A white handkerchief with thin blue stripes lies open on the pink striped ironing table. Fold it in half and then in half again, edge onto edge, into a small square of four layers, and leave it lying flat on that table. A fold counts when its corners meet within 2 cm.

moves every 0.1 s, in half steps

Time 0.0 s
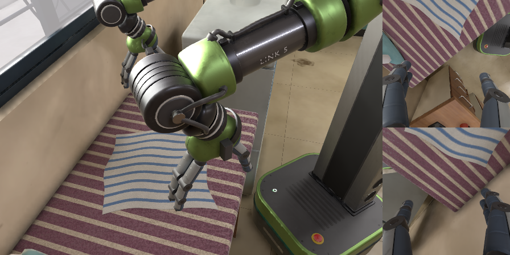C543 R462627450500600500412500453126t500425646i512574647m488574647e525542465 L506610335500600500588500547126t500575645i512426647m488426647e567523357

R504496500t500501500i500499500m500499500 L508496502t500499500i500501500m500501500
R503500499501494503500t500509500i500491500m500491500 L500496507501494503500t500491500i500509500m500509500
R501506498500484507500t500512500i500488500m500488500 L486494515500486507500t500488500i500512500m500512500
R500514496500468512500t500511499i500489499m500489499 L467492527502474515500t500489500i500511500m500511500
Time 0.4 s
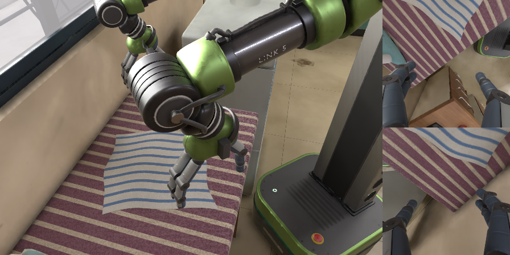C543 R462628450498600500414499449111t500435646i512563647m488563647e526543465 L504610336498600500586501550112t500565646i512436647m488436647e566522357

R498522492500452516500t500510499i500490499m500490499 L450490540503460523500t500489500i500511500m500511500
R497526489500436519500t500511500i500489500m500489500 L437488551503446525500t500489500i500511500m500511500
R499526483502424520500t500512500i500488500m500488500 L430486558507432527500t500489500i500511500m500511500
R502522478504414521500t500512500i500488500m500488500 L429482560509424524500t500489500i500511500m500511500
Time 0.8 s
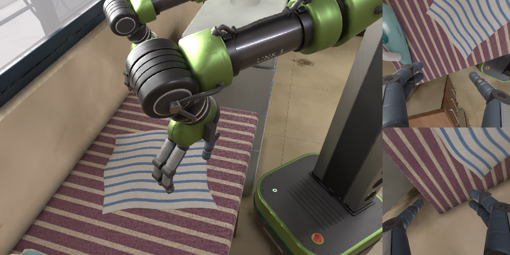C543 R461632448489599498437491423084t500449645i512550647m488550647e533549464 L493608344485599499566511574086t500552646i512449647m488449647e569529360

R506518474506410517500t500512500i500488500m500488500 L435482559513418522500t500489500i500511500m500511500
R511512469507408516500t500512500i500488500m500488500 L443482557516416516500t500489500i500511500m500511500
R515506467511408513500t500512500i500488500m500488500 L456486555518416513500t500489500i500511500m500511500
R521500466512408512500t500504500i500497500m500497500 L467488552519416507500i500507500m500507500
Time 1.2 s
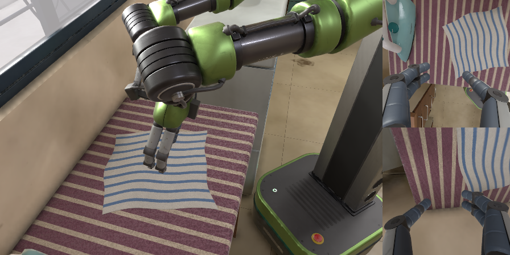C543 R462635443483598494484491402056t500463646i512536647m488536647e544557464 L483606352477597498525508596060t500539646i512462647m488462647e573536364

R524496463513406510500t500513498i500490499m500490499 L477492549521416503500t500492499i500506499m500506499
R530490462515406509500t500502500i500498500m500498500 L485496545522416502500t500496500i500504500m500504500
R532486461516408508500t500512498i500490499m500490499 L493500543524416498500t500492498i500506499m500506499
R535480460519408507500t500498501i500500501m500500501 L500504539524418498500t500483496i500514498m500514498
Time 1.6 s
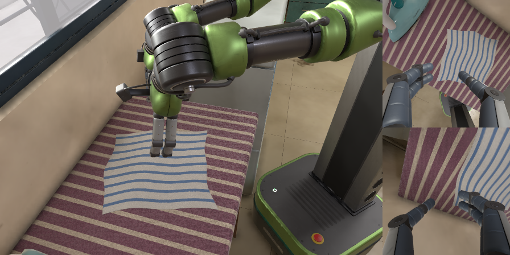C543 R466633436482598493535500406041t500472644i512529646m488529646e556564466 L480606360478598499479497598045t500530645i512469646m488469646e579544368

R536476459521408508500 L506508536525418497500t500496500i500503500m500503500
R539472458523408509500 L511512532525418497500t500505502i500498501m500498501
R540468456523410512500t500498500i500501500m500501500 L514512527526418499500
R541460455524410514500 L514514523525418501500
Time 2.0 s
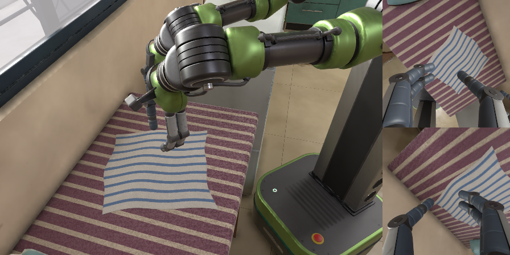C543 R472629429480598496576512436047t500467645i512531647m488531647e567568469 L482608364480598503438485577044t500531646i512470647m488470647e587552372

R541454450523410516500 L516514516526418504500i500498500m500498500
R543448447523412521500 L517514510525418508500i500499500m500499500
R544442442522412522500 L520514502524418514500
R545438441520418526500 L521510496521422520500
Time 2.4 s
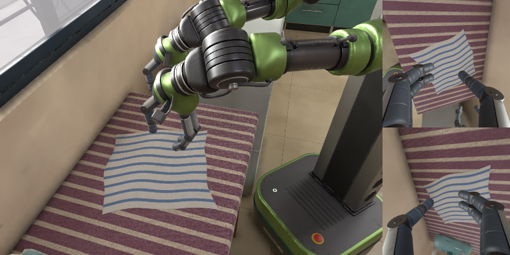C543 R478621421472596496595527482047t500467645i512531647m488531647e577571473 L484610366474596505412474539046t500532646i512469647m488469647e597560376

R542436441517424526500 L520504491519430523500
R537440450512438526500 L518498490513444524500
R529448459508450521500 L514496488510456522500
R520464470504466516500 L511496490506472517500
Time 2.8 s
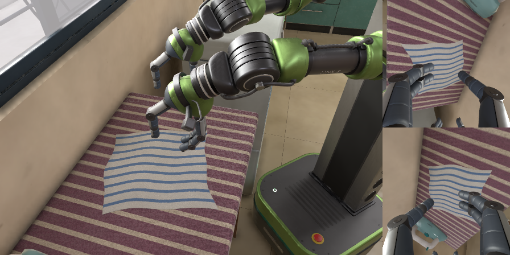C543 R483612412461592492590540517047t500467645i512531647m488531647e584573478 L486610364461592503408461508046t500532646i512469647m488469647e608566380

R512480484
hold
L502498501
hold
hold
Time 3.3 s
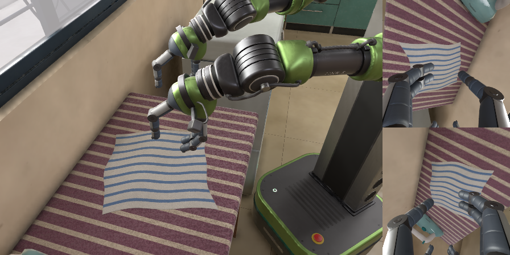C543 R484610411459591490588542522047t500467645i512531647m488531647e586573480 L486610363458591502409458503046t500532646i512469647m488469647e611567381

hold
hold
L504498500
R504498500 L504498500500498500500
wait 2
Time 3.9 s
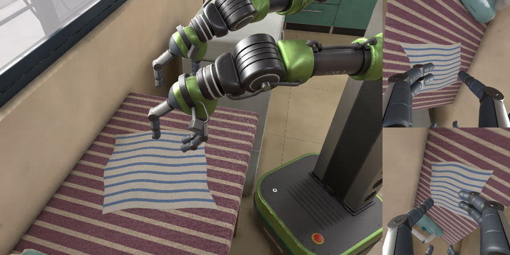C543 R485610411459591490588542522047t500467645i512531647m488531647e586573480 L487610363458591501409458503046t500532646i512469647m488469647e611567381

hold
R502498501
R502502501 L502502501
R502514501e497516498 L502514501e496514500
R502532501e497534498 L502530501e497532498
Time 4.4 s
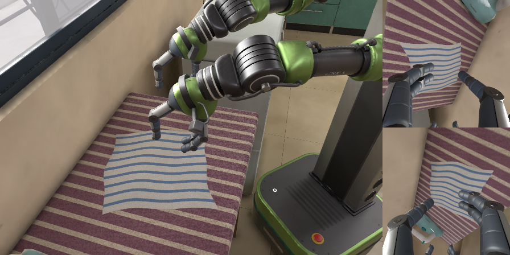C543 R485611411459591490588542522047t500467645i512531647m488531647e586573480 L487611363458591501409458503046t500532646i512469647m488469647e611567381

R502550501e497548498 L502550501e497548498
R502564501e498554499 L502564501e497554498
R502562501e498556499 L502564501e498554499
R502558501e498556499 L502558501e498554499
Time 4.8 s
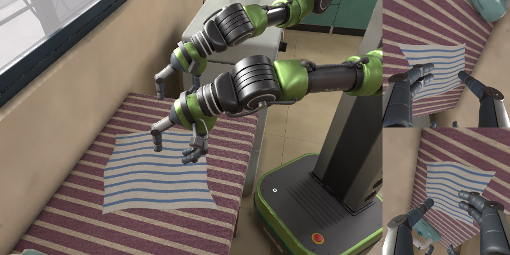C543 R484621411459591490588542522047t500467645i512531647m488531647e586581480 L487621363458591501409458503046t500532646i512469647m488469647e611575381

R502556501e497556498 L503554502e498554499
R502554501e497556498 L503554502e498554499
R502554501e497556498 L502554501e497554498
R502552501e497556498 L502552501e497554498
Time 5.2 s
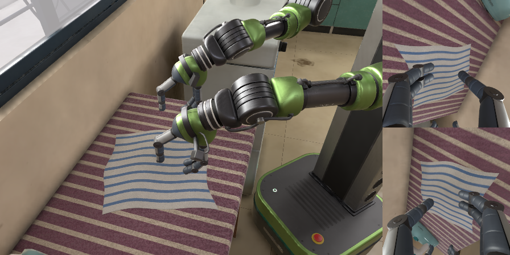C543 R484630411459591490588542522047t500467645i512531647m488531647e586590480 L487630364458591501409458503046t500532646i512469647m488469647e611584381

R502548501e497556498 L502546501e497554498
R502534501e497550498 L503534499e498550499
hold
R503506499
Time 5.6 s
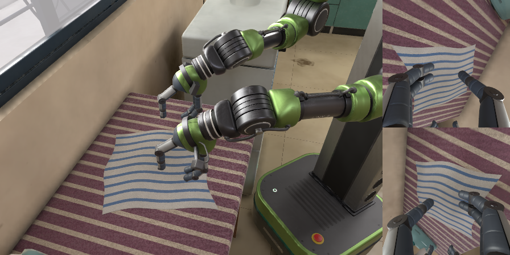C543 R484636411459591490588542522047t500467645i512531647m488531647e586598480 L487635364458591501409458503046t500532646i512469647m488469647e611593381

L502500501
hold
hold
hold
R502516501 L503518499
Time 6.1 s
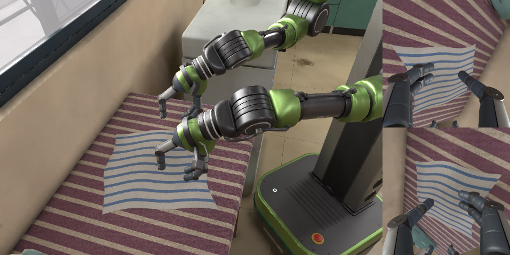C543 R485636411459591490588542522047t500467645i512531647m488531647e586599480 L487636364458591501409458503046t500532646i512469647m488469647e611593381

R502536501 L505538499
R502562501500498500500 L507562500500498500500
R504580500500496500500 L507580500
R504584500 L507584500500496500500
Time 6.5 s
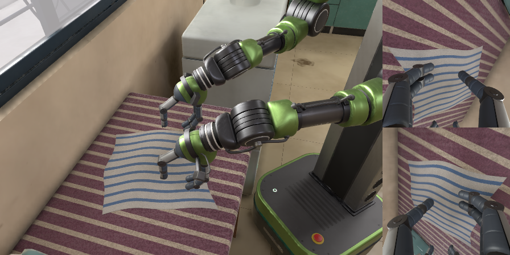C543 R485646411459591489588542523047t500467645i512531647m488531647e586599480 L487646363458591501409458502046t500532646i512469647m488469647e611593381

R504580500500496500500 L507578500
R502564501 L504564500
R502548501 L504548500
R502528501500498500500 L503530499
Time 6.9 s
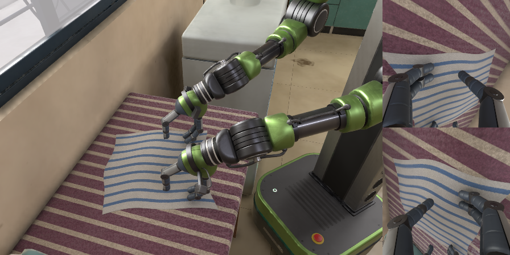C543 R485656411459591489587542524047t500467645i512531647m488531647e586599480 L488656363458591501409458501046t500532646i512469647m488469647e610593381

hold
R502504501
hold
L502500501
Li500499500m500499500
hold
Ri500501500
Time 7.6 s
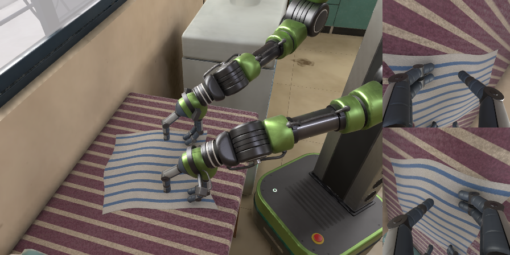C543 R485657411460591489587542525047t500467645i512531646m488531647e585599479 L488657363458591500409458501046t500532646i512469646m488469646e609592381

R502502501 L502500501
Rm500501500 L502502501
Li500498500
Lm500498500
Ri500502500
R500504500m500502500
Lm500498501
R503502499
R510502499500504500500 L507502500500502500500i500497501m500497501
R522502499500506500500i500503501m500503500 L513502498500506500500
R538502495500510500500m500503501 L522502494500510500500
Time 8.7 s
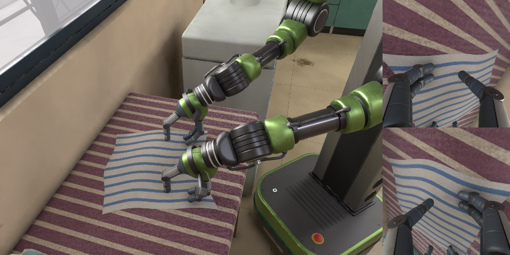C543 R486657411460591489588542524046t500467645i512530646m488530646e586599479 L488657363458591501409458502045t500532646i512470646m488470646e610592381

R553502492500512500500 L533502492500512500500
R567502489500516500500m500504501 L541502490500516500500i500496501
R577502488500518500500i500505501m500505501 L547502488500518500500m500495501
R582504488500520500500 L548502489500520500500i500495501
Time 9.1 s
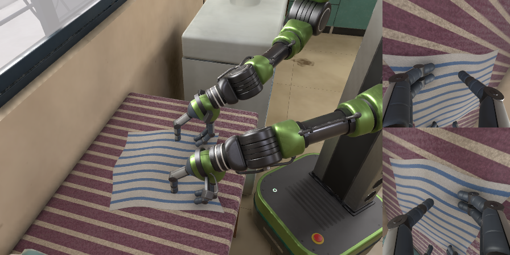C543 R495657409459591493589542517045t500467645i512530646m488530646e588599481 L493657362458591504410458509045t500532646i512470646m488470646e614594380

R584504487500520500500i500506501 L551502489500520500500m500494501
R585504486500520500500i500506502m500506501 L550502490500522500500
R585504486500522500500i500507502 L551502489500522500500i500494501m500494501
R587504487500522500500m500507501 L552504491500522500500
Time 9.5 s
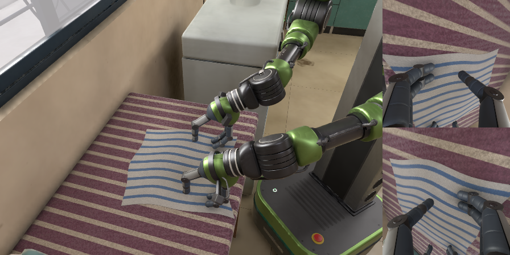C543 R507657407458591497590542507045t500467645i512529646m488530646e591599483 L501657360459591509411458519045t500532646i512470646m488470647e619595380

R585504486500520500500 L552504491500520500500m500493501
R580504487498518499500i500509501 L549504492500518500500i500494501
R573504487498516499500m500508501 L545502492500516500500
R559504491500514500500i500510501 L536502494500514500500i500493501
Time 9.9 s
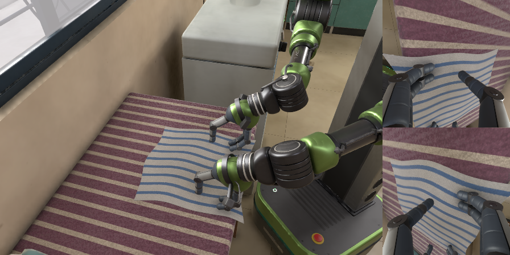C543 R520657405458591501591542497045t500467645i512529646m488530646e591599483 L508657359460591513414458528045t500532646i512470647m488470647e624597380

R545504492501512498500 L530504497500512500500m500493501
R529504494i500511501m500508501 L520504498m500493501
Rm500508502 Li500493501
Rm500508502 Lm500492501
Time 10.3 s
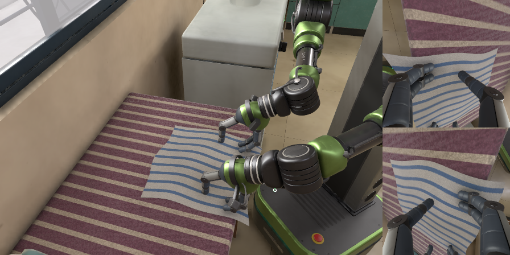C543 R525657404458591504590542493046t500467645i512530646m488531646e591599482 L511657359460591515415458532046t500532646i512469647m488469647e625597380

Rm500508502
Ri500510501
Rm500509501
hold
Ri500510502
Li500492501m500492501
R504504500m500509501 L504502500
R510504499m500509501 L507502500
R520504498500502500500 L514502499500502500500m500492501
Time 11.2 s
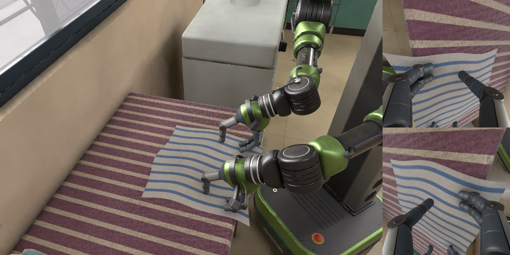C543 R525657404458591504591542493047t500467645i512531647m488532647e591599481 L511657359460591515416458533047t500532646i512468647m488468647e626597380

R524504498500504500500 L517504499500504500500
R520504498i500510501 L515504498
hold
R507504500500500500500 L507504500i500494501
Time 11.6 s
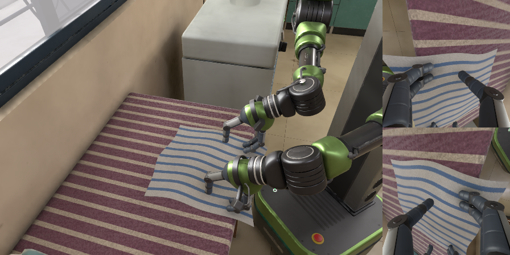C543 R528657404458591504590542491048t500467645i512532647m488533647e591599481 L513657358460591516416457534047t500532646i512468647m488468647e627597380

R504504500m500507501
hold
hold
Rm500506501 Lm500494500
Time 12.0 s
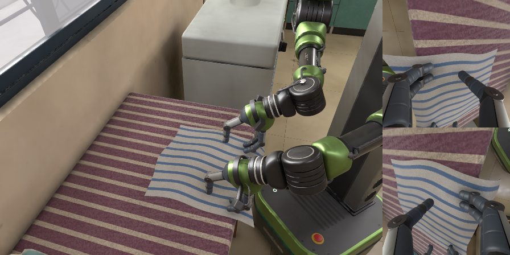C543 R528657404458591504590542491048t500467645i512532647m488533647e591599481 L513657358461591516416458534047t500532646i512468647m488468647e627597380

hold
Ri500508500 Li500495500
hold
Rm500505500 Lm500495501
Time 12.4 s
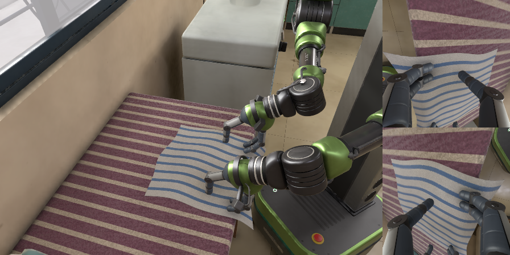C543 R528657404458591504590542491049t500467645i512533647m488533647e591599481 L513657358461591516416458534047t500532646i512468646m488467646e627597380

Ri500507501 Li500495501
hold
Rm500504501 Li500496501m500495501
Ri500506501
Lm500496501
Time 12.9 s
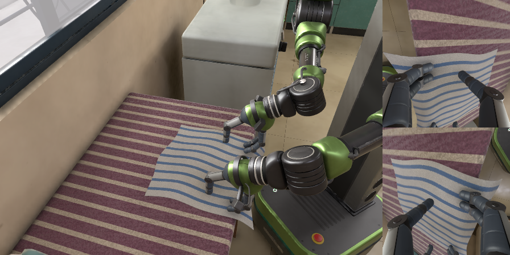C543 R528657404458591504590542491049t500467645i512533646m488533647e591599481 L513657358461591516416458534047t500532646i512468646m488468646e627597380

Rm500503501
hold
Ri500505501 Li500496501
hold
Rm500503500
Li500496501
R503500502m500502500 L504498500
R510484506500500504500i500505501 L509484493501498503500m500496502
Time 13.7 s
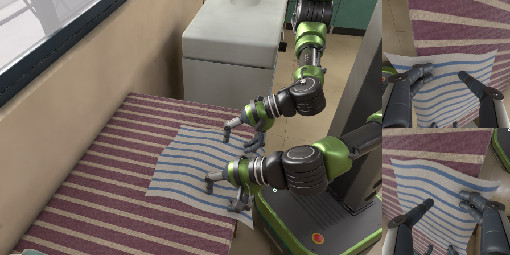C543 R528657404458591504590542491048t500467645i512532646m488533647e591599481 L514657358461591516416458534047t500532646i512468647m488468647e627597380

R524466510501498510500t500494500i500511501m500508500 L518466485503498507500t500505500i500492501m500492502
R550454509500498519500t500490500i500516500m500511500 L542454472507496516500t500511500i500486500m500485500
R575454507502498527500i500507499m500508500 L565454462509496524500i500492499m500492498
R595470501502498532500i500500499m500503500 L587470456510498529500i500497499m500498498
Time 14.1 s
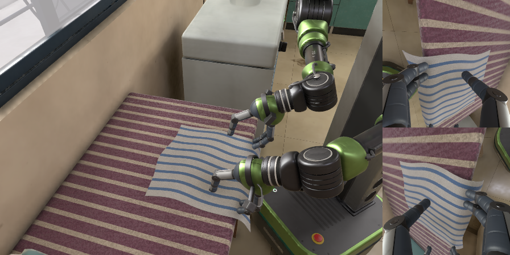C543 R534651405451587504587549492068t500459645i512546647m488542647e592599485 L519651355455587518418451531067t500541646i512457647m488456647e633598382

R603492496503498534500 L595490454513498533500i500501499m500502499
R598522491504498537500 L592520459513498536500
R585546486504500537500 L582546468515498537500
R560566489503500534500 L557564478513498533500
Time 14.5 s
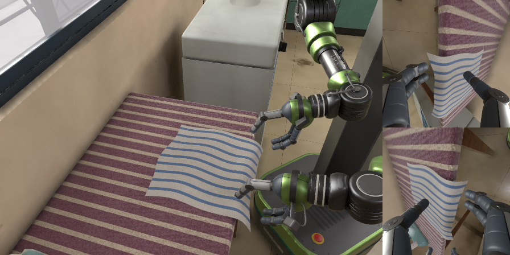C543 R549652404434575505575566494068t500457645i512543647m488542647e593599483 L533652348439576523429435527068t500543646i512458646m488458646e641599386

R535572493501500529500 L532570489510498527500
R514564499501500522500 L511564497507500520500
R502550501501500514500 L502550501503500514500
R498530503 L499530502
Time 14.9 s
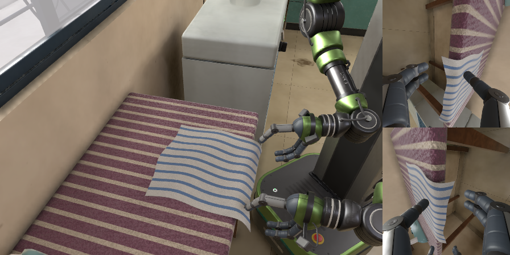C543 R553663403424565506565576495068t500457645i512543647m488542647e594598473 L536663346429566527438425523068t500543646i512458646m488458646e639599383

R498516503
L501504503
L501500503500500500500
hold
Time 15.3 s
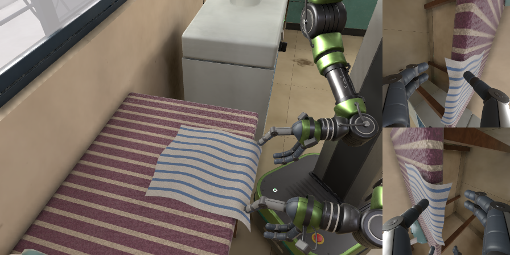C543 R553665403423564506564577495068t500457645i512543647m488542647e595598471 L536665347429565527439424523068t500543646i512458646m488458646e638599382

hold
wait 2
R501500503 L498498503
hold
hold
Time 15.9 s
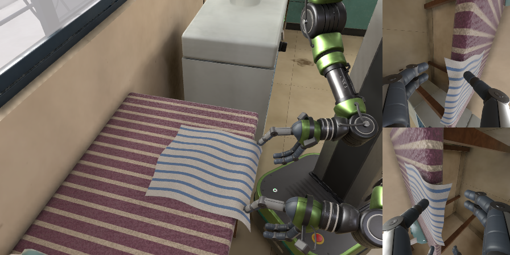C543 R553665403424564506564577495068t500457645i512543647m488542647e595598471 L536665347429565527439424523068t500543646i512458646m488458646e638599382

hold
R498500503t500499500m500501500 L499500502t500501499m500499500
R487504506t500496500i500502500m500503500 L488504504t500503499i500497500m500497500
R473508510 L473510510t500503500
R456512516i500502500 L456512516m500498500
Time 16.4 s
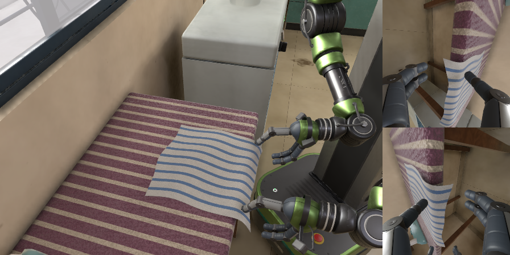C543 R551665403424564506564577495072t500455645i512544647m488544647e594598472 L534665347429565527439424522072t500545645i512456646m488456646e637599381

R442512519t500499500 L444512520
R438508521 L438508521
R441504521498498499500 L441506521499500502500
R452502518 L451502515
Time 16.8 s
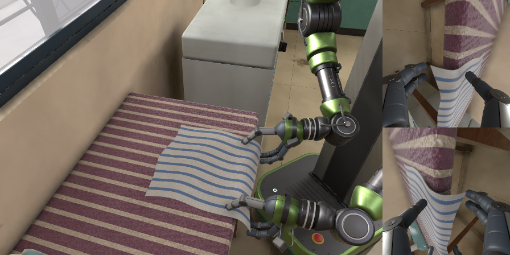C543 R541667406424565506564576495074t500454645i512544647m488545647e593598475 L525667350428565527440424523074t500546646i512455646m488455646e631598377

R464500513t500503500i500497500m500497500 L464500513t500497500i500503500m500503500
Rt500504500 L479496508
R492496505i500497500m500497500 L495496504i500503500m500503500
R502494501t500505500i500495500m500495500 L502492501t500495500i500505500m500505500
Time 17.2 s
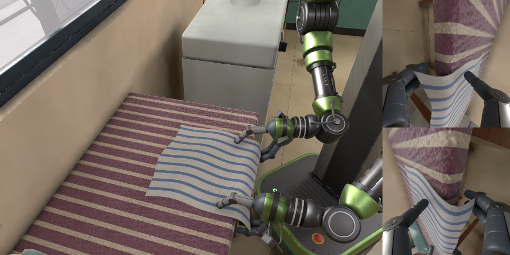C543 R537667408424565505565576495068t500457645i512542647m488542647e592599477 L520667351428564527440423523069t500543646i512458646m488458646e628597376

R504492500t500503500i500497500m500497500 L504492500t500496500i500503500m500503500
R507492500t500503500i500497500m500497500 L507492500i500503500m500503500
R507492500t500505500i500495500m500495500 L507492500t500495500i500505500m500505500
Rt500505500m500495500 L507492500t500495500m500505500
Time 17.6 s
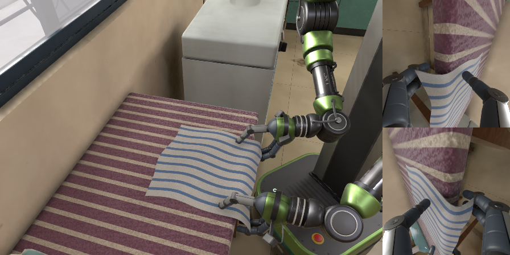C543 R538666407424565505565576495060t500461645i512539647m488538647e592599477 L521666351428564527440423523060t500539646i512462646m488462647e629597377

R505494499t500505500i500491500m500492500 L507492500t500495500i500508500m500508500
R505492499t500505500i500499500m500495500 L507494500t500495500i500505500m500505500
R507492500t500508500i500501500m500492500 L507492500t500495500i500508500m500508500
R507492500t500505500m500495500 Lt500495500i500505500m500505500
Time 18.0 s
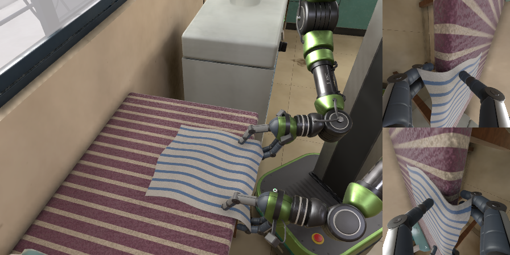C543 R538665407424565506565576495048t500468645i512535647m488531647e592599478 L522665351428564527440423523047t500533646i512469647m488469647e630598378

R507494500t500505500m500495500 L504492500t500491500i500508500m500508500
R507492500t500505500m500495500 L506492501t500494500i500505500m500505500
R507492500t500509500m500495500 L507492500t500494500i500505500m500505500
R507492500t500505500m500495500 L507492500t500494500i500505500m500505500
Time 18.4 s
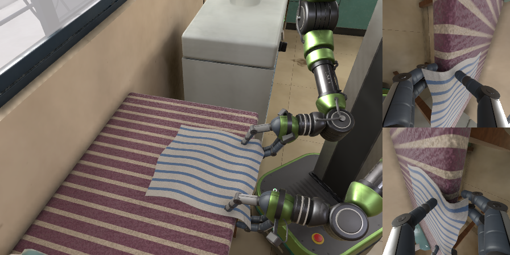C543 R539664407424565505565576495038t500475645i512536647m488525647e592599478 L523664351428564527440423523032t500525646i512476647m488476647e631598378

R510494499t500505500m500491500 L507492500t500494500i500508500m500505500
R510494499t500505500m500495500 L507492500t500494500i500505500m500505500
R511492497t500505500m500494500 L509492501t500494500i500505500m500508500
R513492498t500505500m500494500 L507492500t500494500i500505500m500505500
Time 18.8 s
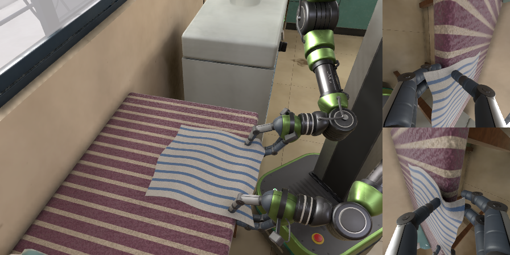C543 R541663406424565506565576495028t500482645i512536647m488518647e592599478 L524663350428564527440423523018t500517646i512482647m488483647e633598379

R513492498t500505500 L507492500t500494500i500505500m500505500
R513492498t500505500m500494500 L508492498t500494500i500505500m500505500
R513494498t500505500m500494500 L510492499t500494500i500505500m500505500
R513494498t500505500m500494500 L510492499t500494500i500505500m500505500
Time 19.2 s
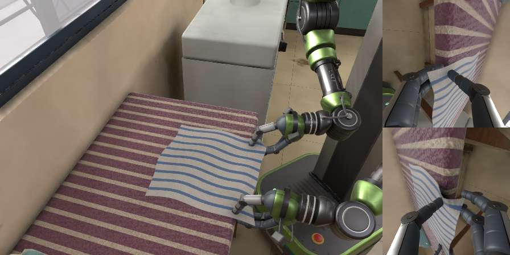C543 R543662406424565505565576495019t500488645i512536647m488511647e593599478 L525662350428564527440423523005t500510646i512488647m488489647e634598380

R513494498t500505500m500494500 L507492500t500494500i500505500m500505500
R511494497t500505500m500494500 L507494500t500493500i500506500m500506500
R511496497t500506500m500493499 L507496500t500497499i500507499m500506500
R510498499t500505499m500492498 L509500501i500509499m500507499
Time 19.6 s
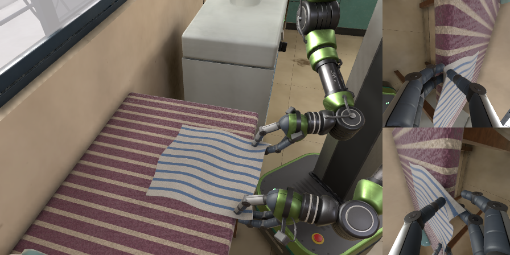C543 R544661405424565505564576495015t500490647i512536647m488508649e593599478 L526661350428564527440423523002t500509648i512490648m488492648e635598380

R509502501t500507497i500495500m500492497 L507502500t500493497i500505498m500504498
R506502501t500512494i500492499m500488495 Lt500488495i500507496m500505497
Rt500515493i500490499m500486494 L504500500t500483493i500509495m500508496
Ri500492498 Lt500482492i500512495m500510495
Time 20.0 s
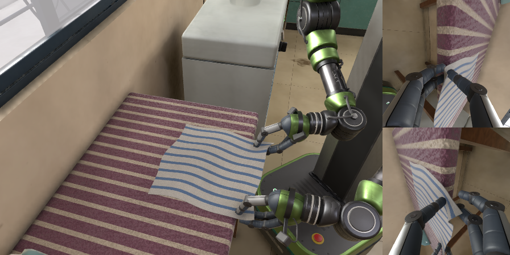C543 R545661405424565505564576495010t500492646i512530646m488508649e593599477 L527662349428564527440423523000t500509647i512490648m488494647e635598380

Ri500495499m500485494
Rm500484493
Rt500514494
Ri500499500
hold
Rt500514494
R499492502 L499492502
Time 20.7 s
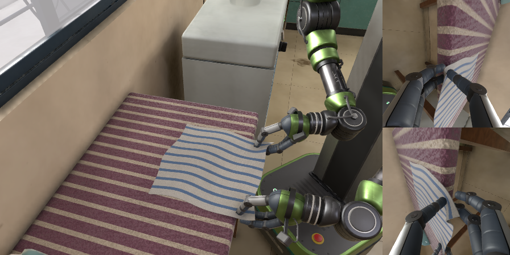C543 R545661405424565505564576495007t500492646i512524645m488509649e593599477 L527662349428564527440423523000t500509647i512490648m488494647e635598380

R492476502i500499500 L495476504
R484454504m500483493 L489454507
R473432507t500514494 L484430511
R464408509501500503500 L478406513502498501500
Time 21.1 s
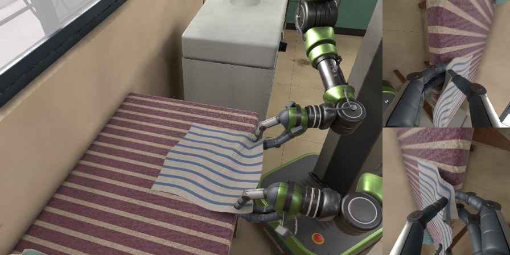C543 R543654405424565505565576495004t500495646i512524645m488508649e593599481 L525654350428564527440423523000t500508647i512492648m488492648e637599382

R456388511500498504500i500499500 L476388513502496501500
R454374515500494507500m500483493 L474374512502494504500
R450368517500492507500 L474368512503490507500
R448368520501488510500t500512494 L474366512502488508500
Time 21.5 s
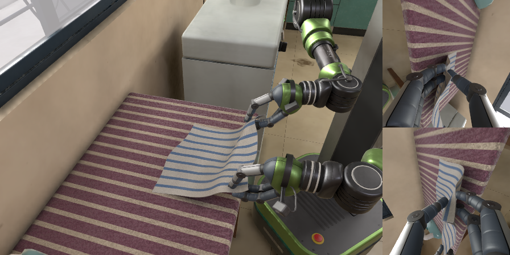C543 R535635407423563503563577497004t500496646i512525645m488508649e592599489 L521635352426563525440422519000t500508647i512492648m488492648e640599385

R443368522501484510500 L476368513502484508500
R435374524500478512500 L479374515503478511500
R426380526499472513500 L484380519502470515500
R419392531498464515500 L491392523503464518500
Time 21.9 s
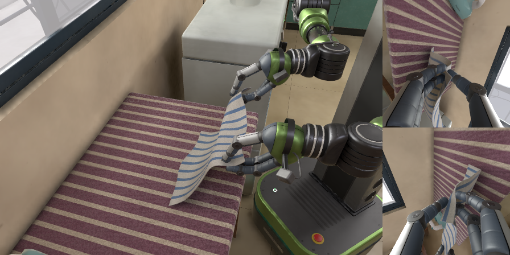C543 R524615410420559494559581505004t500496646i512525645m488508649e594598498 L517615354420558515443419511000t500508647i512492648m488492648e644599388

R414406530497458517500 L496406526503460523500
R413422529496454519500 L501422529501456522500
R414436528493454519500 L505434531500454519500
R418448524494454518500 L510448534501452514500
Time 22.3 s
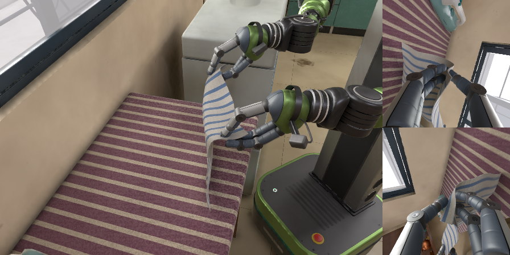C543 R509602414419551472548586516004t500496646i512525645m488508649e603596508 L516602358413549496451413498000t500508647i512492648m488492648e653599392

R428460520495454513500 L514458534500454512500
R435470515496454507500 L520466537499456506500
R443476513497456505500 L524472538499456502500
R447478510498456503500 L527478541502456497500
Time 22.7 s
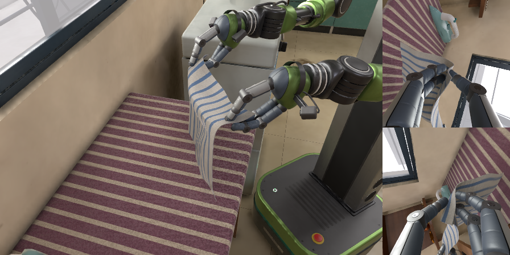C543 R498597416426547452539588525004t500496646i512525645m488508649e612595504 L519597363415546474456411487000t500508647i512492648m488492648e659598390

R451482508500454500500 L531484546503454495500
R452486506502452497500 L535486551504452493500
R455492506506450494500 L537490555504450493500
R459494503509448493500 L540492559505448491500
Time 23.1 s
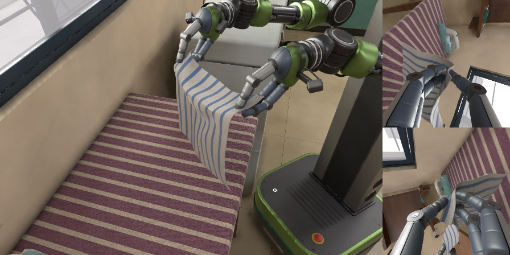C543 R491595416441548435532588535004t500496646i512525645m488508649e609597493 L524595371426549454459413473000t500508647i512492648m488492648e657598386

R463496499509448493500 L540496561505448491500
R469496498509448493500 L540496566505448491500
R474498496510450494500 L541498569507450492500
R478498494509450496500 L540500570506450494500
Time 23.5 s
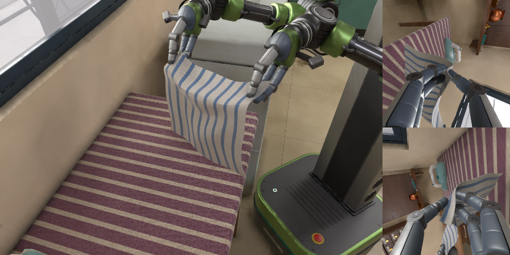C543 R486595416463553424523585548004t500496645i512525645m488508649e594599486 L531594381443553437464415460000t500508647i512492648m488492648e646599387

R483500490508452498500 L538502569508452495500
R488500488507454497500 L533502566507454497500
R493502489505460499500 L528502559505458496500
R497500489505466499500 L524502549504464498500
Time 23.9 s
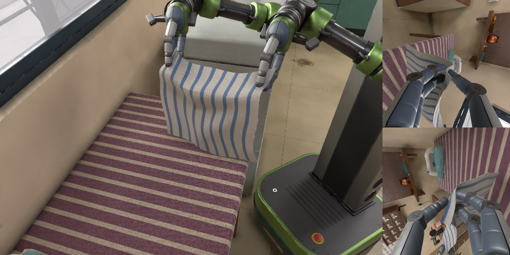C543 R484595414483556419512583555004t500496645i512525645m488508649e579598483 L536595391461556427474417450000t500508647i512492648m488492648e634598394

R499500490503472499500 L519502539503472499500
R501500491503478499500 L515500530503478499500
L510500518
hold
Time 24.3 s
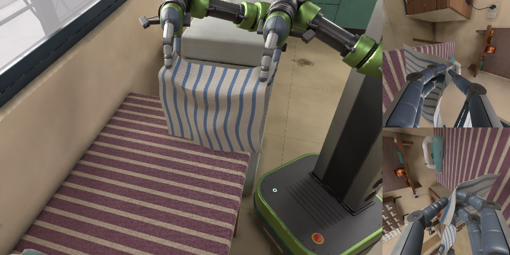C543 R484596413493557418506582557004t500496645i512525645m488508649e572597482 L538595396470557424479418446000t500508647i512492648m488492648e628597399

hold
L504498500500498500500
hold
R503498499
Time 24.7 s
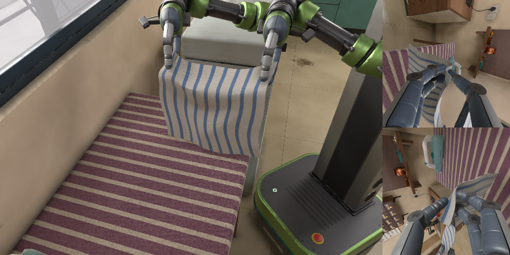C543 R484595413493557418505582557004t500496645i512525645m488508649e572597482 L538595396471557423480418446000t500508647i512492648m488492648e627597400

hold
hold
hold
R504498498 L505500496
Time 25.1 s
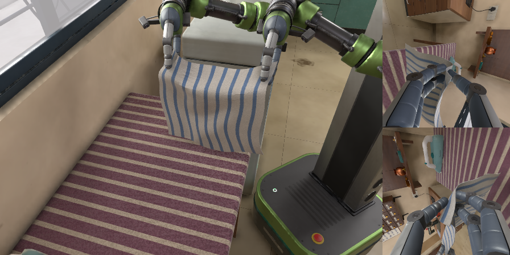C543 R484595413493557418505582557004t500496645i512525645m488508649e572597482 L538595396471557423480418446000t500508647i512492648m488492648e627597400

R505496496
hold
hold
hold
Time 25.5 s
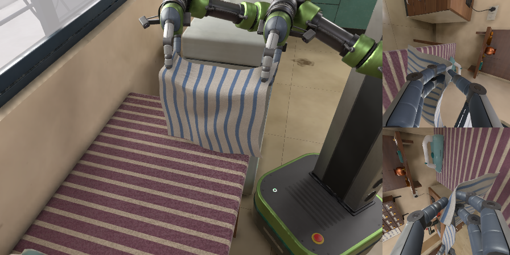C543 R484595412493557418505582557004t500496645i512525645m488508649e572597482 L539595396471557423480418446000t500508647i512492648m488492648e627597400

hold
hold
hold
hold
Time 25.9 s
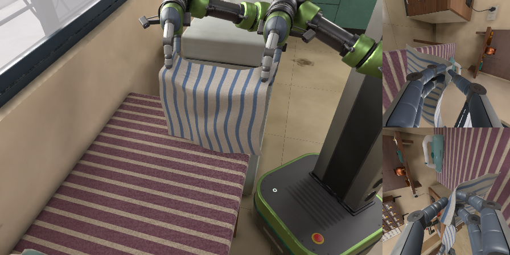C543 R484595412493557418505582557004t500496645i512525645m488508649e572597482 L539595396471557423480418446000t500508647i512492648m488492648e627597400

hold
hold
R500506477502500501500 L501504475503500499500
R496512451503498502500 L497512450
R492526420506498501500 L491524418505500499500
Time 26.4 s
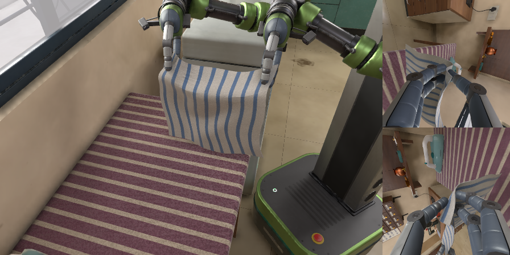C543 R483596409493558419505582558004t500496645i512525645m488508649e571597481 L538596393471558424480419446000t500508647i512492648m488492648e628597399

R486538399509498501500 L486538399508500498500
R482550389512500500500 L480550390511500497500
R478560389512500500500 L478560389512500496500
R477568393513500501500 L476568395512500496500
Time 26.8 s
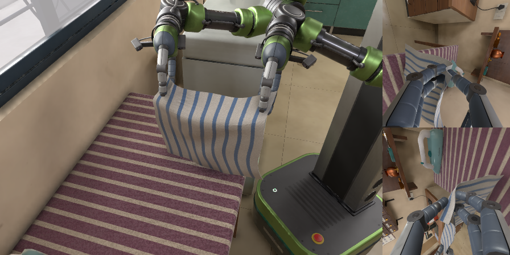C543 R480604393494562422505578562004t500496645i512525645m488508649e565595476 L535604376473563427478422441000t500508647i512492648m488492648e632598393

R474572399513500501500 L475574397512500496500
R475576401514500499500 L475578401511502497500
R474578403514502499500 L473580400511502497500
R474580403514502499500 L474582403512500496500
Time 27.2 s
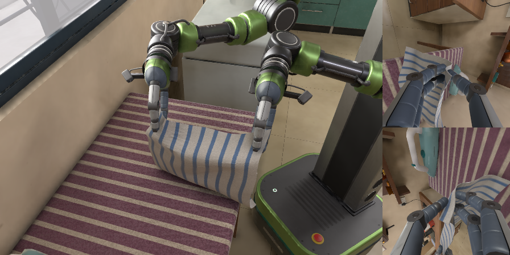C543 R476616377495568427505573568004t500496645i512525645m488508649e557591468 L530616360474568431476427437000t500508647i512492648m488492648e633599391

R474580403513502501500 L474582403514500497500
R474582403513500501500 L474582403514500497500
R475580406514500499500 L475580406514500497500
R478572417512500500500 L478572417512500496500
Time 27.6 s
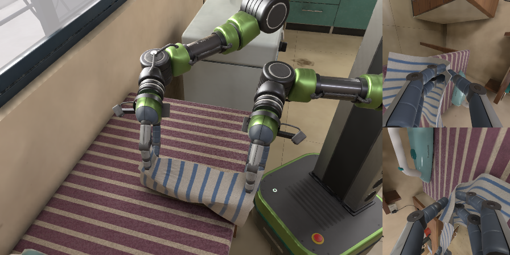C543 R471630361495573432505568573004t500496645i512525645m488508649e547582457 L526629345476573436474432431000t500508647i512492648m488492648e630598389

R484558437512500500500 L482560436509500496500
R497538477 L494538475507502497500
R509522520507502500500 L509522517505502499500
R523516558507502500500 L520516556505500499500
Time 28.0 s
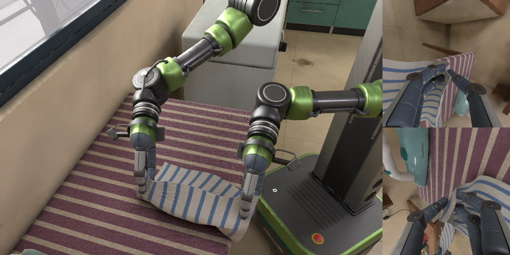C543 R469638354495577436505564576004t500496645i512525645m488508649e540574450 L524638338478577440473436428000t500508647i512492648m488492648e628598388

R530518583 L526518581505500499500
R531528593504500500500 L527530591505500499500
R527538591504500500500 L527538588505500499500
R523542574505500499500 L523544574
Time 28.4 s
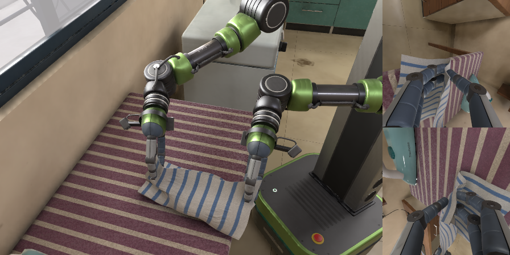C543 R474642368495578438506562578004t500496645i512525645m488508649e548584459 L528642351478579442472438426000t500508647i512492648m488492648e631598389

R518540560 L519542558504500498500
R513528536 L513528536
L509514520
L505504508
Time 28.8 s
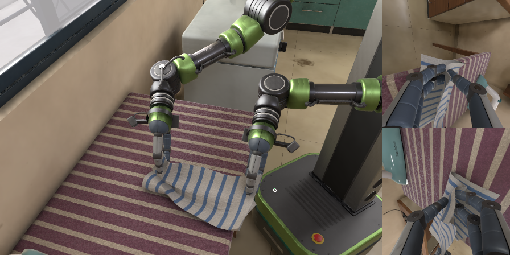C543 R476647375495580440506561579004t500496645i512525645m488508649e552587463 L530647359479580443472439426000t500508647i512492648m488492648e631598390

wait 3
R502498501
hold
R501498503 L501498503
hold
R501498503
hold
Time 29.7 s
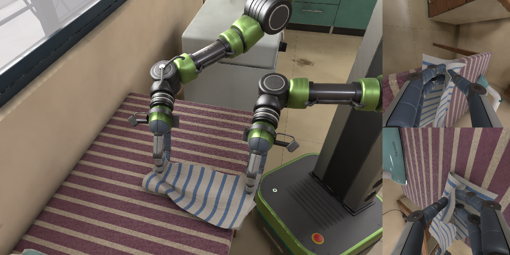C543 R476648376495580440506561579004t500496645i512525645m488508649e552587463 L530647359479580444472440425000t500508647i512492648m488492648e631598390

hold
R498482487499502502500 L499484490499500502500
R495464469499504502500 L495466476
R489444444497508501500 L491446457496500502500
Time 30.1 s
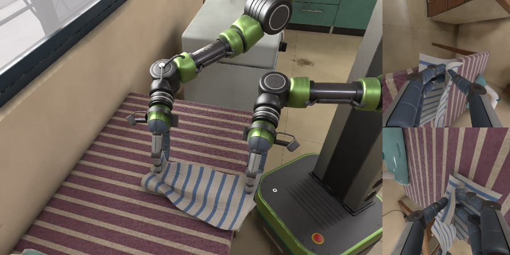C543 R475645373494579439507561579004t500496645i512525645m488508649e552587463 L529645357478580443472439426000t500508647i512492648m488492648e631598390

R484434425497510501500 L488436442495500501500
R479432411495514501500 L485436428495500501500
R479438403495514501500 L483440420495500501500
R479450406495514501500 L482450421
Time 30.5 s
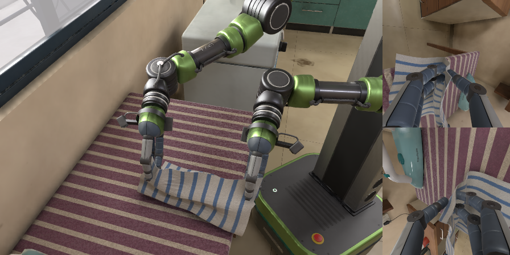C543 R471635359490578438512563577004t500496645i512525645m488508649e549583456 L527635346478578441472437427000t500508647i512492648m488492648e631598389

R481460414497512501500 L485460428496500502500
R486472429497508501500 L486472441496500502500
R489480444497506501500 L491480453
R494488466 L494488471
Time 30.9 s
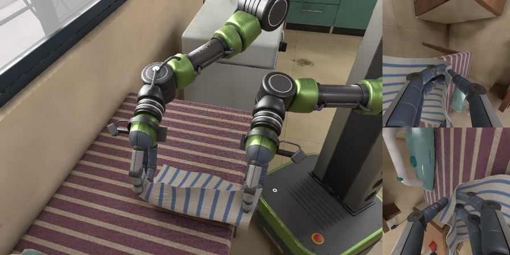C543 R468631348487577437516564575004t500496645i512525645m488508649e545577448 L524631336477577440473436428000t500508647i512492648m488492648e629598387

hold
hold
hold
hold
hold
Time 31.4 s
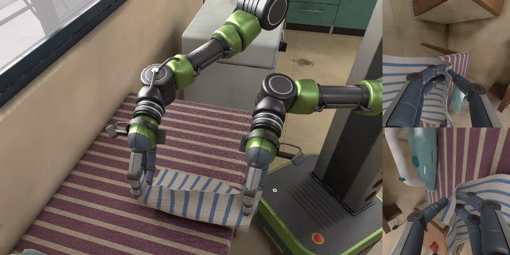C543 R468630346486577437516564575004t500496645i512525645m488508649e544576447 L524630335477577440473436428000t500508647i512492648m488492648e628598387

hold
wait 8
R499510506502500501500 L497510501500502500500
R497524512503500499500 L495524501500504500500
R496540526504500500500 L491540504501508498500
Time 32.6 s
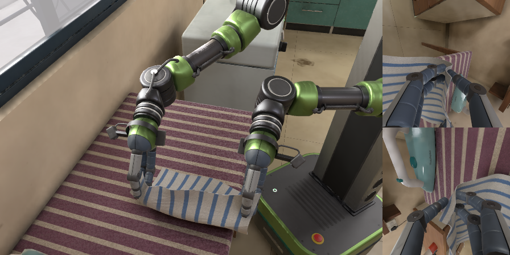C543 R468633347486577438516564575004t500496645i512525645m488508649e543575447 L523633335476577440472436429000t500508647i512492648m488492648e628598387

R498550538505502499500 L490550508503512499500
R500550551505502499500 L491550518504514498500
R504544563 L497546528505514499500
R507534570503500499500 L502538539504514498500
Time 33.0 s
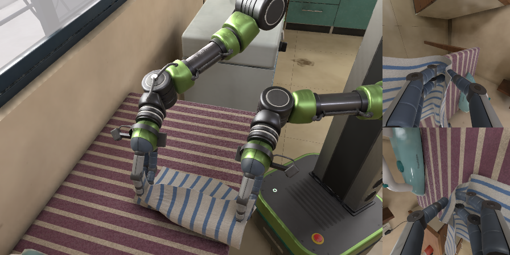C543 R467641355486579440517561577004t500496645i512525645m488508649e543577449 L522641338473578444466438430000t500508647i512492648m488492648e628598387

R514528574503500499500 L507532546504512498500
R520528572504500500500 L512530549504510498500
R526530569 L517532550505506499500
R528536563505500499500 L522538548505502499500
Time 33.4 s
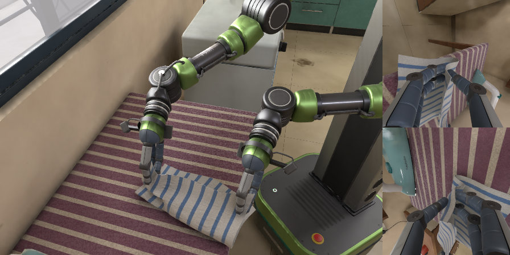C543 R470646366486580442517560578004t500496645i512525645m488508649e549584457 L524646346471580447462440430000t500508647i512492648m488492648e631598388

R528542559505500499500 L522544546505500499500
R524546549 L520546540505500499500
R519548539503500499500 L516546533504500498500
R512542526503500499500 L512540523
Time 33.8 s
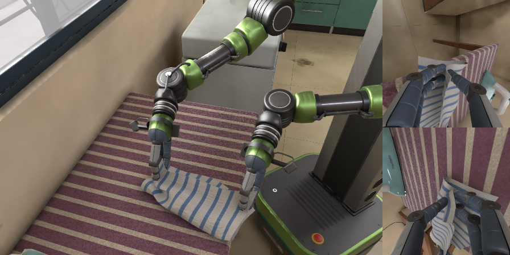C543 R473653374487581443518558579003t500496645i512524645m488508649e553587462 L526653352472581449461442429000t500508647i512492648m488492648e633599389

R509536517 L508532514
R507522509i500498500 L505520508
hold
hold
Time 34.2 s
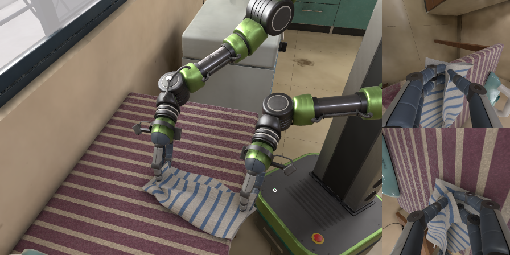C543 R474657376487582444518557580003t500496645i512523645m488508649e553587462 L527657353473581449461442428000t500508647i512491648m488492647e633598389

Rt500512494 L502500501
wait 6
R502496501
Rt500506497i500498500m500490495
R502494501t500494499i500496501m500501497
R500492500t500487500i500495501m500508497
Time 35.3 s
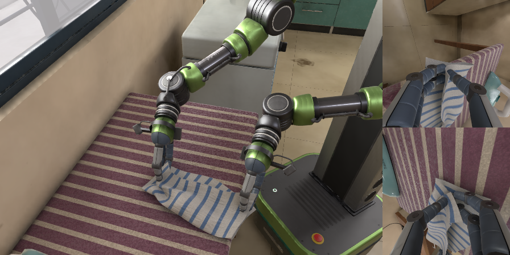C543 R474657376487582444518557580003t500495645i512522646m488508648e553587462 L527657353472581449461442428000t500508647i512491648m488492647e632598389

Rt500485501i500495501m500510498
R503492499
R503494499t500496500m500504500
hold
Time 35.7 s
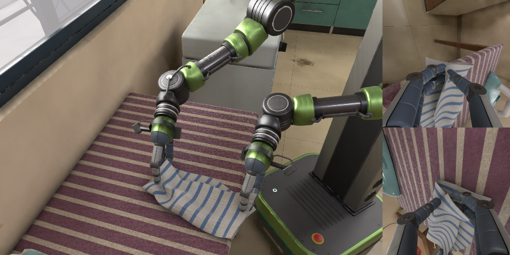C543 R474656376487582444518557580019t500481646i512517647m488517646e553588462 L527657353472581449461442428000t500508647i512491648m488492647e632598389

hold
R502498501
hold
R503498502500504500500
R510498503500512500500
R519500504500520500500
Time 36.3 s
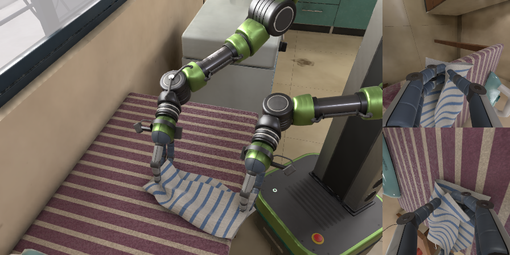C543 R475656376485582445521557579019t500481645i512517647m488517646e555588463 L527657353472582449461442428000t500508647i512491648m488492647e632598389

R523498504500526500500
R522498506500528500500
R516496505499520502500
hold
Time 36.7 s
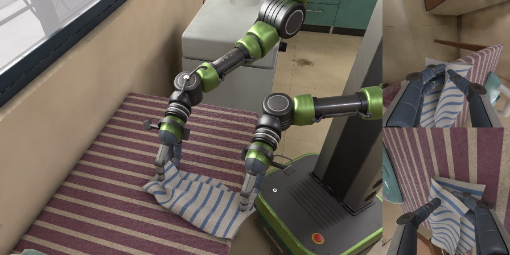C543 R478656377478582447531557576019t500481645i512517647m488517646e563592466 L527657353472581449461442428000t500508647i512491648m488492647e632598389

hold
Rt500505500i500494500m500496500
hold
Rt500505500i500494500m500496500
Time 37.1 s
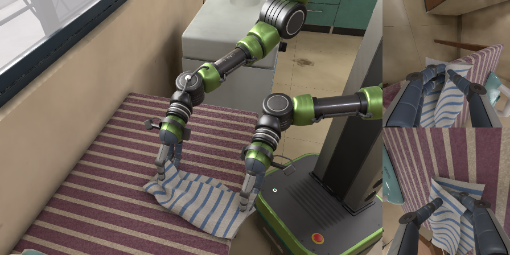C543 R478656377477582447531558575011t500485645i512513647m488514646e563592466 L527657353472582449461442428000t500508647i512491648m488492647e632598389

Rt500505500i500494499m500496500
Rt500505500i500494499m500496500
Rt500505500i500495500m500496500
Rt500505500i500495500m500495500
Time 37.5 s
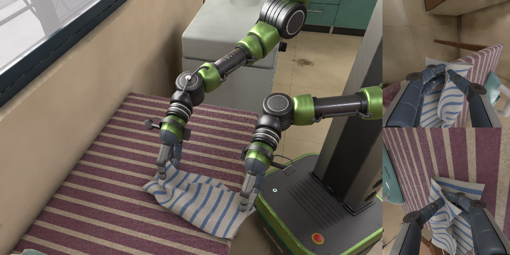C543 R478656377477582447531558576001t500490646i512507647m488510647e564592466 L527657353472581449461442428000t500508647i512491648m488492647e632598389

Rt500505500i500495500m500495500
Rt500506500i500494500m500495500
Rt500502499i500493499m500494499
Rm500493499
Ri500496498m500492499
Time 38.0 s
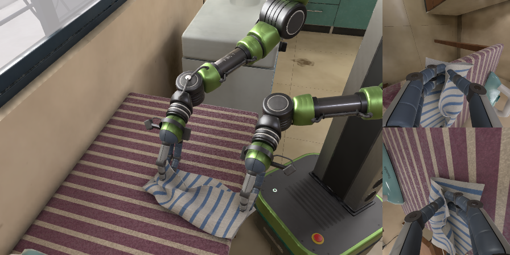C543 R478656377477582447531558576000t500489647i512505648m488508648e563592466 L527657353472581449461442428000t500508647i512491648m488492647e632598389

Rt500505498i500496498m500495499
Rt500510496i500493497m500495497
Rt500514494i500490495m500493495
Rt500516493i500488495m500490495
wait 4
R502484501497498501500 L502484504499498502500
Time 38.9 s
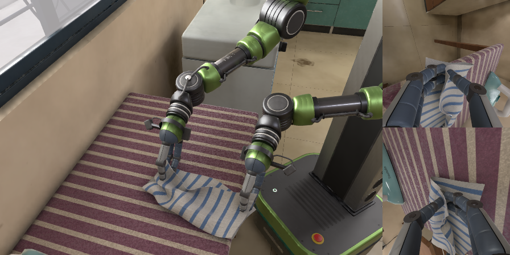C543 R478656377477582447531558576000t500489647i512504648m488507647e563592466 L527657353472581449461442428000t500508647i512491648m488492647e632598389

R500466500495494501500 L503466507496496502500
R497440501491488504500 L506438510492494505500
R495418501488484504500 L508416514488492504500
R495396504485480505500 L509394520484490507500
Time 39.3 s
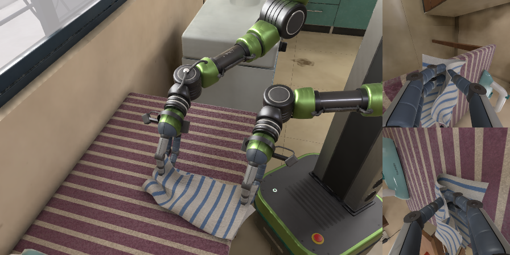C543 R477648376479579443527561575000t500489647i512504648m488507647e564593467 L527649355472579446464439429000t500508647i512492648m488492647e634599389

R494380506483478506500 L511378525483490509500
R496370511481476505500 L510370529481490508500
R495368516479476504500 L511366532481490508500
R497368524480474502500 L512366538481490508500
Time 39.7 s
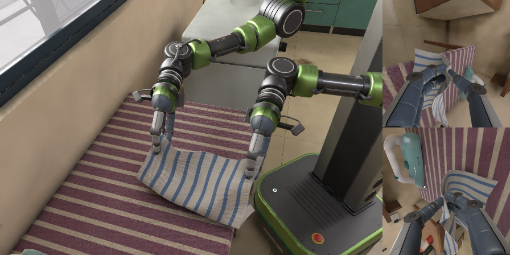C543 R476628378485572433516569571000t500489647i512504648m488507647e563593469 L529629359472572437470431434000t500508647i512492648m488492647e634599390

R498370531480474502500 L514368543483490509500
R503376546483480501500 L517374554484492507500
R511384560483486501500 L519382570484494507500
R521402582486492501500 L524398589485496505500
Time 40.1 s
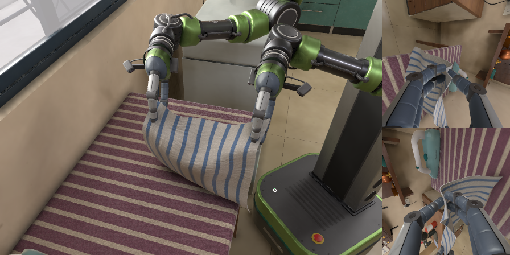C543 R476608384492565424507576565000t500489647i512504648m488507647e561593472 L531608367472565429476424439000t500508647i512492648m488492648e632598392

R528418598487496502500 L529418604488498504500
R530440609490498501500 L532442610491498504500
R531460607490498501500 L532460610491498504500
R529476596 L529476599
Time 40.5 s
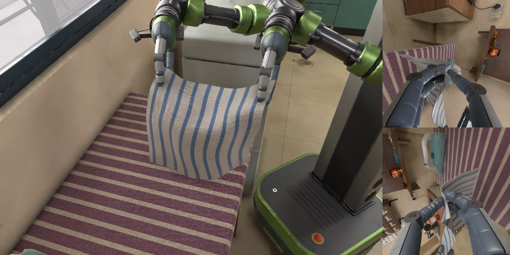C543 R480597400493560420505580560000t500489647i512504648m488507647e567595478 L535597383471560425479420444000t500508647i512492648m488492648e629598396

R525486583 L526488585
R520492563497500501500 L519494565497500501500
R516496547 L516498547
R511498528 L511498528
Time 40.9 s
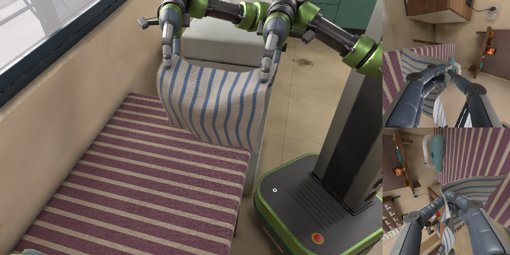C543 R484595412493558419505581558000t500489647i512504648m488507647e571597482 L538596396471558423479418446000t500508647i512492648m488492648e627597400

hold
L504498505
hold
hold
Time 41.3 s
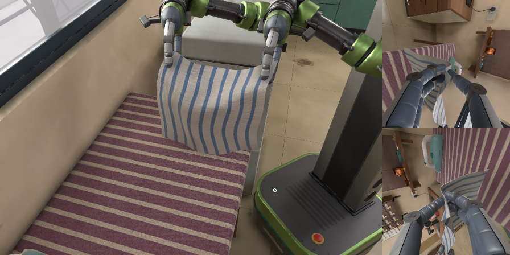C543 R484596414493558419505582558000t500489647i512504648m488507647e572597482 L539595397471558423479418446000t500508647i512492648m488492648e627597400

hold
hold
hold
L504500498
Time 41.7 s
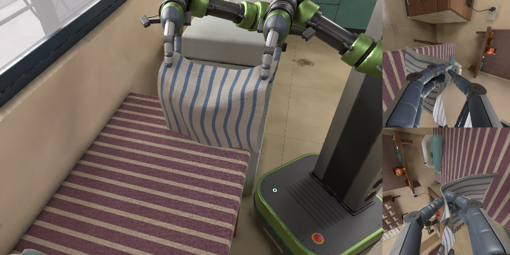C543 R484595414493558419505582558000t500489647i512504648m488507647e572597482 L539595398471558423479418446000t500508647i512492648m488492648e627597400

R504498498
hold
hold
hold
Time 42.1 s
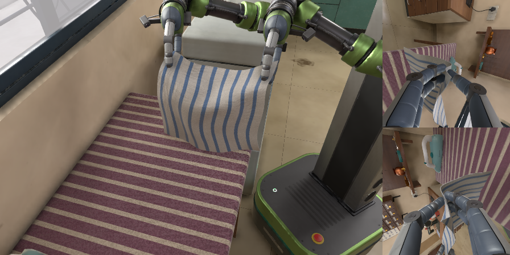C543 R484595414493558419505581558000t500489647i512504648m488507647e572597482 L539595397471558424479418446000t500508647i512492648m488492648e627597400

hold
hold
hold
hold
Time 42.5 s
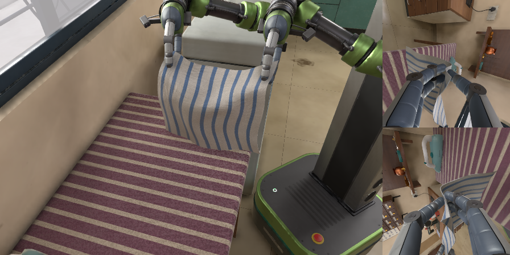C543 R484595414493558419505582558000t500489647i512504648m488507647e572597482 L539595397471558423479418446000t500508647i512492648m488492648e627597400

hold
hold
hold
hold
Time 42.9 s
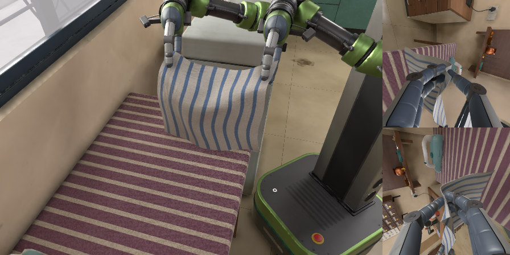C543 R484595414493558419505581558000t500489647i512504648m488507647e572597482 L539595397471558423479418446000t500508647i512492648m488492648e627597400

hold
hold
hold
hold
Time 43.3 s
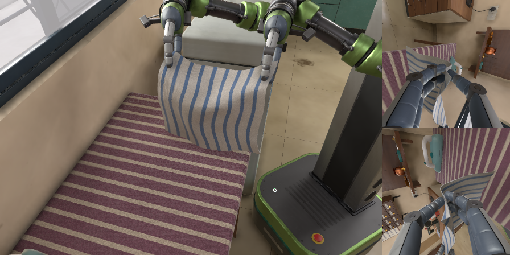C543 R484595414493558419505582558000t500489647i512504648m488507647e572597482 L539595397471558423479418446000t500508647i512492648m488492648e627597400

hold
hold
hold
hold
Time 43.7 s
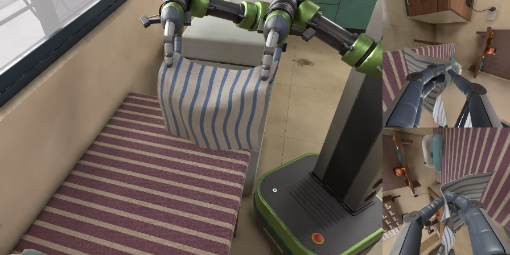C543 R484595414493558419505582558000t500489647i512504648m488507647e572597482 L539595397471558423479418446000t500508647i512492648m488492648e627597400

hold
hold
hold
hold
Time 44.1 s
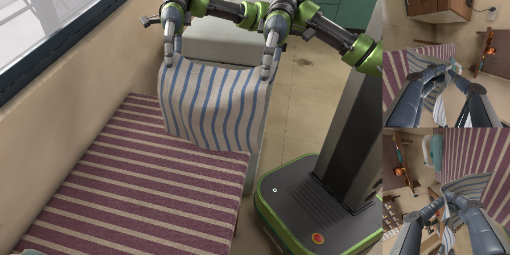C543 R484595414493558419505582558000t500489647i512504648m488507647e572597482 L539595397471558423479418446000t500508647i512492648m488492648e627597400

hold
hold
hold
hold
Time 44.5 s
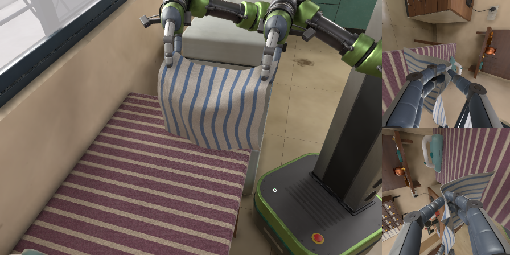C543 R484595414493558419505582558000t500489647i512504648m488507647e572597482 L539595397471558423479418446000t500508647i512492648m488492648e627597400

R504506477500496500500 L507508481502496501500
R505518452503494499500 L509518461504494500500
R504534423506492501500 L507536434507492500500
R499550404509492501500 L501550417508492498500
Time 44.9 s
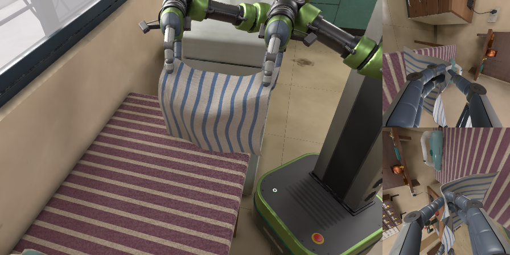C543 R485598408496559419504581559000t500489647i512504648m488507647e571596481 L540598393473559424481419444000t500508647i512492648m488492648e628597398

R493562395512494500500 L495562406509494496500
R486570394512496500500 L488570402511496497500
R482576398512498500500 L483578404511498497500
R480580402512500500500 L479580403513500498500
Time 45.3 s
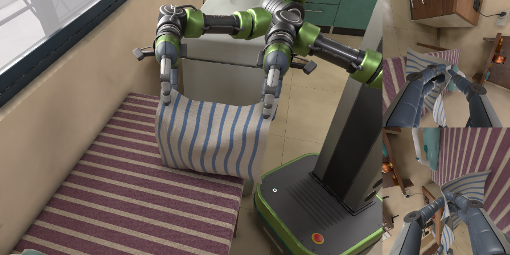C543 R482609391498564423502577564000t500489647i512504648m488507647e565594475 L538609377477564427481423439000t500508647i512492648m488492648e632598393

R476582404513500501500 L477582405512500496500
R475582406513502501500 L476584404514500497500
R474582407513502501500 L475584406514502497500
R475582408513502501500 L473584405514502497500
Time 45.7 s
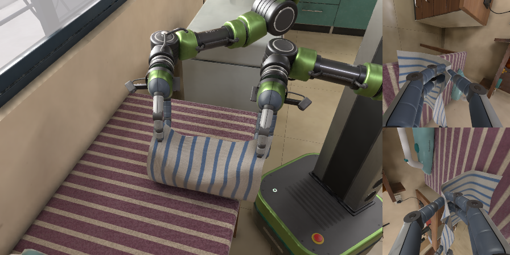C543 R478623376498569428502572569000t500489647i512504648m488507647e556590467 L533623362478569431479428434000t500508647i512492648m488492648e633598391

R475582408514502499500 L475584406514502497500
R477582410514502499500 L475582406514502497500
R480572420513502501500 L479572418511502497500
R486560438512502500500 L483560434508502498500
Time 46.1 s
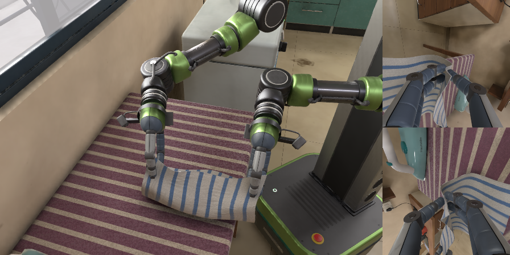C543 R474636361498574433503567574000t500489647i512504648m488507647e545581456 L529636347479575437477434429000t500508647i512492648m488492648e631598389

R497538477509502501500 L496538472508502498500
R509518517506502501500 L506518510
R518508555506504501500 L517508550505502499500
R526506578506504501500 L522508572504504498500
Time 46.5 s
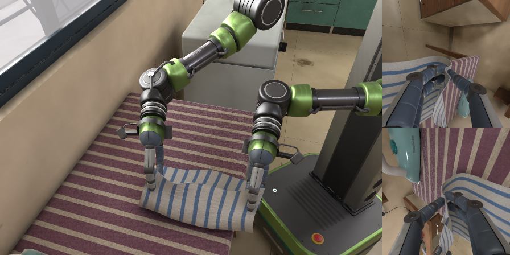C543 R473642360497577436504564577000t500489647i512504648m488507647e544580454 L529642346480577440476437427000t500508647i512492648m488492648e630598389

R528514589505504499500 L526514581505504499500
R528522589505504499500 L526524581505504499500
R524528577 L522528569505504499500
R521528559504504500500 L517530554
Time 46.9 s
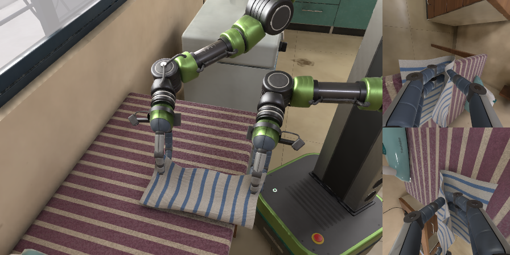C543 R478645374496579439506561579000t500489647i512504648m488507647e553588464 L533645358479579442473439426000t500508647i512492648m488492648e633599390

R514522539 L513520533
hold
R505502508500500500500
hold
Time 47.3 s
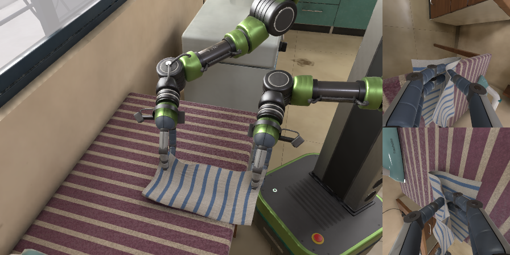C543 R479647379495580440506560579000t500489647i512504648m488507647e556590466 L534647363479580443473439425000t500508647i512492648m488492648e634599390

L502500501
hold
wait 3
R498510503503500499500 L499512506503500499500
R495524509504498500500 L497524510505500499500
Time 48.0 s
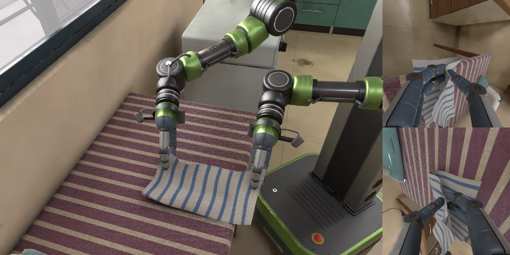C543 R479648379495580440506560579000t500489647i512504648m488507647e556590466 L534648363479580443473440425000t500508647i512492648m488492648e634599390

R489538507507498500500 L491538511507500497500
R486544503 L488544509
R488540500504498500500 L489540507504498498500
R493532500 L493534503
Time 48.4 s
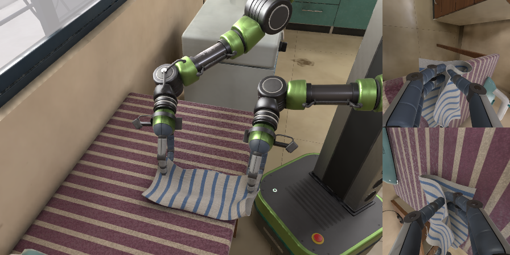C543 R477655380496581442506558581000t500489647i512504648m488507647e551587464 L532655364480582446472442423000t500508647i512492648m488492648e630598391

R497518501
L500510500502500501500
R502502501
hold
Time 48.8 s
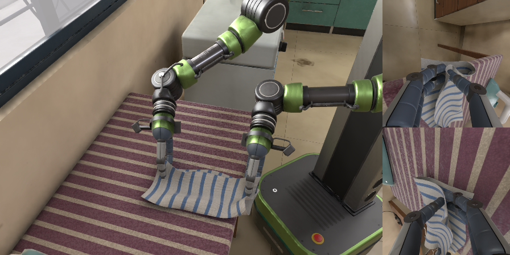C543 R476657380496582443505558582000t500489647i512504648m488507647e549586463 L531657365481582446472443423000t500508647i512491648m488492647e629598391

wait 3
R503498499m500490495 Li500511495
R503498499501500498500t500509495i500495496m500495497 L503498499498500499500t500491495i500506496m500506497
Rt500499497i500506498m500505498 Lt500503498i500497498m500496499
Rt500491499i500514499m500512499 L502498501t500512498i500491498m500489499
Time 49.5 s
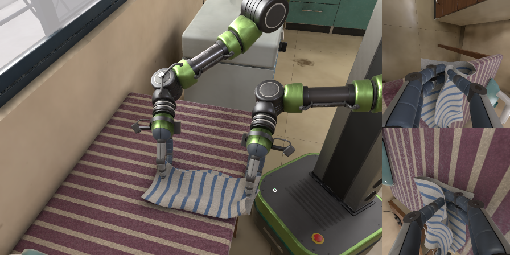C543 R476657380497582443506557582001t500489646i512506647m488508647e549585463 L531657365481582446472443423000t500508646i512490647m488491647e629598391

R505498508t500489500i500515500m500513500 L504498509t500513499i500490499m500488499
R508496519t500491501i500511501m500509501 L507498520m500491500
R512492535t500497500i500505500 L512494535502500501500
R516488547502500501500i500501500 L516490547t500501500m500499500
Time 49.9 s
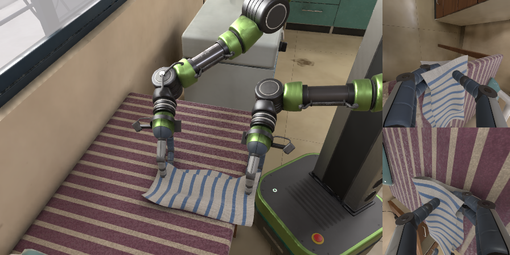C543 R477657382497582443506557582023t500479646i512520647m488519647e551587465 L532657367481582446472443423023t500521645i512481646m488480646e629598392

R517478557504500500500 L517480557505500499500
R520470563507500500500 L519470562507498497500
R520458563509500501500 L519458562509500496500
R518450560510500499500 L518450560509500496500
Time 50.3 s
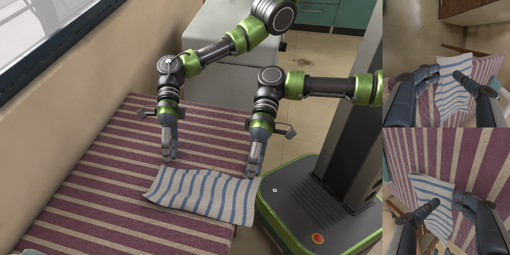C543 R480653392497584446506554584023t500480645i512520647m488520647e559592471 L535653376482584448472445421024t500521645i512480646m488480646e630598393

R515450549510500499500 L515450549509500496500
R512454538510500499500 L512454535508500498500
R508468521 L508470521507500497500
R506482510 L506482510
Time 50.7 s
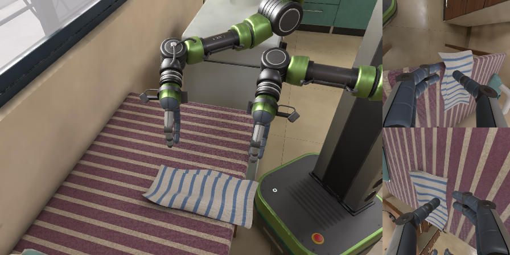C543 R482646399497587450506550586023t500480645i512520647m488520647e564594474 L537646383483586452471449419024t500521645i512480646m488480646e631598393

hold
hold
hold
hold
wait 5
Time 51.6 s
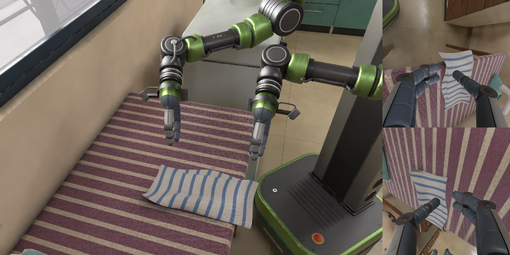C543 R482645399497587450506550587023t500480645i512520647m488520647e564594474 L537645384484587453470450418024t500521645i512480646m488480646e631598393

L489500487
L476500470
L458502449
L446504435
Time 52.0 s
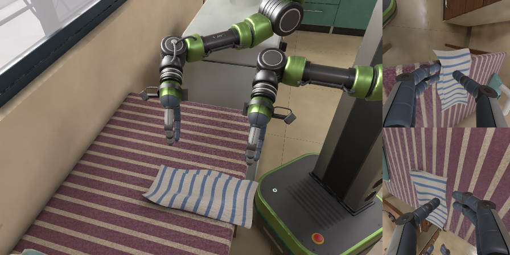C543 R482645399497587450506550587023t500480645i512520647m488520647e564594474 L532645379484587453470450418024t500521645i512480646m488480646e629598393

L438508428
L439512426
L445522432
L453532442
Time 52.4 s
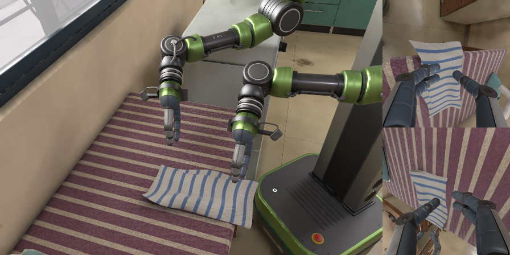C543 R482645399497587450506550587023t500480645i512520647m488520647e564594474 L523648367484587453470450418024t500521645i512480646m488480646e622596393

L466542459
L479546473
L489542487
L497534493
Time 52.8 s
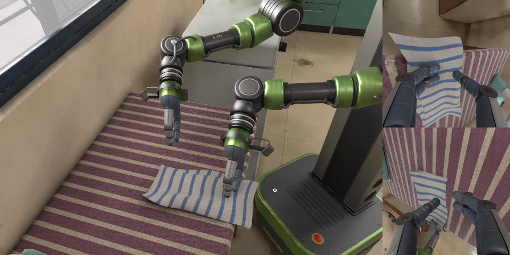C543 R482645399497587450506550587023t500480645i512520647m488520647e564594474 L519655363484587453470450418024t500521645i512480646m488480646e616595392

hold
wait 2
L502500501
hold
hold
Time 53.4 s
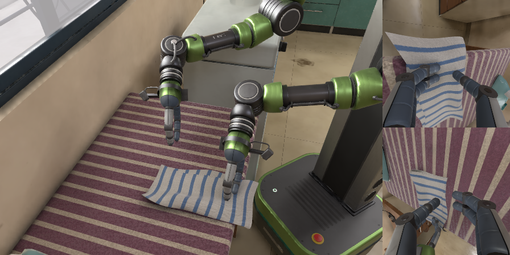C543 R482645399497587450506550587023t500480645i512520647m488520647e564594474 L518657363484587453470450418024t500521645i512480646m488480646e615595392

hold
L503500499
hold
L503502499
hold
L502502501
L502502497i500500501m500500501
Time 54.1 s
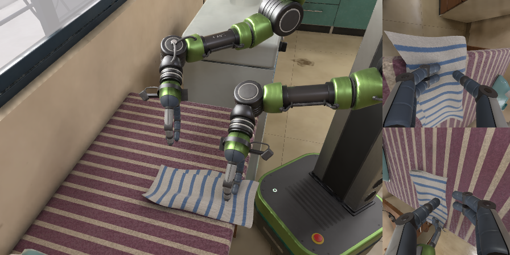C543 R482645399497587450506550587023t500480645i512520647m488520647e564594474 L519658363484587453470450418023t500521645i512480646m488481646e615595392

L501502491500504500500
L502502485499506502500i500500501
L502502480499508502500
L502502480
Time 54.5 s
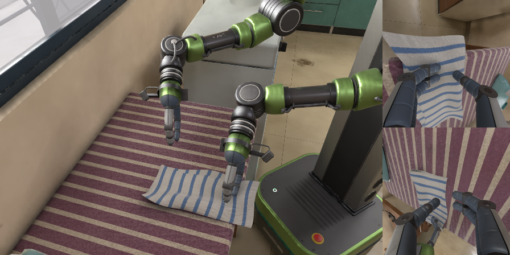C543 R482645399497587450506550587023t500480645i512520647m488520647e564594474 L518658361482587453469450419023t500521645i512481647m488481647e617595392

L504502486500504500500
hold
hold
Lm500499500
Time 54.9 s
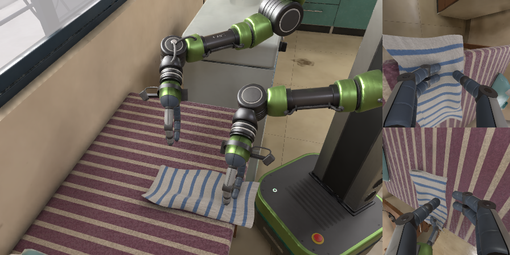C543 R482645399497587450506550587023t500480645i512520647m488520647e564594474 L518658360481587454467450420023t500521645i512481647m488481647e617595391

Li500499500
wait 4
L503500495m500498501
L503500490i500498501
L503500488
L504502486
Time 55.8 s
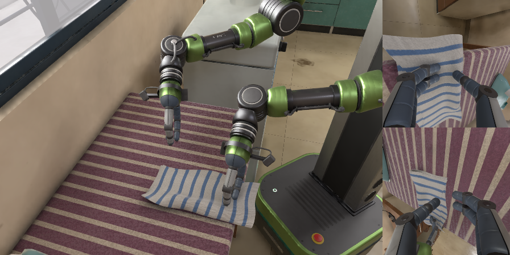C543 R482645399497587450506550587023t500480645i512520647m488520647e564594474 L518658359481587454467450420024t500521645i512480647m488480647e618595391

L503500488
L503494490
L504482493497504501500
L509466496496508502500t500504501i500495500m500495500
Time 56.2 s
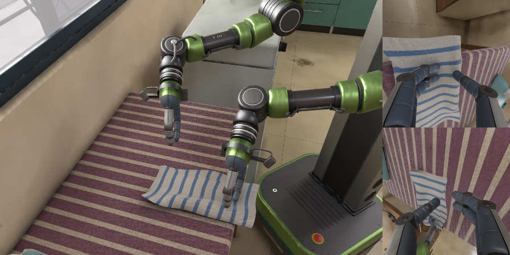C543 R482645399497587450506550587023t500480645i512520647m488520647e564594474 L518657358481587454467450420024t500521645i512479647m488479647e618596390

L523446500493516503500t500513500i500488499m500488499
L541436501490524506500t500520500i500481499m500481499
L572442504486536508500t500518500i500483500m500483500
R503498502 L597456502482548510500i500489500m500489500
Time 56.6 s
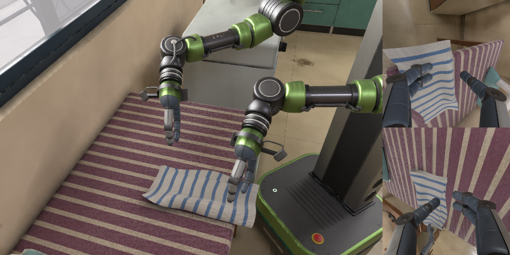C543 R482645399497587450506550587023t500480645i512520647m488520647e564594474 L523648358474584453459446427059t500539646i512463647m488463647e631598389

R507494504 L607474501484558511500
R513490510 L601488502487566511500
R519484518 L585502502493568508500
R526480527 L571510503497570505500
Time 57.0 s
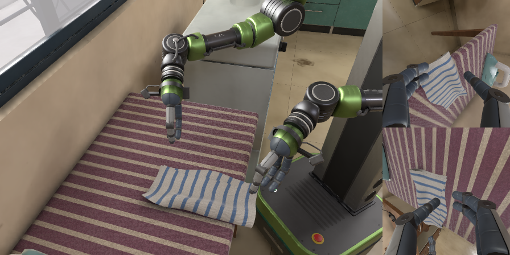C543 R483644400497587450506550587023t500480645i512520647m488520647e566595475 L538645358454579459441438448068t500543646i512458647m488458647e660598388

R532474536 L555516502497570505500
R536470540 L545520503497572505500
R538470541 L533526503497570510500
R536472538 L522530502498570515500
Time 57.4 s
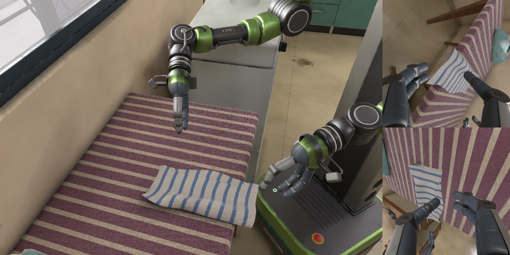C543 R488640406497587451506550587023t500480645i512520647m488520647e572597478 L546649358440577478427436475068t500543646i512458647m488458647e673594396

R529476529 L509538501497568521500
R522482522 L497546498499568525500
L483554497500562523500
R508494507 L475556495502556520500
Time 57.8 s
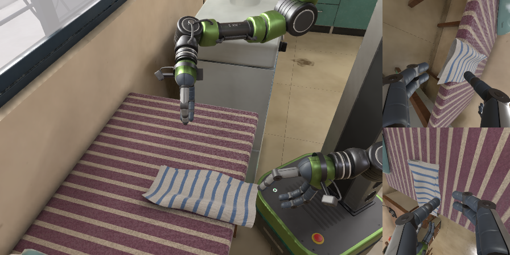C543 R492637410497587450506550587023t500480645i512520647m488520647e577598481 L545656358428569502431428502068t500543646i512458647m488458647e663596401

L473552495503546514500
L475542495502534508500
L485526498501522505500
L493512500
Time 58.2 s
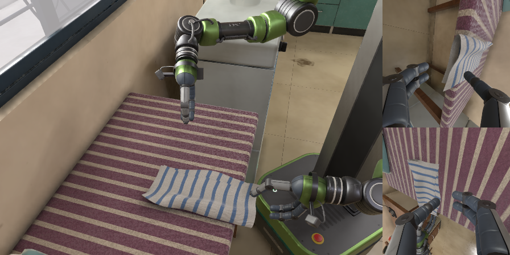C543 R492636410497587451506550587023t500480645i512520647m488520647e577598481 L541663357426564518438423516068t500543646i512458647m488458647e651599394

hold
hold
hold
L500500500
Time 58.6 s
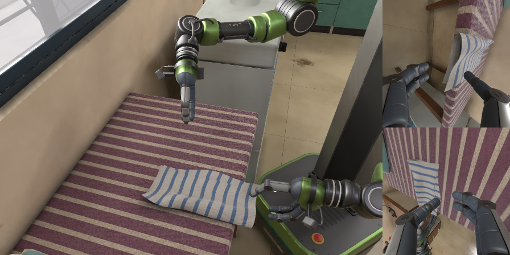C543 R493636410497587450506550587023t500480645i512520647m488520647e577598481 L541664358426564520438423517068t500543646i512458647m488458647e649599393

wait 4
R501500503 L501500503
hold
hold
hold
L487502506
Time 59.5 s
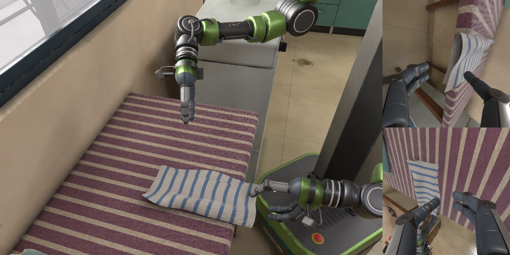C543 R492637411497587451506550587023t500480645i512520647m488520647e577598481 L540664358426564520438423517068t500543646i512458647m488458647e649599393

L471504510501500498500
L451506515
L439508520
L437506520
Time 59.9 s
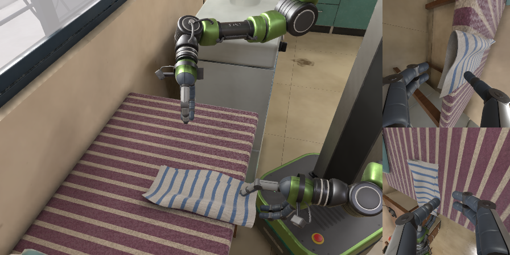C543 R492637411497587451506550587023t500480645i512520647m488520647e577598481 L534666360426564520438423516068t500543646i512458647m488458647e646599390

L439504520
L451502515
L464500513t500497500i500503500m500503500
L480498507
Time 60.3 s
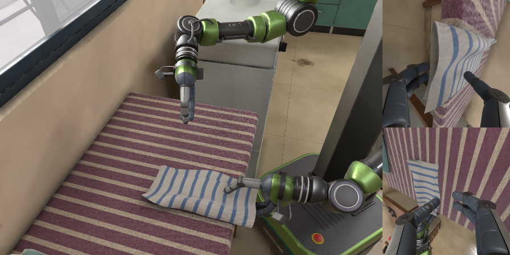C543 R492637411497587451506550587023t500480645i512520647m488520647e577598481 L525666362426564520438424516067t500543646i512459647m488459647e641599386

L493494503i500503500m500503500
L502494501t500495500i500505500m500505500
L504492500t500497500i500503500m500503500
L507492500t500497500i500503500m500503500
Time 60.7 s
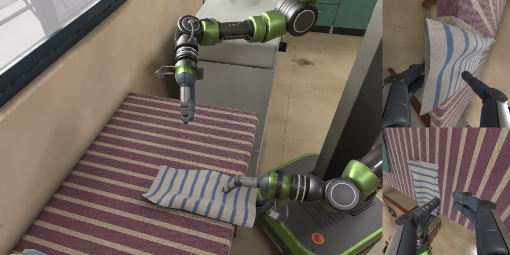C543 R492637411497587451506550587023t500480645i512520647m488520647e577598481 L524666363426564520438423516058t500538646i512463647m488463647e641599386

L507492500t500495500i500505500m500505500
L508494498t500495500i500505500m500505500
L505494499t500495500i500505500m500505500
L505494499t500495500i500505500m500505500
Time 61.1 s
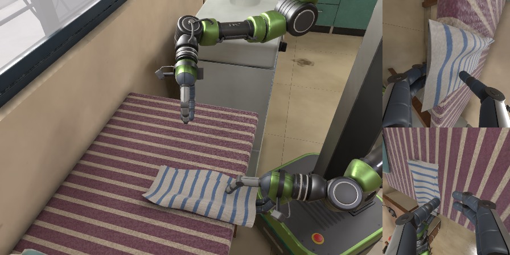C543 R492637411497587451506550587023t500480645i512520647m488520647e577598481 L525665363426564520438423516048t500533646i512468647m488468647e642599387

L505492499t500494500i500505500m500509500
L508492498t500494500i500506500m500505500
L508492498t500494500i500509500m500506500
L507494500t500494500i500506500m500506500
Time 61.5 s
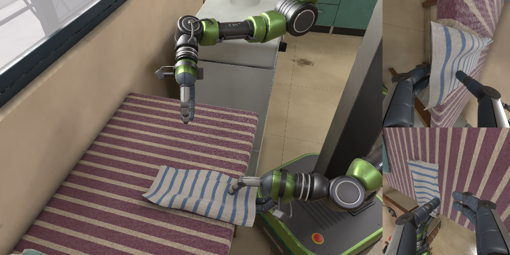C543 R492637411497587451506550587023t500480645i512520647m488520647e577598481 L526664362426564520438423516034t500526646i512475647m488475647e643599387

L507494500t500494500i500506500
L507494500t500494500i500506500m500506500
L507492500t500494500i500506500m500506500
L507492500t500494500i500506500m500506500
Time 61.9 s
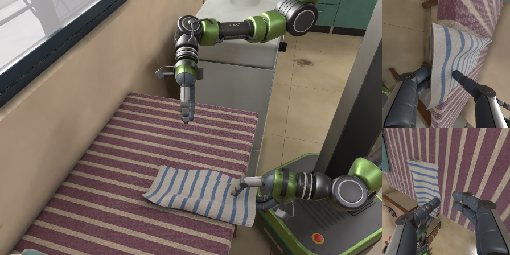C543 R492637411497587451506550587023t500480645i512520647m488520647e577598481 L527663362426564520438423516020t500519646i512482647m488482647e644599388

L507494500t500494500i500506500m500506500
L508494498t500494500i500506500m500506500
L508492498t500494500i500506500m500506500
L508492498t500494500i500506500m500506500
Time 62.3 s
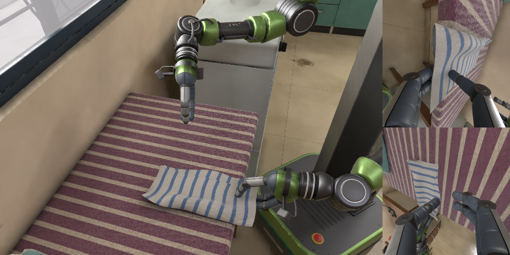C543 R492637411497587451506550587023t500480645i512520647m488520647e577598481 L528662362426564520438423516006t500512646i512489647m488489647e645599389

L507492500t500494500i500506500m500506500
L507494500t500493499i500506499m500507499
L509496501t500497499i500507499m500508499
L510500499t500497498i500508499m500505498
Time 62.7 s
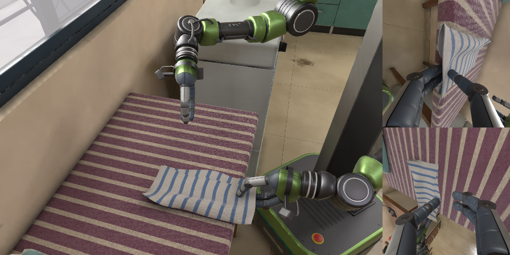C543 R492637411497587450506550587023t500480645i512520647m488520647e577598481 L529661361426564520438423516003t500511648i512492648m488491649e646599389

Lt500490496i500506497m500507497
L505502499t500485494i500508496m500509496
Lt500482492i500510494m500512494
hold
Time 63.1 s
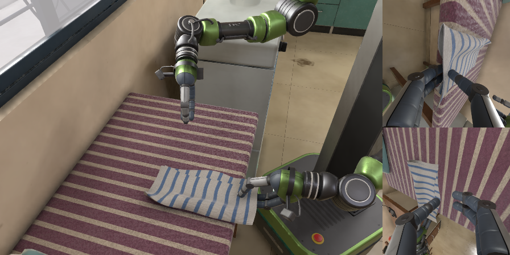C543 R492637411497587450506550587023t500480645i512520647m488520647e577598481 L530661361426564520438423517002t500511647i512493647m488491648e646599389

hold
hold
L502490501m500513495
L499476502498500499500
L495460504499500495500
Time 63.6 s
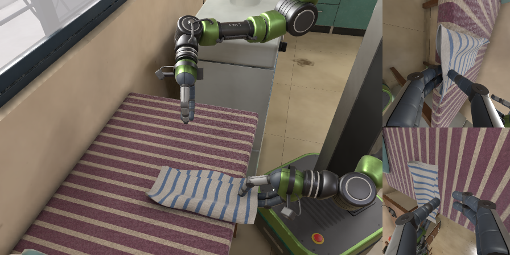C543 R492637411497587451506550587023t500480645i512520647m488520647e577598481 L529660361426564520438424517001t500511647i512494647m488492648e646599390

L490446506497500489500
L479434508494500483500
L468424511492500474500i500510496m500511495
L454424515491500469500
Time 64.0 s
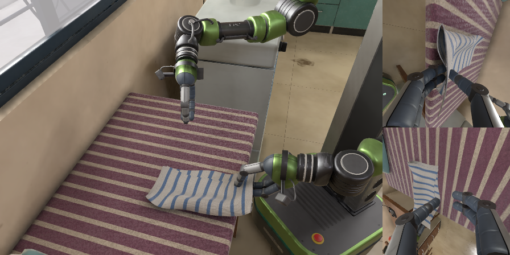C543 R492636411497587451506550587023t500480645i512520647m488520647e577598481 L526650363434573518430431519000t500511647i512494647m488492648e648599391

L444426516491498469500
R500498500 L434436517492498467500
L426446519490498466500
L419460522490498466500
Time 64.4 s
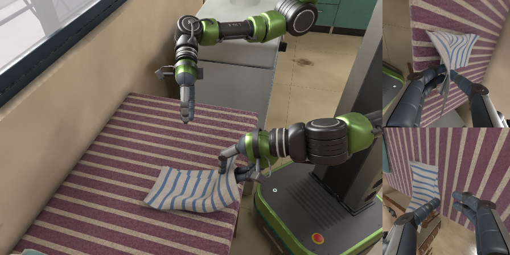C543 R492636411497587451506550587023t500480645i512520647m488520647e577598481 L515640365448585514418447522000t500511647i512494647m488493648e641599387

L416474524490498466500
L416488524491498464500
L415500526489500463500
L416514524489500463500
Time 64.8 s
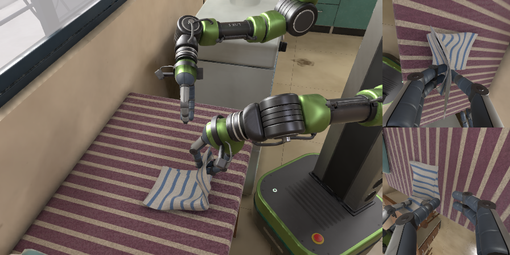C543 R492636411497587451506550587023t500480645i512520647m488520647e577598481 L502639369466594509410465524000t500510647i512494647m488492648e623597382

L418526524489500463500
L424540522491500464500
L432548520490500466500
L443554517491500472500
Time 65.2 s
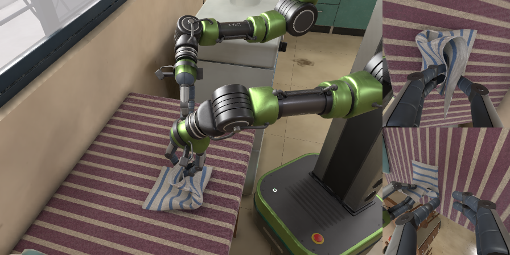C543 R492636411497587451506550587023t500480645i512520647m488520647e577598481 L490646372486599504404485526000t500510647i512494647m488492648e602589381

L456556516495500481500
L471554510
L483548506
L491538504498500499500
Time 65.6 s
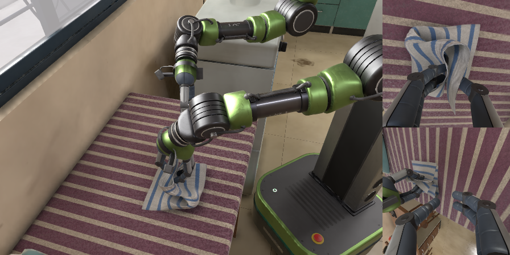C543 R492636411497587450506550587023t500480645i512520647m488520647e577598481 L484655374492600502404492526000t500511647i512494647m488493647e590582380

L496530502
L499520502
hold
hold
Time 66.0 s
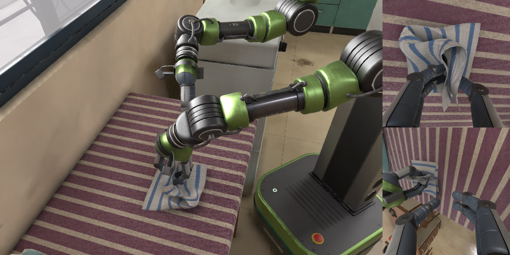C543 R492636411497587450506550587023t500480645i512520647m488520647e577598481 L484657374492600501404492526001t500511647i512492648m488493647e588580380

hold
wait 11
L505506499
L505502496
L504500493
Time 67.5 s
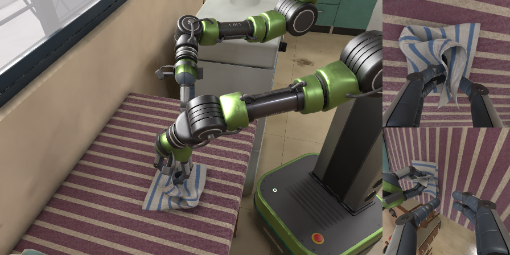C543 R492636411497587450506550587023t500480645i512520647m488520647e577598481 L483656374493600501404493526001t500511647i512492648m488493647e587580380

L502500489t500484493m500510496
L499500490t500492496i500505497m500503498
L497500493t500507499i500491499m500490500
L495500497t500517499i500482499m500481500
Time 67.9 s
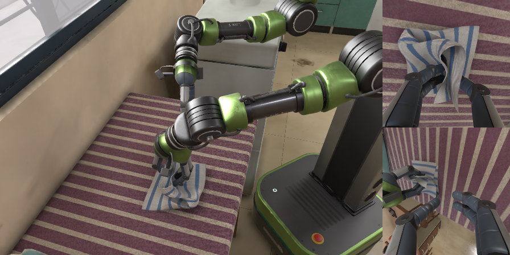C543 R492636411497587450506550587023t500480645i512520647m488520647e577598481 L483656373493600502404493526008t500513646i512488647m488489646e587580380

L494500499t500518499i500481499m500479500
L492496502m500487500
L493496503t500505500i500494500
L495496504t500501500
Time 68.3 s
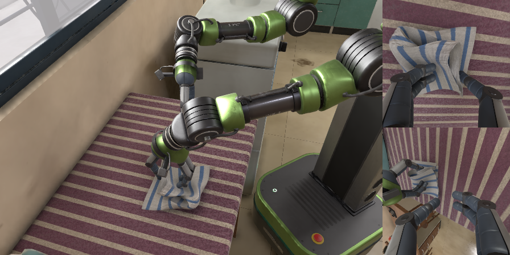C543 R492636411497587450506550587023t500480645i512520647m488520647e577598481 L481656373493600501404492526039t500529645i512472647m488473646e585578380

L495496501
L493496503
L493496503
L493498503
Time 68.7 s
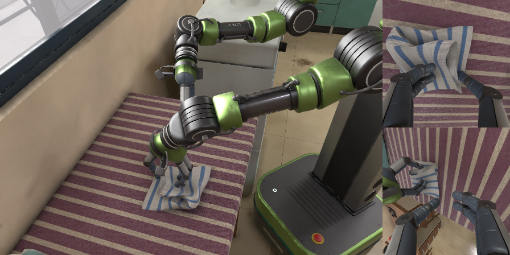C543 R492636411497587450506550587023t500480645i512520647m488520647e577598481 L480656374492600501404492526040t500529645i512472647m488473646e584577380

L495496501
L492488502501500503500
L489478503501500505500
L484462504502500508500
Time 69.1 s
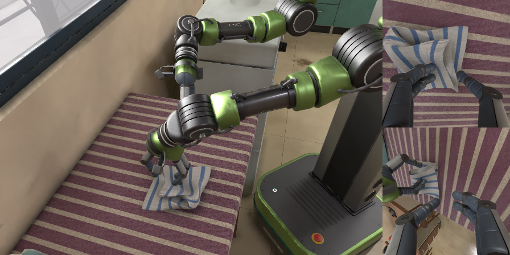C543 R492636411497587450506550587023t500480645i512520647m488520647e577598481 L478654374491600502404491526040t500529645i512472647m488473646e583576380

L483450506503500511500
L487436506505500515500
L496426502505500519500
L511420497506500525500
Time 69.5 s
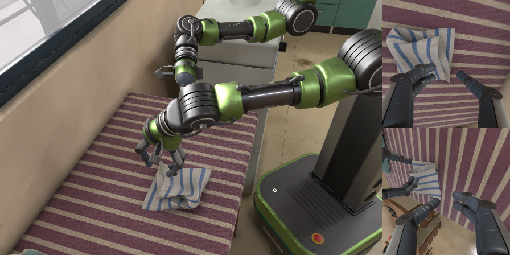C543 R492636411497587450506550587023t500480645i512520647m488520647e577598481 L476644375483598504405482526040t500529645i512472647m488473646e586579380

L526418492507500527500
L541426490509500528500
L549436488508500526500
L548454489507500520500
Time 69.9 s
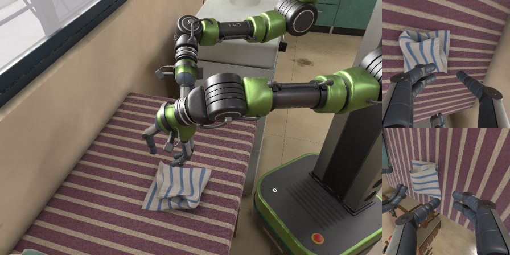C543 R492636411497587450506550587023t500480645i512520647m488520647e577598481 L481633373468594508409467524040t500529645i512472647m488473646e599587380

L538468490504500516500
L526482495
hold
hold
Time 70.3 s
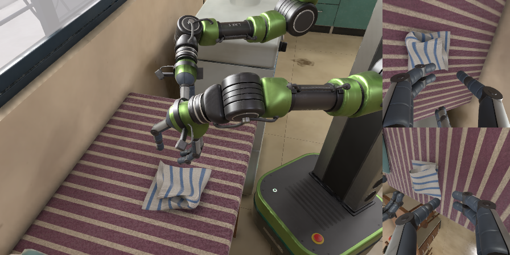C543 R492636411497587450506550587023t500480645i512520647m488520647e577598481 L485630373463592509411462524040t500529645i512472647m488473646e606591380

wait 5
L503498499
hold
hold
L509506493500498493500
L513514487498496485500
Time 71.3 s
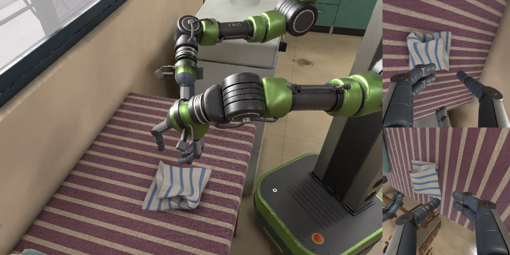C543 R492636411497587450506550587023t500480645i512520647m488520647e577598481 L485630372465593509410463524040t500529645i512472647m488473646e606591380

L519526476494494475500
L522536471493492468500
L522544467492490463500
L522552464492488463500
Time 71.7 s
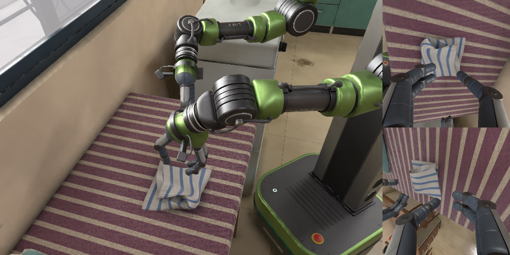C543 R492636411497587450506550587023t500480645i512520647m488520647e577598481 L489637367481598505404481520040t500529645i512472647m488473646e602589379

L512558468493490465500
L505564473492490470500
L494562478494494478500
L487558483498496485500
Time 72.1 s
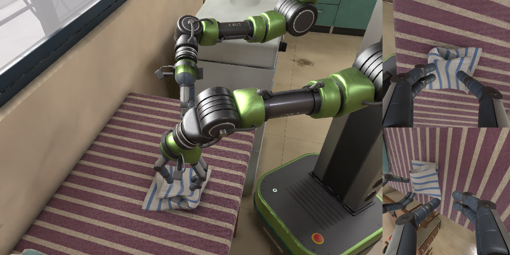C543 R492636411497587450506550587023t500480645i512520647m488520647e577598481 L489647363497600501401497516040t500529645i512472647m488473646e594584378

L484550488498498492500
L485542491
L487532495
L490524497
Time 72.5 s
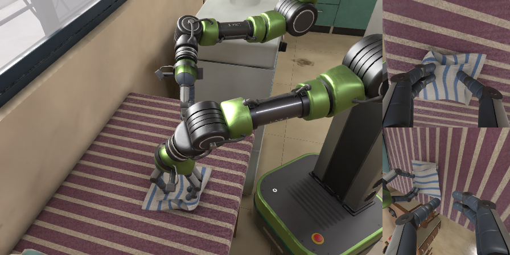C543 R492636411497587450506550587023t500480645i512520647m488520647e577598481 L487654361500600500401500515040t500529645i512472647m488473646e588580376

L495514497500500500500
Li500501500
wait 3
Li500499500
hold
hold
L500500500
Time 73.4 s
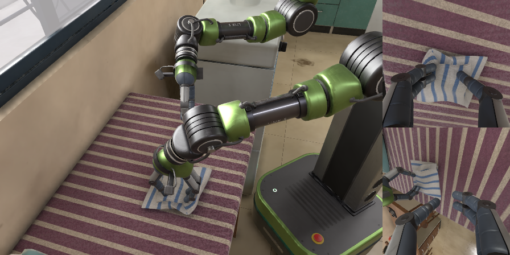C543 R492636411497587450506550587023t500480645i512520647m488520647e577598481 L486655361500600500401500515039t500529645i512473646m488473646e586578376

L500502500
L498502499i500499500
hold
L501502498
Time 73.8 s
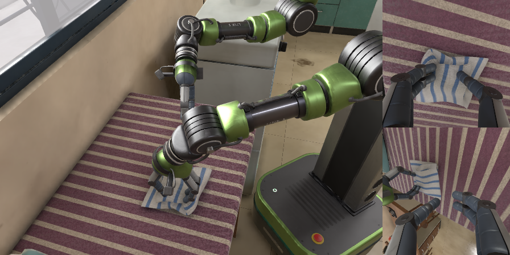C543 R492636411497587450506550587023t500480645i512520647m488520647e577598481 L485656361500600500401500515039t500529645i512473646m488473646e585577376

L501502498
Li500498501
L503502499
hold
hold
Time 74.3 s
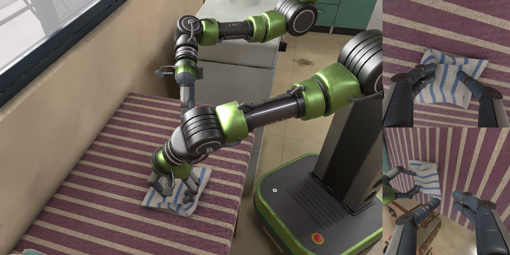C543 R492636411497587450506550587023t500480645i512520647m488520647e577598481 L485656361500600500401500515039t500529645i512473646m488473646e584577375

hold
L501502498
L499504495
L497506493
L496506491i500497501
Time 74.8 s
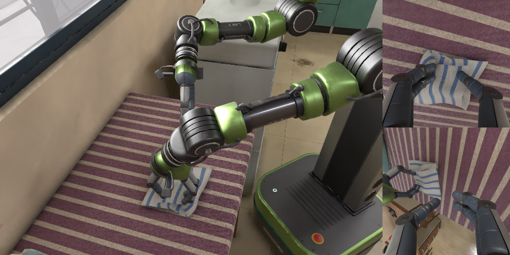C543 R492636411497587450506550587023t500480645i512520647m488520647e577598481 L484657360500600500401500515039t500529645i512473646m488473646e583576375

L497506493
L499502495
L501496498
L503486499
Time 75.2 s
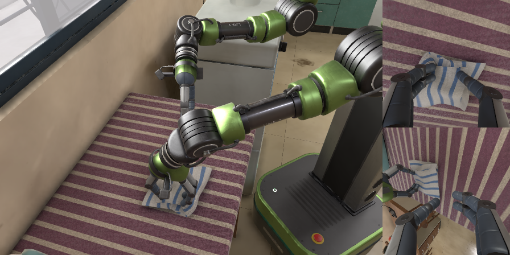C543 R492636411497587450506550587023t500480645i512520647m488520647e577598481 L484657359500600500401500515039t500529645i512472647m488473646e582575374

L503472499
L503454499501500503500
L504430505502502508500
L507412509503504518500i500501499
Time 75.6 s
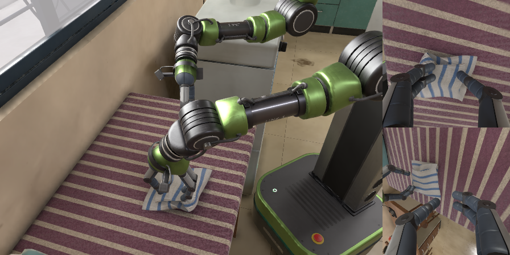C543 R492636411497587450506550587023t500480645i512520647m488520647e577598481 L484649359498600500401498516040t500529645i512471647m488473646e585577375

L511408516506508529500i500502499
L515414525508512537500
L519426535510514538500
L520438540507512535500
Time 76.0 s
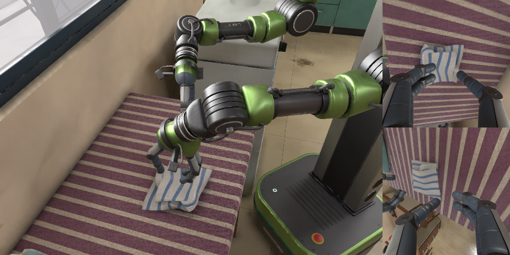C543 R492636411497587450506550587023t500480645i512520647m488520647e577598481 L485636364479598505405478521039t500529645i512472646m488473646e597586377

L518452541505508526500
L515466537504506516500
L511480525
hold
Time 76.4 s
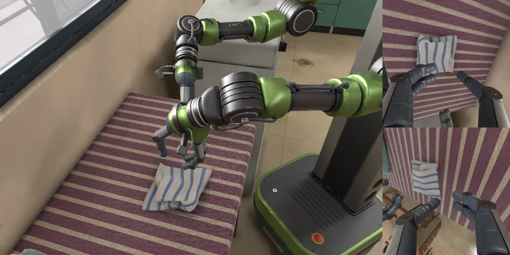C543 R492636411497587450506550587023t500480645i512520647m488520647e577598481 L487631369470595508408469524039t500529645i512472646m488473646e604590379

hold
hold
L502498501
hold
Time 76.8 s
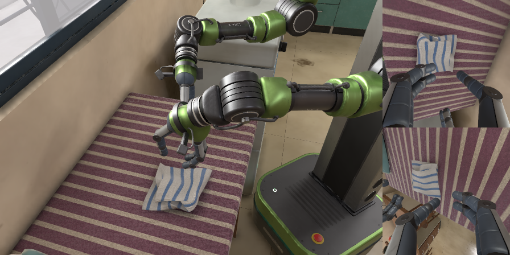C543 R492636411497587450506550587023t500480645i512520647m488520647e577598481 L487630369470595508408469524039t500529645i512472646m488473646e604590379

hold
hold
hold
hold
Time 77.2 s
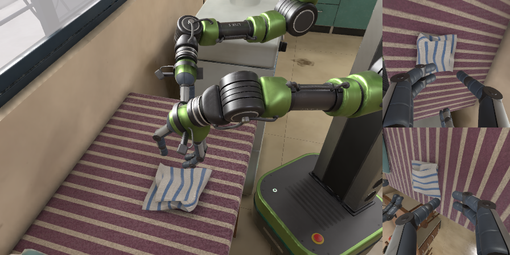C543 R492636411497587450506550587023t500480645i512520647m488520647e577598481 L487630369470595508408469524039t500529645i512472646m488473646e604590379

done
